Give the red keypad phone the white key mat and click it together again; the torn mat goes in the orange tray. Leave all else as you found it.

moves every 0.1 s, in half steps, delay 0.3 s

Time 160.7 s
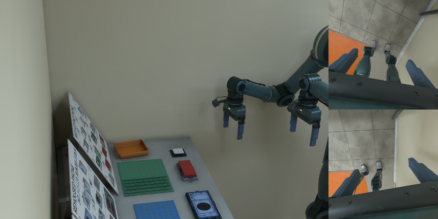C524 R575740722500600500462500593110e634711761 L629710655500600500463500593110e659658587

hold
B502501499
B508504498
B517509495
B526514493
B534518490
B541521488
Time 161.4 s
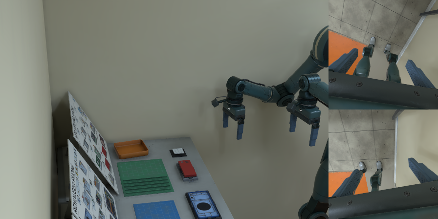C524 R574739721500600499462500593110e633711760 L627709654500600500463500593110e658658586

B548524486
B553527485
B558530484
B561531483
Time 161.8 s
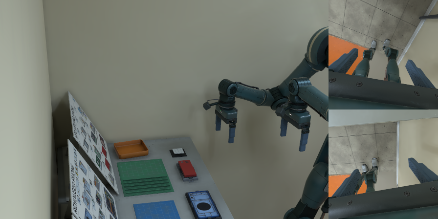C524 R563739712500600499465500594110e625711751 L615709643500600500466500594110e645658576

B563532482
B563532481
B563532481
B561532482
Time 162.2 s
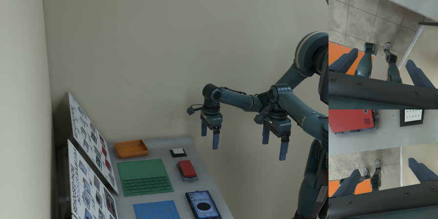C524 R546739698500600500470500595110e610711735 L594710627500600500470500596110e622658559

B558530484
B554528485
B550525486
B544522487
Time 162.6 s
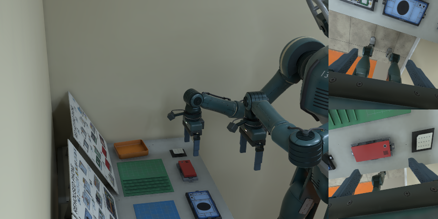C524 R526740685500600500475500597110e592711718 L570710611500600500476500597110e595658541

B536519489
B528515492
B520511494
B512506496
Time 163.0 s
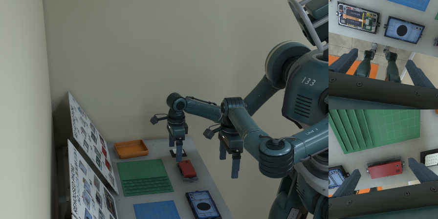C524 R511740675500600500479500598110e577711704 L552710599500600500479500598110e572658528

hold
hold
hold
hold
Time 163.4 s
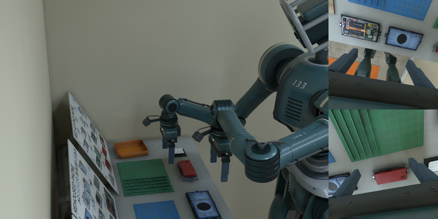C524 R505740671500600500481500598110e571711699 L545710595500600500481500598110e562658523

hold
R506500503500516500460e505500507
R513498504500530500460e508498515
R517498505500536500460e509498520
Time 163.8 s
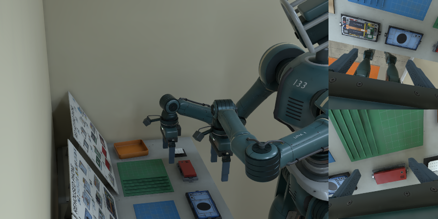C524 R505740672500600500481500598110e571711699 L545710595500600500481500598110e562658523

R515498505500538500460e509498518
R515498505500538500463e509498518
R515498505500538500500e509496518
R517498505500536500500e509496518
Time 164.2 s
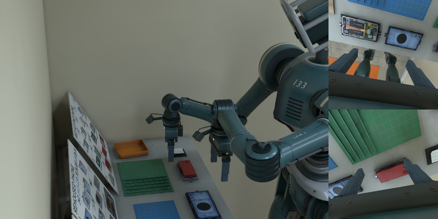C524 R508739673500600500501500600087e572711701 L545710595500600500481500598110e562658523

R515496505500536500500e509494520
R515498505500536500500e509494520
R515498505500538500500e509494518
R515498507500538500500e509496518
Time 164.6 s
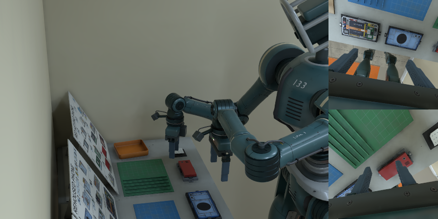C524 R511739674500600500528500596055e574710705 L545710595500600500481500598110e562658523

R515498505500536500500e509494520
R517498505500536498500e509494520
R517498505500538498500e509492520
R515498507500538500500e509492520
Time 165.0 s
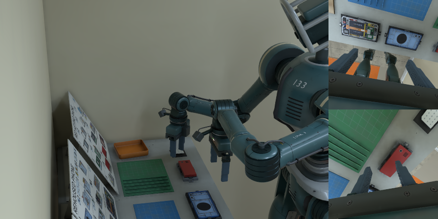C524 R515738675499600500553500585055e576709709 L545710595500600500481500598110e562658523

R513498504500536500500e509492520
R512498504500536500500e507492519
R510498504500536500500e503490517
R508498501498536500500e503490517
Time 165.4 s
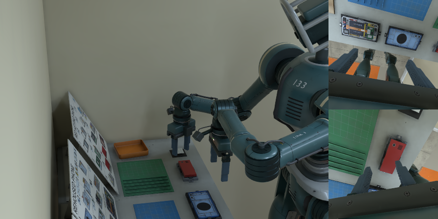C524 R518738676500600500574500567055e578708713 L545710595500600500481500598110e562658523

R506500501500536500500e501490516
R506500501500536500500e501490516
R506500503500536500500e501488516
R510502504500530500500e505486521
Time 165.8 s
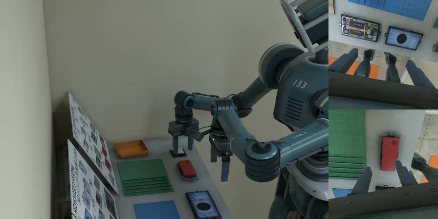C524 R520737676500600500589500545055e579706717 L545710595500600500481500598110e562658523

R515508505500522500500e508484526
R517522505500512500500e513482529
R517534507e516482527
R512526504e511488518
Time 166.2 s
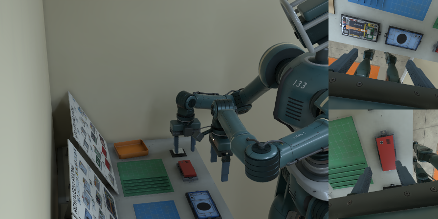C524 R522738677500600500597500523055e579703721 L545710595500600500481500598110e562658523

R506510501
hold
R500500500
R500504500
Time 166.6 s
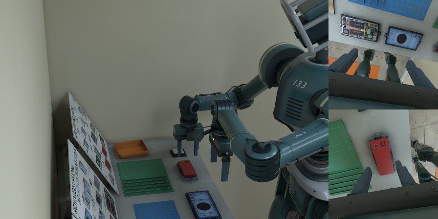C524 R525743678500600500598500519055e582700725 L545710595500600500481500598110e562658523

R498520500
R498538498500498500500
R498544498
R500542498
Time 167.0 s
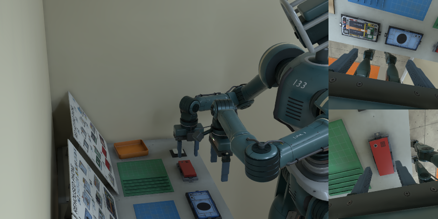C524 R525744678500600500598500519055e582700726 L545710595500600500481500598110e562658523

R500538500
R500534500
R500526500
R500518500
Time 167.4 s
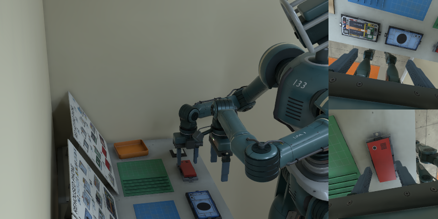C524 R525753677500600500598500520055e583702724 L545710595500600500481500598110e562658523

R500510500
hold
hold
hold
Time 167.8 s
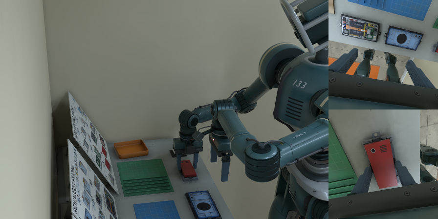C524 R525758677500600500598500520055e585703723 L545710595500600500481500598110e562658523

R500500500500500502482
hold
hold
hold
R498494500
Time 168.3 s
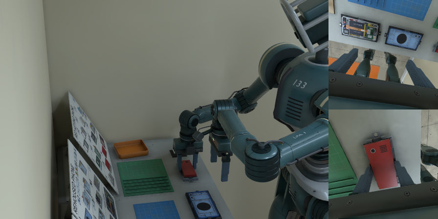C524 R525758677500600500598500520048e585703723 L545710595500600500481500598110e562658523

R498484500
R490474500
R475472502
R448478506
R416488508
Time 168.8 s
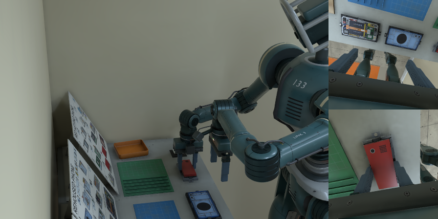C524 R525757677499600500598501520047e585703723 L545710595500600500481500598110e562658523

R393498509
R387500510500500500500
R387500510
R389500510
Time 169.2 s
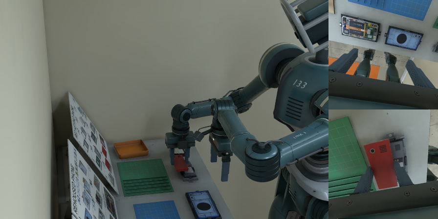C524 R514752678500600500598501520047e577702720 L545710595500600500481500598110e562658523

R401504510
R422512507
R446526505
R467542505
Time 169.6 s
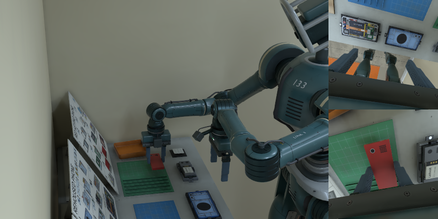C524 R490752680500600500598500520047e560699708 L545710595500600500481500598110e562658523

R483544503
R494532501
R500518500500500500500
hold
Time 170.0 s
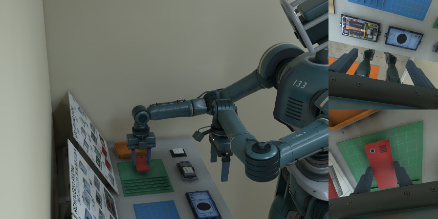C524 R478757682500600500598500520047e551695699 L545710595500600500481500598110e562658523

hold
hold
R500504500
R500500500500500500510
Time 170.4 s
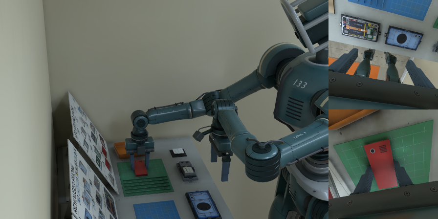C524 R477761682500600500598500520047e550695697 L545710595500600500481500598110e562658523

R498500500500500500507
R500500500
hold
R502498500
R502486500
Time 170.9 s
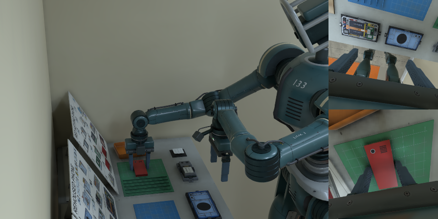C524 R477761682500600500598500520054e550695697 L545710595500600500481500598110e562658523

R506472499
R533462499500500500497e527508545
R565464501
R591478499
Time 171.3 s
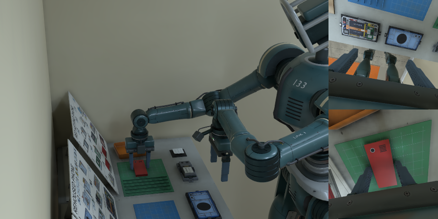C524 R477759682500600500598500520054e550695697 L545710595500600500481500598110e562658523

R604492497
R610500498
R610502498
R610502498
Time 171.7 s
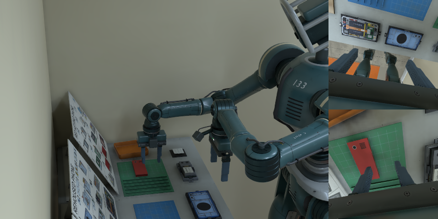C524 R491753681499600500598501520051e559698708 L545710595500600500481500598110e562659523

R602502499
R579510499e553494537
R555520499
R529524499
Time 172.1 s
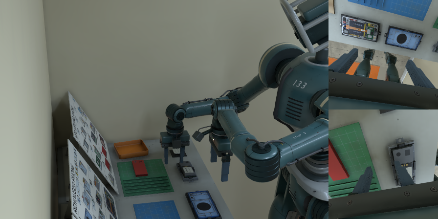C524 R514753681499600500598501520051e576702720 L545710595500600500481500598110e562658523

R510522500
R500514500
hold
hold
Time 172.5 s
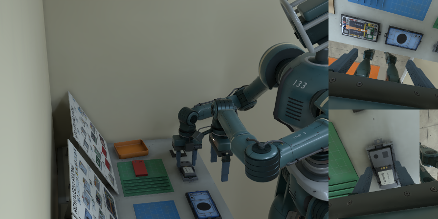C524 R524757681500600500598500520051e585701726 L545710595500600500481500598110e562658523

hold
R500500500500498500479
hold
R500500500500500500500
hold
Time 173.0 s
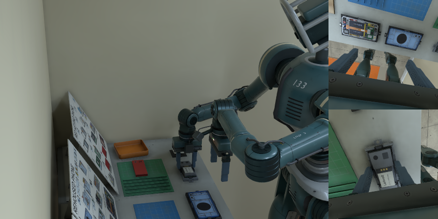C524 R524758681500600500598500520051e585702725 L545710595500600500481500598110e562658523

R498494500
R498486500
R493474495
R484468489
R462476475
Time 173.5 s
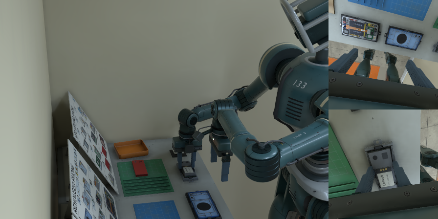C524 R524758681500600500598500521043e585702725 L545710595500600500481500598110e562659523

R432488458
R412498447
R404500441
R404500441
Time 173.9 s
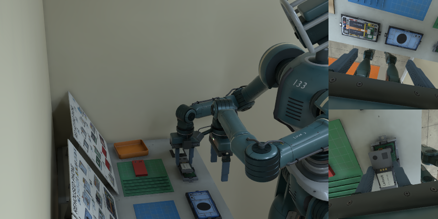C524 R520753678500600500598500521043e581702723 L545710595500600500481500598110e562658523

R404500441
R412502447
R424504455
R445516466
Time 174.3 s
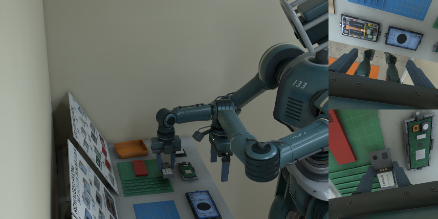C524 R501752667501600500598499521043e564703707 L545710595500600500481500598110e562658523

R465534478
R482540489
R492532497
R498518500
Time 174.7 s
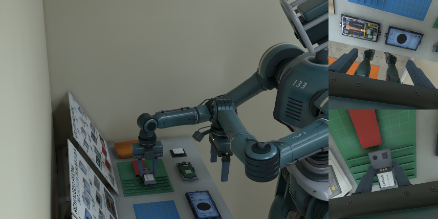C524 R485753657500600500598500521043e552699691 L545710595500600500481500598110e562658523

R500508500
hold
hold
R500502500
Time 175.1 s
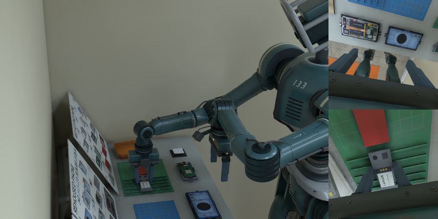C524 R482759656500600500598500521043e550699687 L545710595500600500481500598110e562658523

R500500500500500500510
hold
hold
hold
R500498500
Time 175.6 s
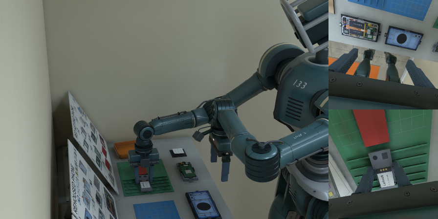C524 R482759655500600500598500521047e550699687 L545710595500600500481500598110e562659523

R502486500
R507472505500500500474
R533468522e522508548
R562476541e544518574
R582488556e562524587
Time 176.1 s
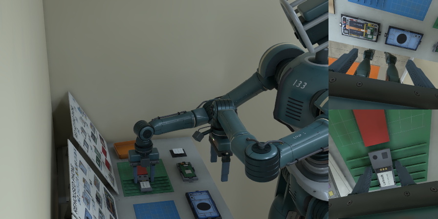C524 R482758655500600500598500521053e550699687 L545710595500600500481500598110e562658523

R591496560e573520587
R595500562
R595500562
R593500560
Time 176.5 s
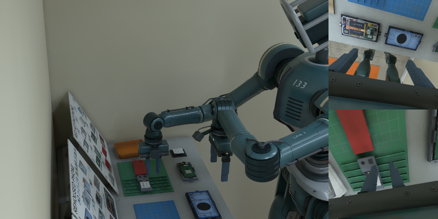C524 R493753663499600500598501521027e559702701 L545710595500600500481500598110e562658523

R586502557
R567512546
R547520532
R524524516
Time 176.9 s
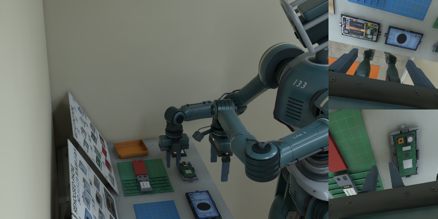C524 R513753675499600500598501521027e575703718 L545710595500600500481500598110e562658523

R507522505
R502516500
hold
hold
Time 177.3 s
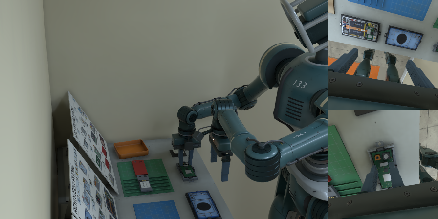C524 R523756682500600500598500521027e585701726 L545710595500600500481500598110e562658523

hold
R500498500500500500481
hold
hold
hold
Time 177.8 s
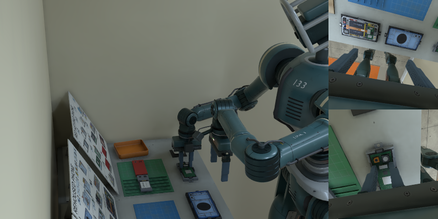C524 R524758683500600500598500521027e586701726 L545710595500600500481500598110e562658523

hold
hold
R498494500
R498484500
R485476491
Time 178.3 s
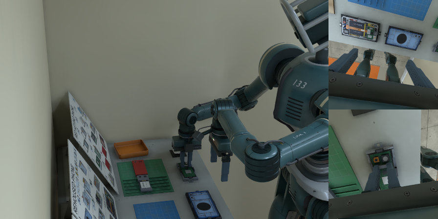C524 R524758682500600500598500521017e586701726 L545710595500600500481500598110e562658523

R465472480
R439478467
R418488458
R409498452
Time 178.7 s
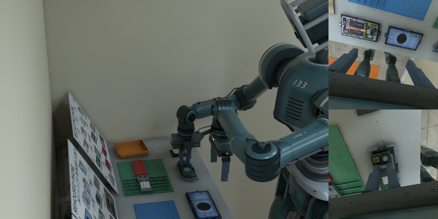C524 R522754681500600500598500521017e584701725 L545710595500600500481500598110e562658523

R405500452
R405500452e423486428
R403500451
R405500452
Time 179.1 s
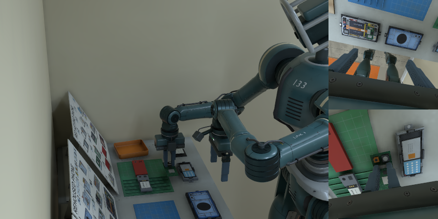C524 R504752673501600500598499521017e570703714 L545710595500600500481500598110e562658523

R405500450
R414502455
R427506464
R448518473
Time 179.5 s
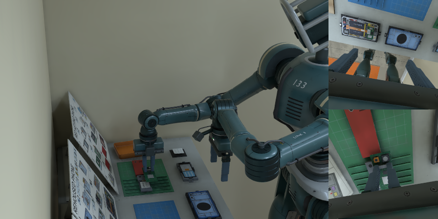C524 R484752663501600500598499521017e554699697 L545710595500600500481500598110e562658523

R466532482
R483538491
R494530499
R500518502
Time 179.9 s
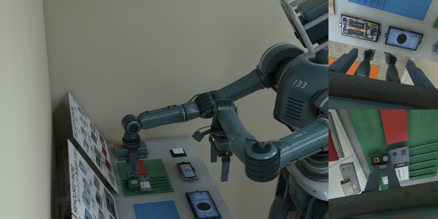C524 R470754655501600500598499521017e542689679 L545710595500600500481500598110e562658523

R500508500
hold
hold
R500502500
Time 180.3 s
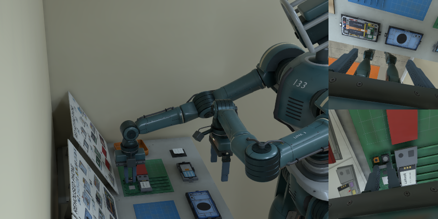C524 R469759655500600500598500521017e539685673 L545710595500600500481500598110e562658523

R500500500498502500510
hold
hold
hold
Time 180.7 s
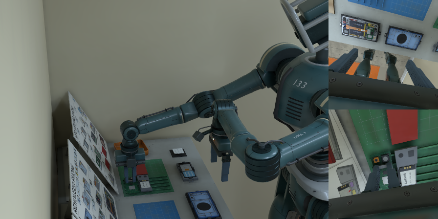C524 R469759655500600500598500521017e539685673 L545710595500600500481500598110e562658523

R500498500
R502486500
R506474501500500500520
R521474506498498500500
R541482511494500499500
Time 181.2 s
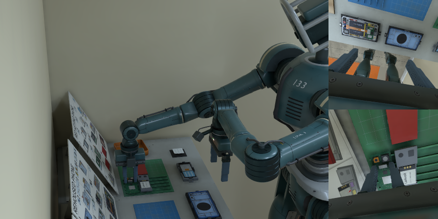C524 R469759655500600500598500520027e540685673 L545710595500600500481500598110e562658523

R564492517492500499500
R582496522490500498500e562554587
R597500524488500496500e572548591
R605500526487500496500
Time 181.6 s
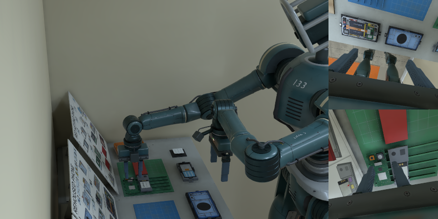C524 R473754656500600498598500521045e544692682 L545710595500600500481500598110e562658523

R607500526485500495500
R607500528485500495500
R607502528485500495500
R603502525487498496500
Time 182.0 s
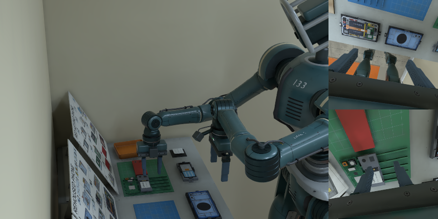C524 R493753660501599490598501520047e559702700 L545710595500600500481500598110e562658523

R588500521488498496500
R568502515488500496500
R547512510
R531522507
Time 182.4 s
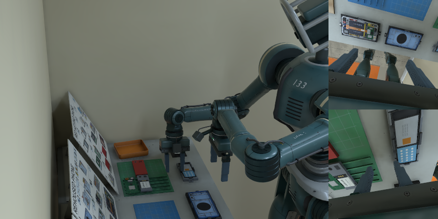C524 R515753666503598479598501521047e578706715 L545710595500600500481500598110e562658523

R515518505
hold
hold
hold
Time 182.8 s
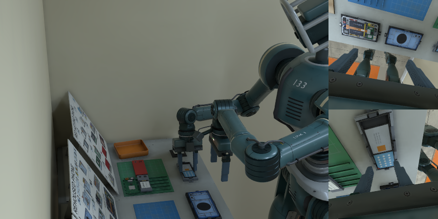C524 R526755668505597474598501521047e588706721 L545710595500600500481500598110e562658523

R500508500
R500514500
R502514500
R500510500
hold
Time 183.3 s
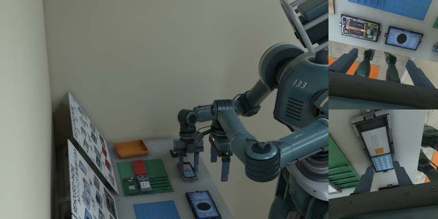C524 R526757669505597474598501521047e588706721 L545710595500600500481500598110e562658523

hold
R500502502500500500497
hold
R500502500500500500497
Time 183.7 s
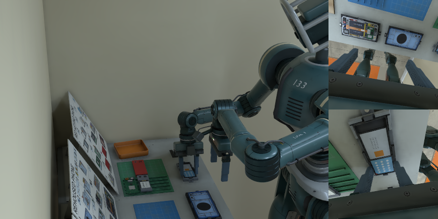C524 R527759669505597474598500521047e589707721 L545710595500600500481500598110e562658523

hold
R500500500
R500492500
R498484502
R486480502498500500496
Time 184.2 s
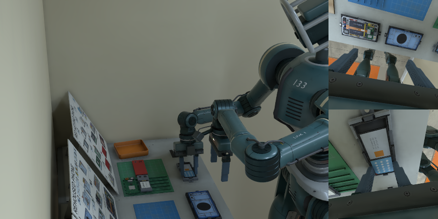C524 R527759669505597474598500521043e589706721 L545710595500600500481500598110e562658523

R471480501496500499509
R449488504494500499500
R430494507490500498500
R416498508488500498500
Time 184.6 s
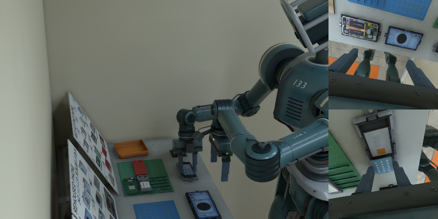C524 R525756669505596474598500521043e588706721 L545710595500600500481500598110e562658523

R410500507488500498500
R418502507490500498500
R432504507490500500500
R452516506
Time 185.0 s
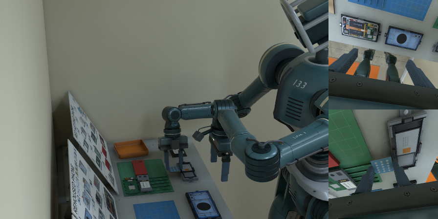C524 R509755671507594467598500521043e578705717 L545710595500600500481500598110e562658523

R473526504
R490522500
hold
hold
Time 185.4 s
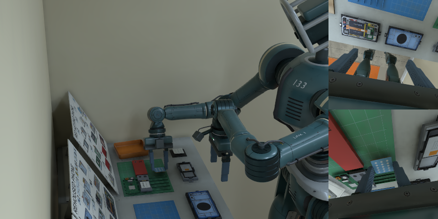C524 R497757672508592461598501521043e566703710 L545710595500600500481500598110e562658523

R500500500
hold
R501502496
R501504494
R501506494
R501506496
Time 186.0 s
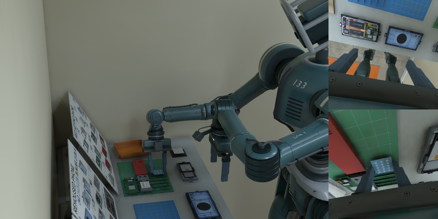C524 R496759672507592462598501521043e565703708 L545710595500600500481500598110e562658523

R501506496
R501504494
R504502490
R505502485
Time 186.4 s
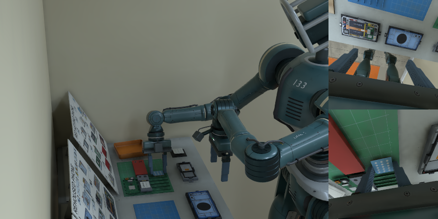C524 R496760671507592462598501521043e565704708 L545710595500600500481500598110e562658523

R505500481
R505498481
R503498480
R503498482
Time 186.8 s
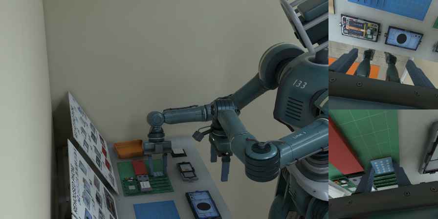C524 R496760670507592462598501521043e566704707 L545710595500600500481500598110e562658523

R503496482
R503496482
R503496480
R506496477
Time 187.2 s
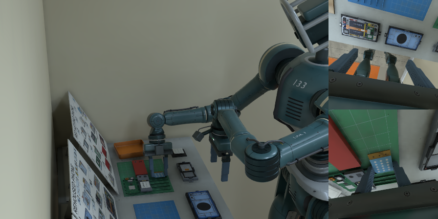C524 R497760666507592462598501521043e566705706 L545710595500600500481500598110e562658523

R507498473
R508498467
R507498471
R504502478e497500495
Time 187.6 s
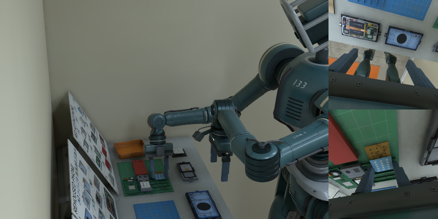C524 R498759662507592462598501521043e566706705 L545710595500600500481500598110e562658523

R502506488
R501508496
R500506500
hold
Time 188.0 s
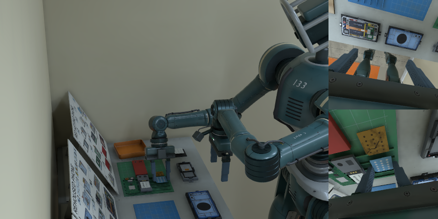C524 R499759656507592462598501521043e566707703 L545710595500600500481500598110e562658523

hold
R500502500500500500510
R500502500500500500508
hold
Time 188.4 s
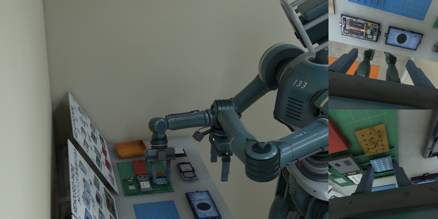C524 R499760656507592462598501521043e566707703 L545710595500600500481500598110e562658523

R500500500
R498494502
R497482504
R494476523
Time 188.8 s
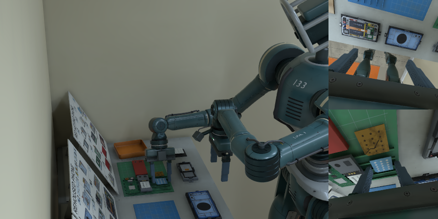C524 R499760656507592462598501521051e566707703 L545710595500600500481500598110e562658523

R489482553
R487494569
R486502562
R491504543
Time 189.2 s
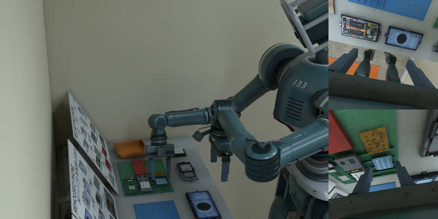C524 R498757659507592462598501521051e566706704 L545710595500600500481500598110e562658523

hold
hold
R500500500
hold
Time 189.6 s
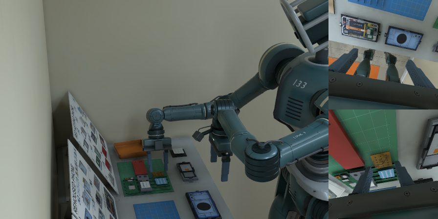C524 R496757670507592462598501521051e565703708 L545710595500600500481500598110e562658523

R500506500
R498514502500498500500
R498518502
R498516500498498500500
hold
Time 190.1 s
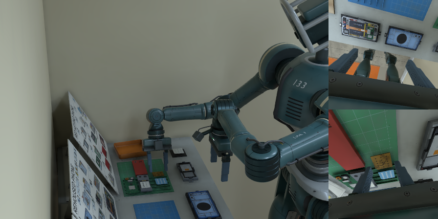C524 R496758670507592462598501521051e565703708 L545710595500600500481500598110e562658523

R500504500
R500500500
R500500500500500500497
hold
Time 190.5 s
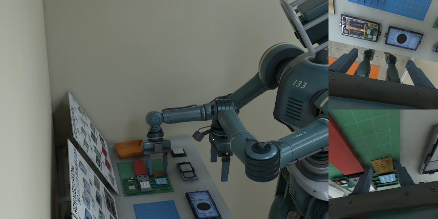C524 R496760670508592461597501522051e565703707 L545710595500600500481500598110e562658523

hold
R500500500500500500497
hold
R500500500500500500497
hold
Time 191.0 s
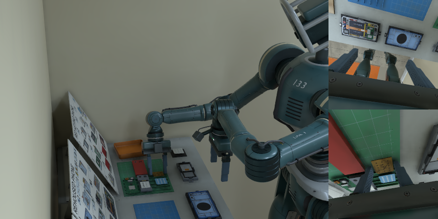C524 R496760671508592461597501522048e565703707 L545710595500600500481500598110e562658523

hold
R500492500
R500480502
R494466511
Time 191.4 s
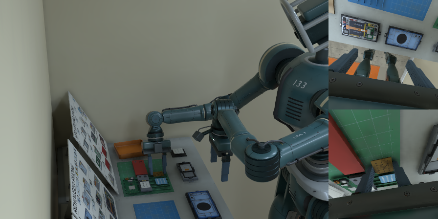C524 R496760671508592461597501522043e565703707 L545710595500600500481500598110e562658523

R488460524
R485468530502506500500
R486484524502516498500
R489496518502524498500
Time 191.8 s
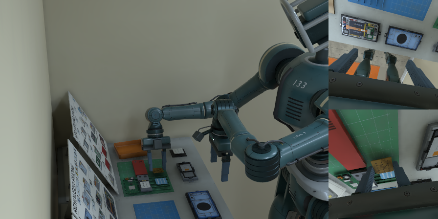C524 R495755672508592461597501522043e565702708 L545710595500600500481500598110e562658523

R488498520502526498500
R483500530504530499500
R475502542506534499500
R471502552506536499500
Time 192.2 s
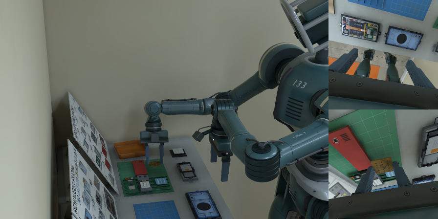C524 R492752677504592462599500510043e564701711 L545710595500600500481500598110e562658523

R471500554504536499500
R470500556504536499500
R470500556504536499500
R470500556504536499500
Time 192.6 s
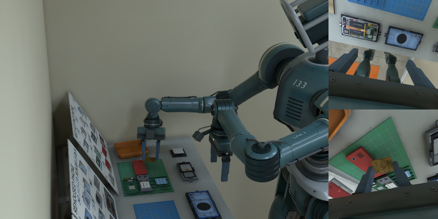C524 R487752686496594465599499485043e564700712 L545710595500600500481500598110e562658523

R470500556506536499500
R470500556506536499500
R470500556504536499500
R472500556504536499500
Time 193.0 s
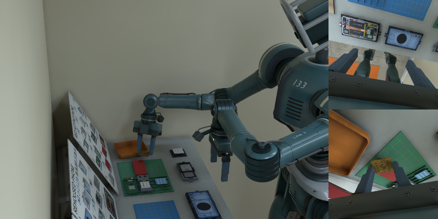C524 R481752698489595470592498460043e563698713 L545710595500600500481500598110e562658523

R472500556506536499500
R473502552506534499500
R476508545504530499500
R485510532504522499500
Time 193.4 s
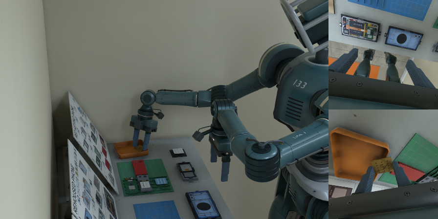C524 R475752710483596477578499437043e559694713 L545710595500600500481500598110e562658523

R493506515
R497500504
hold
hold
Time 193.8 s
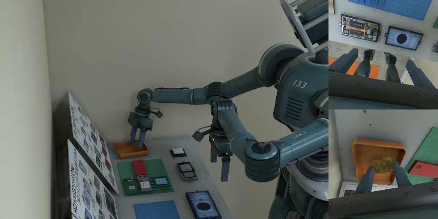C524 R471754718480597483565500424043e554691711 L545710595500600500481500598110e562658523

R498518500
R496534497
R496534497
R498524498
R502514500
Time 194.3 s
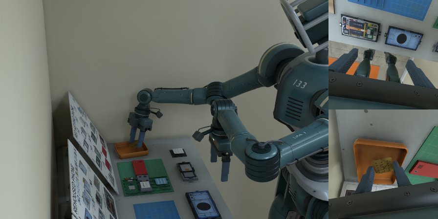C524 R470755719480597484564500424043e554690711 L545710595500600500481500598110e562658523

hold
hold
hold
R500500500500502500508
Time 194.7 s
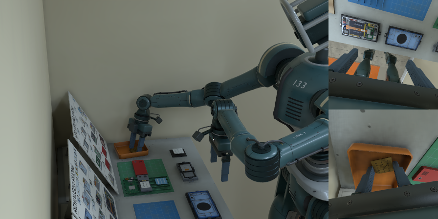C524 R470760718480597484565500424043e551690708 L545710595500600500481500598110e562658523

hold
hold
hold
R500492500
R500478500
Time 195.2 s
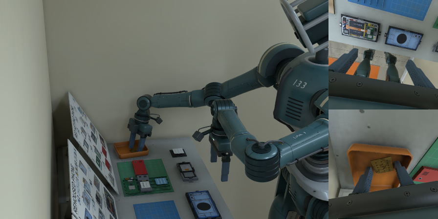C524 R470761718480597484564500423051e552690708 L545710595500600500481500598110e562658523

R510466502
R526460500e546518542
R535466498500494500500
R529482497498482500500
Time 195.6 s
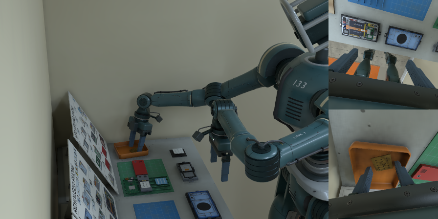C524 R470758718480597484564501423051e553690709 L545710595500600500481500598110e562658523

R521494497498474500500
R520500499500472500500
R529500499500468500500
R543498497500464500500
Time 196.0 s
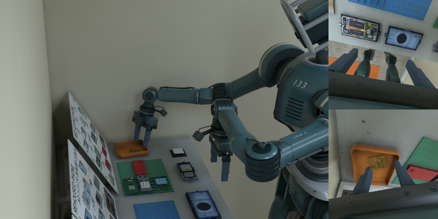C524 R476752718481597482570500429051e561693716 L545710595500600500481500598110e562658523

R553500497500464500500
R558500495498464500500
R558500495498462498500
R555500497500462498500
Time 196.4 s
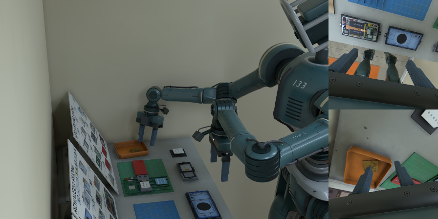C524 R484752717486597479585501447051e565694720 L545710595500600500481500598110e562658523

R555500497500464500500
R557500497500464500500
R557500497500462500500
R557500497498462498500
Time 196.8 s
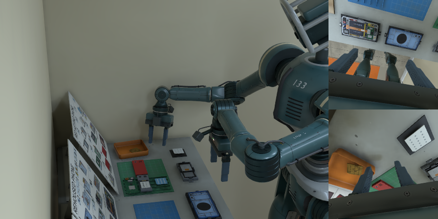C524 R495752716492597475596501472051e574695726 L545710595500600500481500598110e562658523

R553500499498466498500
R547500500500470500500
R537500498500472500500
R524502500500474500500
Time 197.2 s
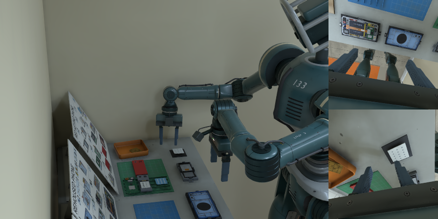C524 R508752716499597474600500499051e582694731 L545710595500600500481500598110e562658523

R518510499500480498500
R520524499
R518526499
R510514500
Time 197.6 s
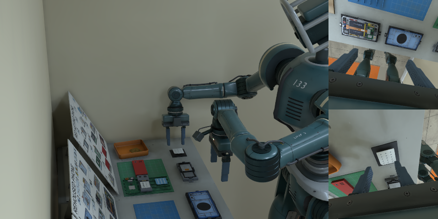C524 R515752716504597474598501519051e587692735 L545710595500600500481500598110e562658523

hold
hold
R498510502
R496520501
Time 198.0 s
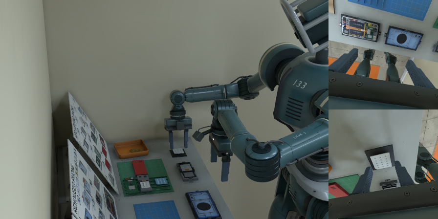C524 R518756716505597475598500521051e589693735 L545710595500600500481500598110e562658523

R498520502
R498512502
R500506500
hold
hold
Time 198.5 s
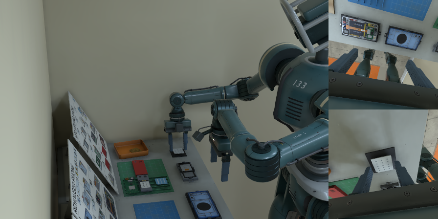C524 R517759716505597475598500521051e588694733 L545710595500600500481500598110e562658523

R500500500500500500497
R500500500500500500496
hold
R500500500500500500497
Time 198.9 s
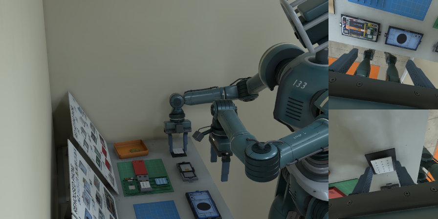C524 R517760716505597475598500521051e588694733 L545710595500600500481500598110e562658523

hold
R500500500500500500497
hold
hold
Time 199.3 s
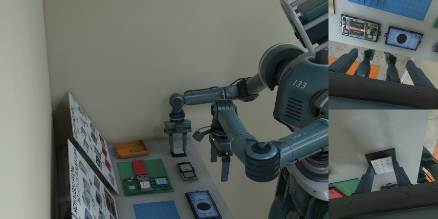C524 R517760716505597475598500521044e588694733 L545710595500600500481500598110e562658523

R500498500
R500486498
R502474490500500500496
R509474459500500500509
R516482426e508504499
R520492402
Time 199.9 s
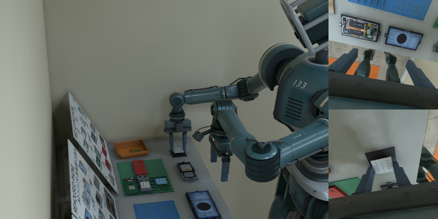C524 R517758715505597475598500520043e588694734 L545710595500600500481500598110e562658523

R522498394
R522500390
R522500392
R521500396
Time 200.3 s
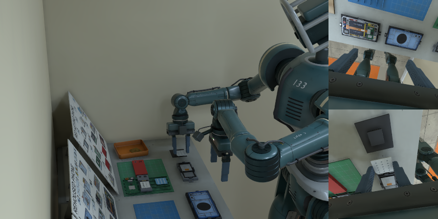C524 R520754699505597475598500520043e590695733 L545710595500600500481500598110e562658523

R520504406
R514512429
R510520455
R504516478
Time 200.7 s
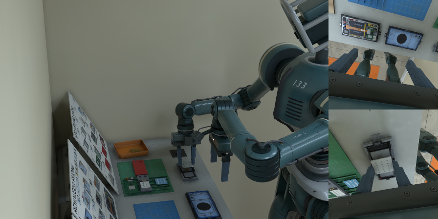C524 R525754677505597475598500520043e589702727 L545710595500600500481500598110e562658523

hold
R500500500
hold
hold
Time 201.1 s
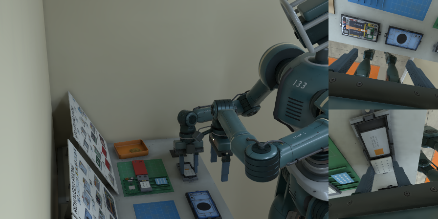C524 R526757669505597475598500520043e588706722 L545710595500600500481500598110e562658523

hold
R500500502
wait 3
R502504500
R502508500
R500510500
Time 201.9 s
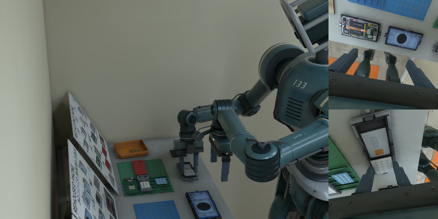C524 R527757669505597475598500521043e588706722 L545710595500600500481500598110e562658523

R500510500
hold
hold
R500500500
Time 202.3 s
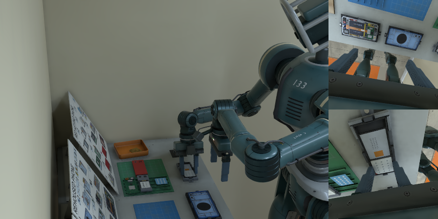C524 R527759669505597474598500521043e589706722 L545710595500600500481500598110e562658523

R502498500
R502500500
R500502500
hold
R500502500
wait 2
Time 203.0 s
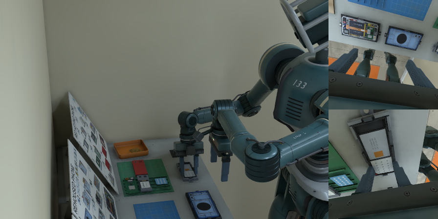C524 R527759669505597475598500520043e589706721 L545710595500600500481500598110e562658523

R500500500
R500498498
R500500498
R500502500
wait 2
R500502500500500500510
R500502500500500500508
hold
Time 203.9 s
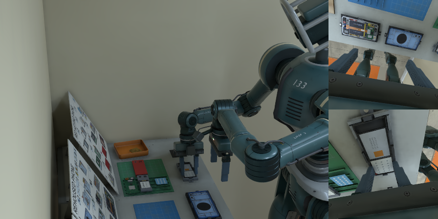C524 R527759669505597474598500521043e589706721 L545710595500600500481500598110e562658523

hold
R500500500
hold
hold
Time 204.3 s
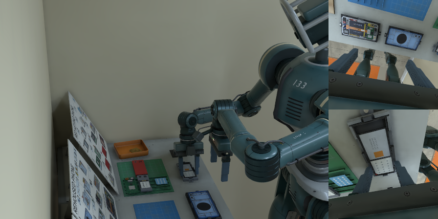C524 R527759669505597474598500521051e589706721 L545710595500600500481500598110e562658523

R498490500
R494478497
R474474488
R449480477
R428490468
R419496464
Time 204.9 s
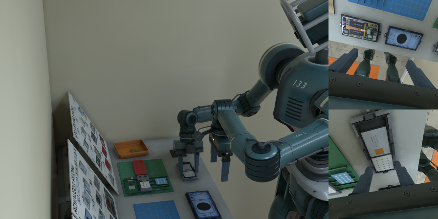C524 R526757668505597474598500521051e588706721 L545710595500600500481500598110e562658523

R417498462500498500500
R421500465
R440508472
R462514484
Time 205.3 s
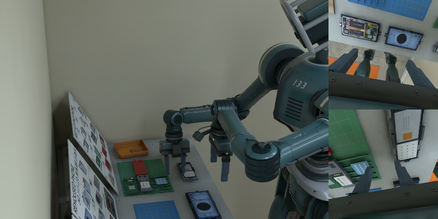C524 R511755662506597474598500521051e576707713 L545710595500600500481500598110e562658523

R483510493
hold
hold
R500500500
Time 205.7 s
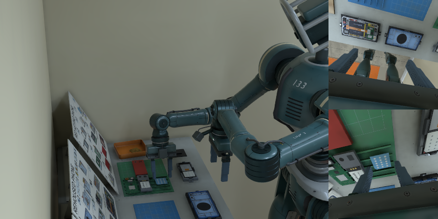C524 R499756657506597475598500522051e565706703 L545710595500600500481500598110e562658523

R500502500
R500512500
R500520500
R500518500
R500512500
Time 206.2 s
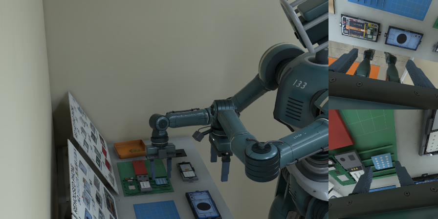C524 R499757657505597475598500522051e564706702 L545710595500600500481500598110e562658523

hold
hold
R500500500500500500497
hold
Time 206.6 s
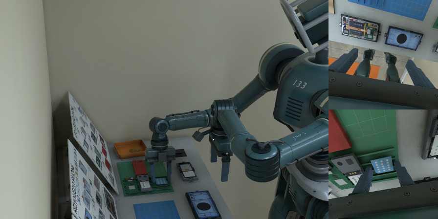C524 R499760657506597475598500522051e565706702 L545710595500600500481500598110e562658523

R500500500500500500496
hold
R500500500500500500497
hold
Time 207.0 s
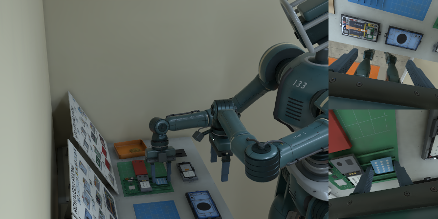C524 R499760657506597475598500522047e565706702 L545710595500600500481500598110e562658523

R500500500500500500497
hold
R500498502
R502488502
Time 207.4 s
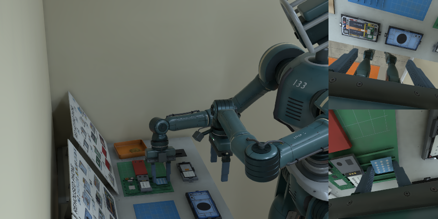C524 R499760656505597474598500522043e565706702 L545710595500600500481500598110e562658523

R508478503
R530474513500500500496
R555476523500500500509
R577486535
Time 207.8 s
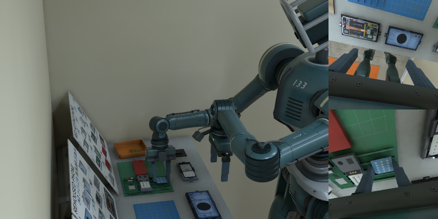C524 R499758657505597475598500522043e565706702 L545710595500600500481500598110e562658523

R587496539e572498567
R585500536
R574502533
R553516523
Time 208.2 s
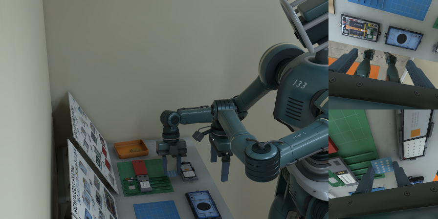C524 R512754662505597475598501521042e573707710 L545710595500600500481500598110e562658523

R530526513
R513520506
hold
hold
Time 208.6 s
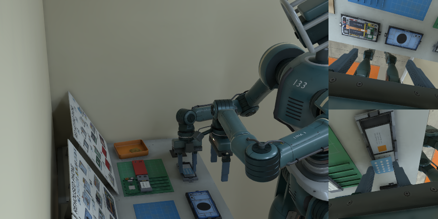C524 R526756668505596474598500521043e587706721 L545710595500600500481500598110e562658523

R500500500
hold
R500502500500502500500
R500504500
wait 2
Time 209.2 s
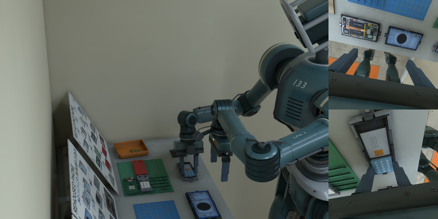C524 R527758669505597474598500521043e588706722 L545710595500600500481500598110e562658523

hold
R500498500
R500496500
R500498500
R500502500
hold
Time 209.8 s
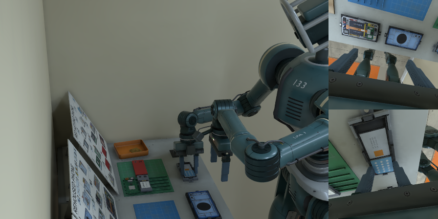C524 R527759669505597474598500521043e589706721 L545710595500600500481500598110e562658523

hold
hold
R500500500500500500510
R500500500500500500508
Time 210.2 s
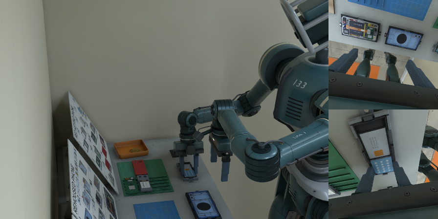C524 R527759669505597474598500521043e589706721 L545710595500600500481500598110e562658523

hold
hold
hold
hold
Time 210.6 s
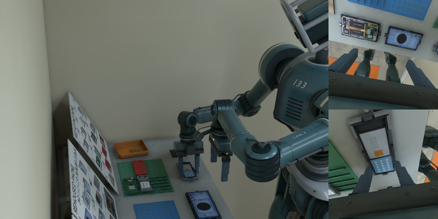C524 R527759669505597474598500521051e589706721 L545710595500600500481500598110e562658523

R498486500
R492474497500500500497
R477472494502500500500
R459478489506500501497
R436490485510500502500
R418498480510500502497
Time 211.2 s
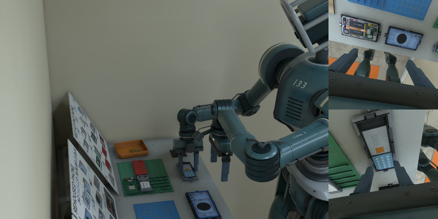C524 R526755668505597475598500521048e588706722 L545710595500600500481500598110e562658523

R405500476512500502500
R397500475513500504497
R395500474513500504500
R395500474513500504497
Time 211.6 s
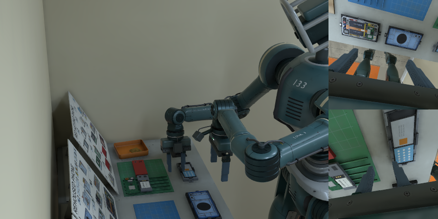C524 R511753665504598481598500521042e576706714 L545710595500600500481500598110e562658523

R393500474513500504500
R397500475513500504497
R414500480513500504500
R434502485512500504497
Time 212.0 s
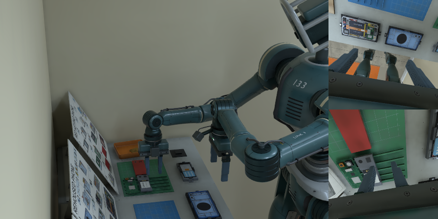C524 R489753660503600491598499521036e558702699 L545710595500600500481500598110e562658523

R453514490
R469522493502500502497
R484518497
hold
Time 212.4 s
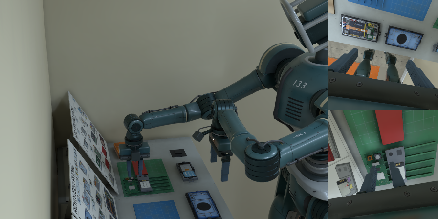C524 R472753656501600499598499521030e543691682 L545710595500600500481500598110e562658523

R500502500
hold
hold
hold
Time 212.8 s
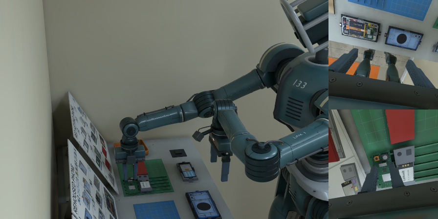C524 R469756655500600499598500521027e540686675 L545710595500600500481500598110e562658523

R500508500
R500516500
R498516500
R498510500
hold
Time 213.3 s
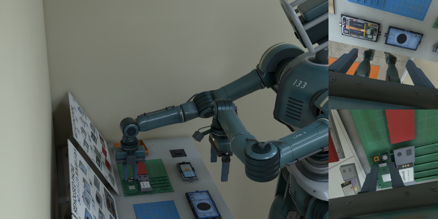C524 R469757655500600499598500521027e540686675 L545710595500600500481500598110e562658523

hold
R500500500
R500500500500500500481
hold
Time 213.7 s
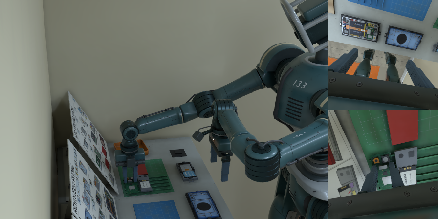C524 R469759655500600499598500521027e539685673 L545710595500600500481500598110e562658523

hold
hold
hold
hold
R502494500
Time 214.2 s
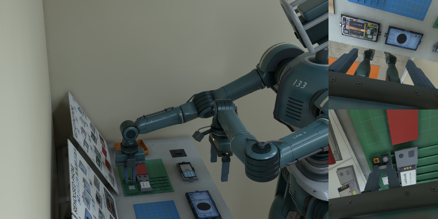C524 R469759655500600499598500521017e539685673 L545710595500600500481500598110e562658523

R502482502
R513472508
R534470518
R554474527e543548582
R573484538e554548592
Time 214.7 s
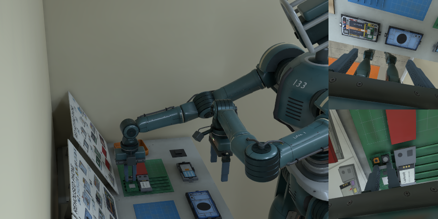C524 R469757655500600499598500521017e540686675 L545710595500600500481500598110e562658523

R586494545e564544592
R593500548500500498500
R595500548
R595502548
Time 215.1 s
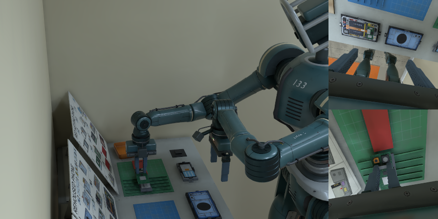C524 R482752661500600499598501521017e549696691 L545710595500600500481500598110e562658523

R593502548
R593502548
R592502546e573490573
R581502540
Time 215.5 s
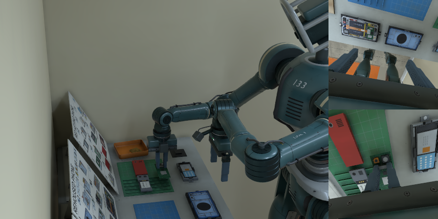C524 R501752671500600499598501521017e564702708 L545710595500600500481500598110e562658523

R563508533
R541522523
R524530512
R511520506502500500500
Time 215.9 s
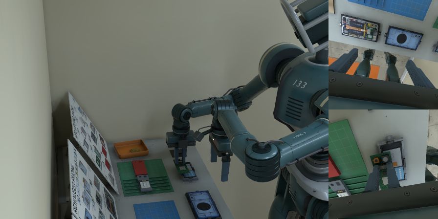C524 R519752680500600499598500521017e579701723 L545710595500600500481500598110e562658523

R504508503
hold
hold
hold
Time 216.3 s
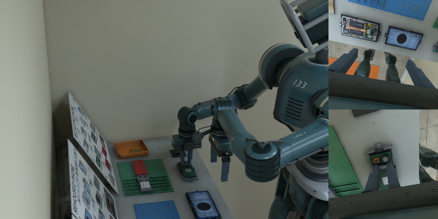C524 R524757683500600500598500521017e585700726 L545710595500600500481500598110e562658523

R500502500498500500500
R500506500
R500508500
R500508500
hold
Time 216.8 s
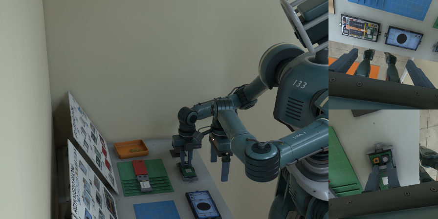C524 R524757683500600499598500521017e585700727 L545710595500600500481500598110e562658523

R500502500
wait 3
R500502500500500500510
hold
hold
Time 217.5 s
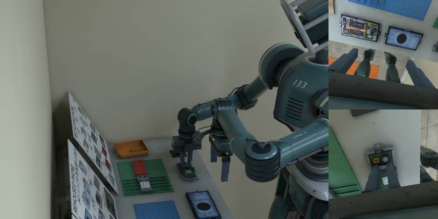C524 R524758683500600499598500521017e586701726 L545710595500600500481500598110e562658523

hold
R498492500
R496478497
R480472487500500500525
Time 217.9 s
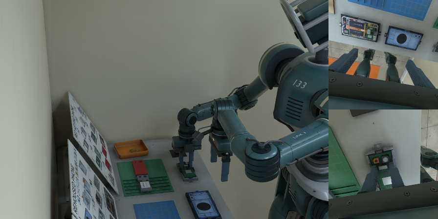C524 R524759683500600499598500521027e586701726 L545710595500600500481500598110e562658523

R451478467
R427488451
R414494443
R409498440
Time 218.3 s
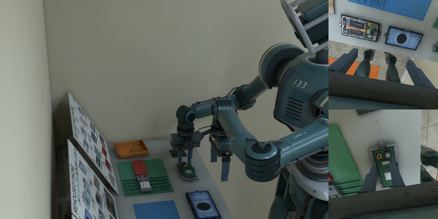C524 R521755681500600499598500521033e584701726 L545710595500600500481500598110e562658523

R409500440
R409500440
R411500441
R421504448
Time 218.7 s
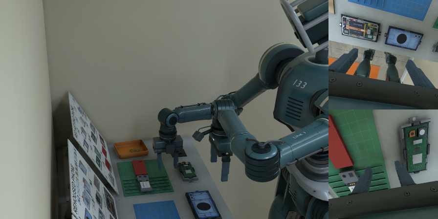C524 R503753669501600499598499521052e568704711 L545710595500600500481500598110e562658523

R441510462
R467512478
R487508492
hold
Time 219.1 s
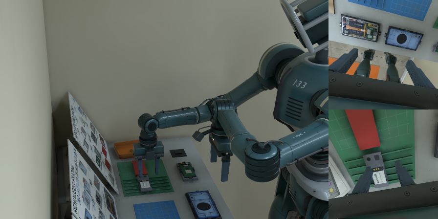C524 R485754658501600500598499521052e553700694 L545710595500600500481500598110e562658523

hold
R498514502
R498526500
R498524498
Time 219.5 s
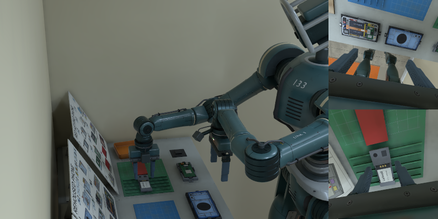C524 R482755656500600500598500521052e550698689 L545710595500600500481500598110e562658523

R500514498
R500506500
hold
hold
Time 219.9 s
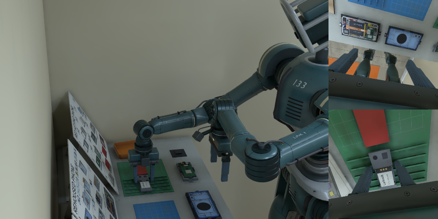C524 R482759656500600500598500521052e550698687 L545710595500600500481500598110e562658523

R500500500500500500478
hold
hold
hold
R500498500
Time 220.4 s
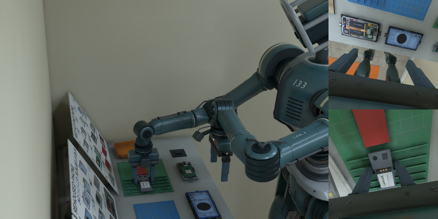C524 R482760656500600500598500521051e550699687 L545710595500600500481500598110e562658523

R502484500
R507470505e502496523
R535464522
R564468541
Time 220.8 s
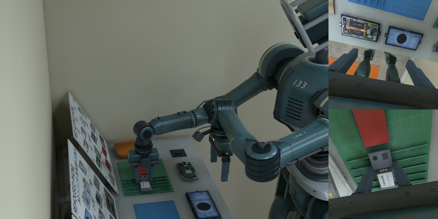C524 R482760656500600500598500521043e550699687 L545710595500600500481500598110e562658523

R586482553
R596494559
R600500559
R599500561
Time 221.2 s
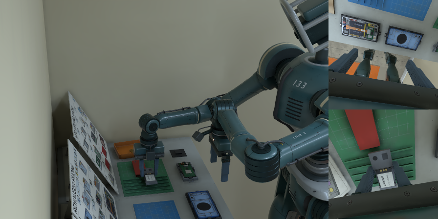C524 R489753660500600500598500521043e555700697 L545710595500600500481500598110e562658523

R596500559e578490582
R586504553e571480575
R564514539
R540524525
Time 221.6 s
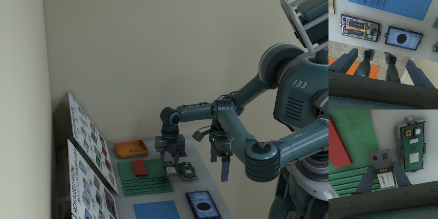C524 R509752672500600499598500521043e572704714 L545710595500600500481500598110e562658523

R518518511
R505508505502500500500
R500500500
hold
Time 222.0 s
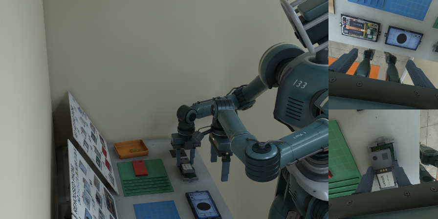C524 R524755680500600499598500521043e584701726 L545710595500600500481500598110e562658523

hold
hold
R500506502
R500512502
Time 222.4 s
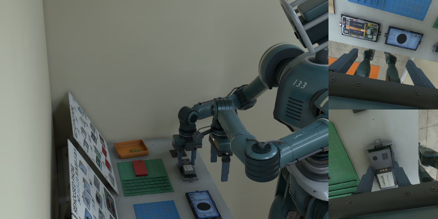C524 R524756681500600500598500521043e585701726 L545710595500600500481500598110e562658523

R500514500
R500512500
R502514500
R502516502
R504520503500500500500
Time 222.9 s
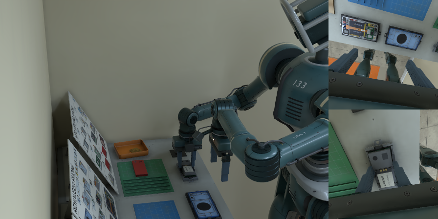C524 R524758681500600500598500521043e585701726 L545710595500600500481500598110e562658523

R504526503
hold
hold
hold
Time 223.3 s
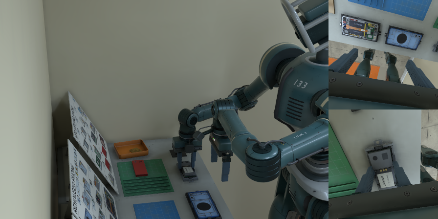C524 R524758681500600499598500521043e585701725 L546710595500600500481500598110e562658523

R502512500
R502504500500500500510
R500500500
hold
hold
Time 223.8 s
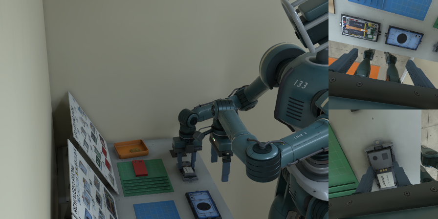C524 R524758681500600500598500521043e585701725 L546710595500600500481500598110e562659523

R500498500
R498486502
R490474500
R457474501
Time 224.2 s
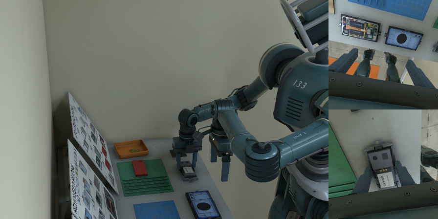C524 R524758681500600499598500521053e585701726 L545710595500600500481500598110e562658523

R425482502
R402492502
R394498501
R391498500
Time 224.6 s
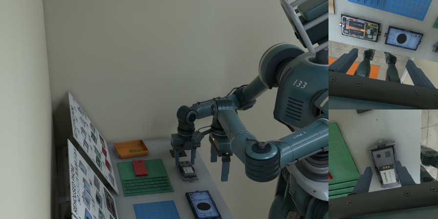C524 R521754681500600499598501521053e582701725 L545709595500600500481500598110e562658523

R392500500
R396500501
R404502502
R429512502500502500500
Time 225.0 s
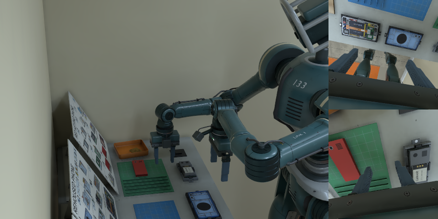C524 R499753682500600499598500521053e567700714 L545710595500600500481500598110e562658523

R457522501
R480518501
hold
hold
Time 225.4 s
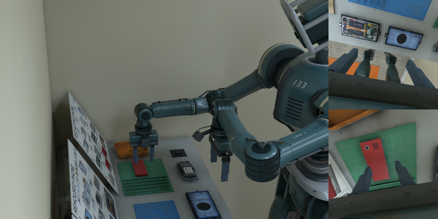C524 R480754682501600499598499521053e552695702 L545710595500600500481500598110e562658523

hold
R498514500
R498526502
R498524500
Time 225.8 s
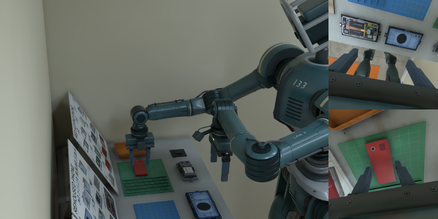C524 R477756682501600499598500520053e550694699 L545710595500600500481500598110e562658523

R498514500
hold
R500502500
hold
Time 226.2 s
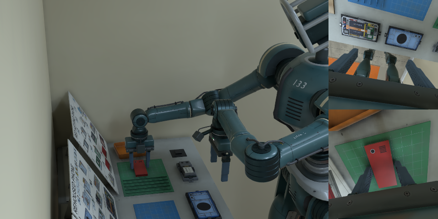C524 R477760682501600500598499520053e550694697 L545710595500600500481500598110e562658523

R500500500500500500483
R500500500
hold
hold
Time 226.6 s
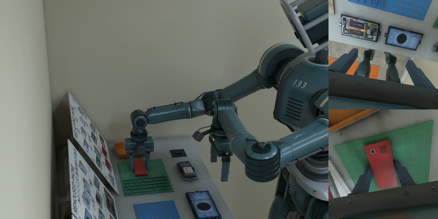C524 R477761682500600500598500520053e550694697 L545710595500600500481500598110e562658523

R502492500
R502478500
R518464499
R552458494e541516556
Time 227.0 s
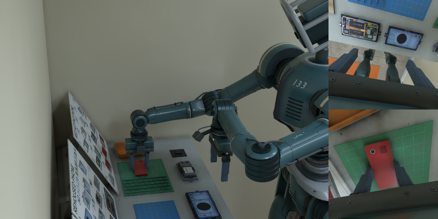C524 R477761682500600500598500520047e550694697 L545710595500600500481500598110e562658523

R584466494
R603484491
R611496490
R615502489500500498500
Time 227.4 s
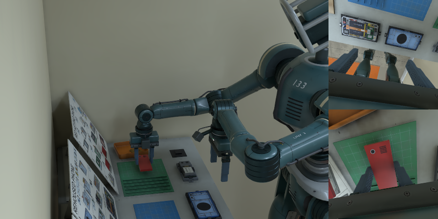C524 R484753681500600500598500520047e554696703 L545710595500600500481500598110e562658523

R613502490
R609502490e571502550
R592506493
R566516495
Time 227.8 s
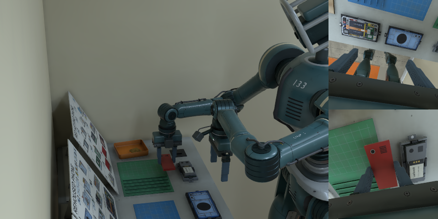C524 R507752679500600500598500520047e570701716 L545710595500600500481500598110e562658523

R535518496
R514512498
hold
hold
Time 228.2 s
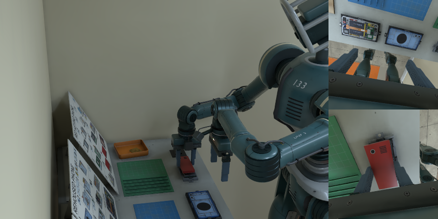C524 R524754678500600500598500520047e583702724 L545710595500600500481500598110e562659523

hold
R500504500
R500506500498500500500
R500510500
R500510500
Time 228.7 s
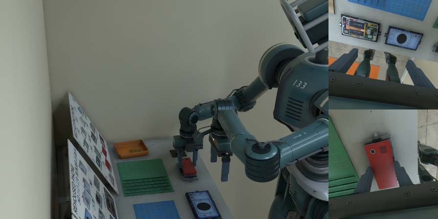C524 R525755678500600500598500520047e584702724 L545710595500600500481500598110e562658523

hold
R500502500
hold
hold
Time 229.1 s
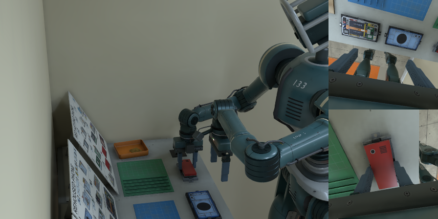C524 R525757678501600499598500520047e584702724 L545710595500600500481500598110e562658523

R500506500
R500510500
R502514500
R502518500
R502524500
R504528501
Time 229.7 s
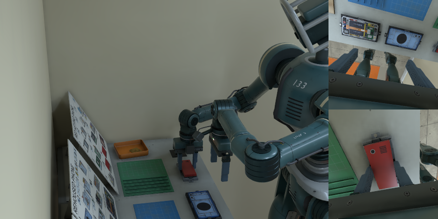C524 R525758678500600499598500520047e585703724 L545710595500600500481500598110e562658523

hold
R504528503
hold
hold
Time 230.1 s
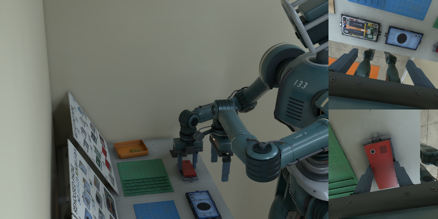C524 R525758678500600499598500520047e585703724 L546710595500600500481500598110e562658523

R502520500
R502512500
R502504500
R500498500
R500496500
hold
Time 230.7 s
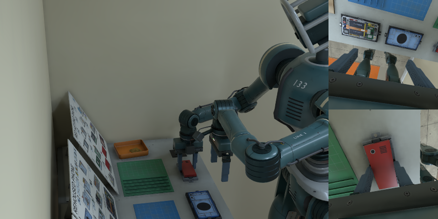C524 R525758678500600499598500520047e585703724 L545710595500600500481500598110e562659523

hold
R500498500
R500500500500500500510
R500500500500500500507
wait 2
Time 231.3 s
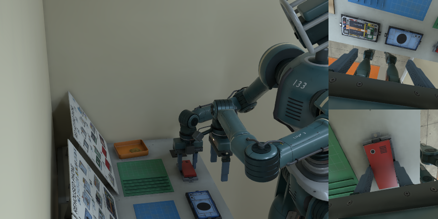C524 R525758678500600499598500520047e585703724 L545709595500600500481500598110e562658523

R500498500
R500480500
R502460500500500500526
R504448501
R510442500502498500500
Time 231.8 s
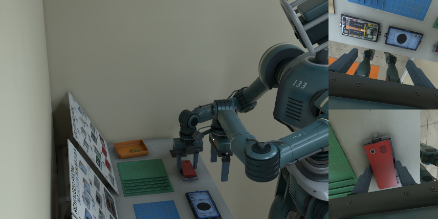C524 R525758678500600499598500520054e585703724 L545710595500600500481500598110e562658523

R518432503
R526426504e493464531
R523434506e490452537
R519450505e488454533
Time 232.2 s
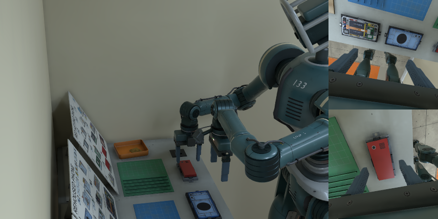C524 R526747678500600499598500521075e584700726 L545710595500600500481500598110e562658523

R510474502e493474519
R504492501
hold
R500500500
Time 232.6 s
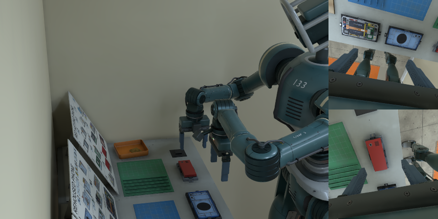C524 R531734679500600500598500521080e582692732 L545710595500600500481500598110e562658523

hold
hold
hold
hold
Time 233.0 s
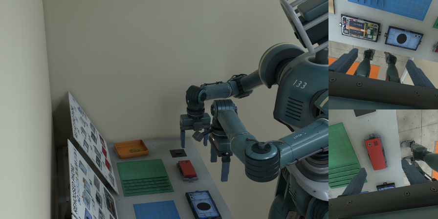C524 R531733679500600500598500521080e581691733 L545710595500600500481500598110e562658523

hold
hold
hold
hold
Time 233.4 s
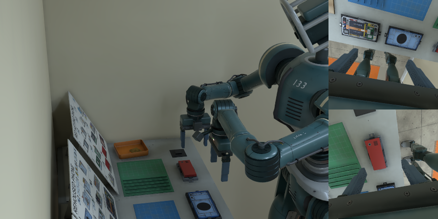C524 R531733679500600500598500521080e581691733 L545710595500600500481500598110e562658523

done
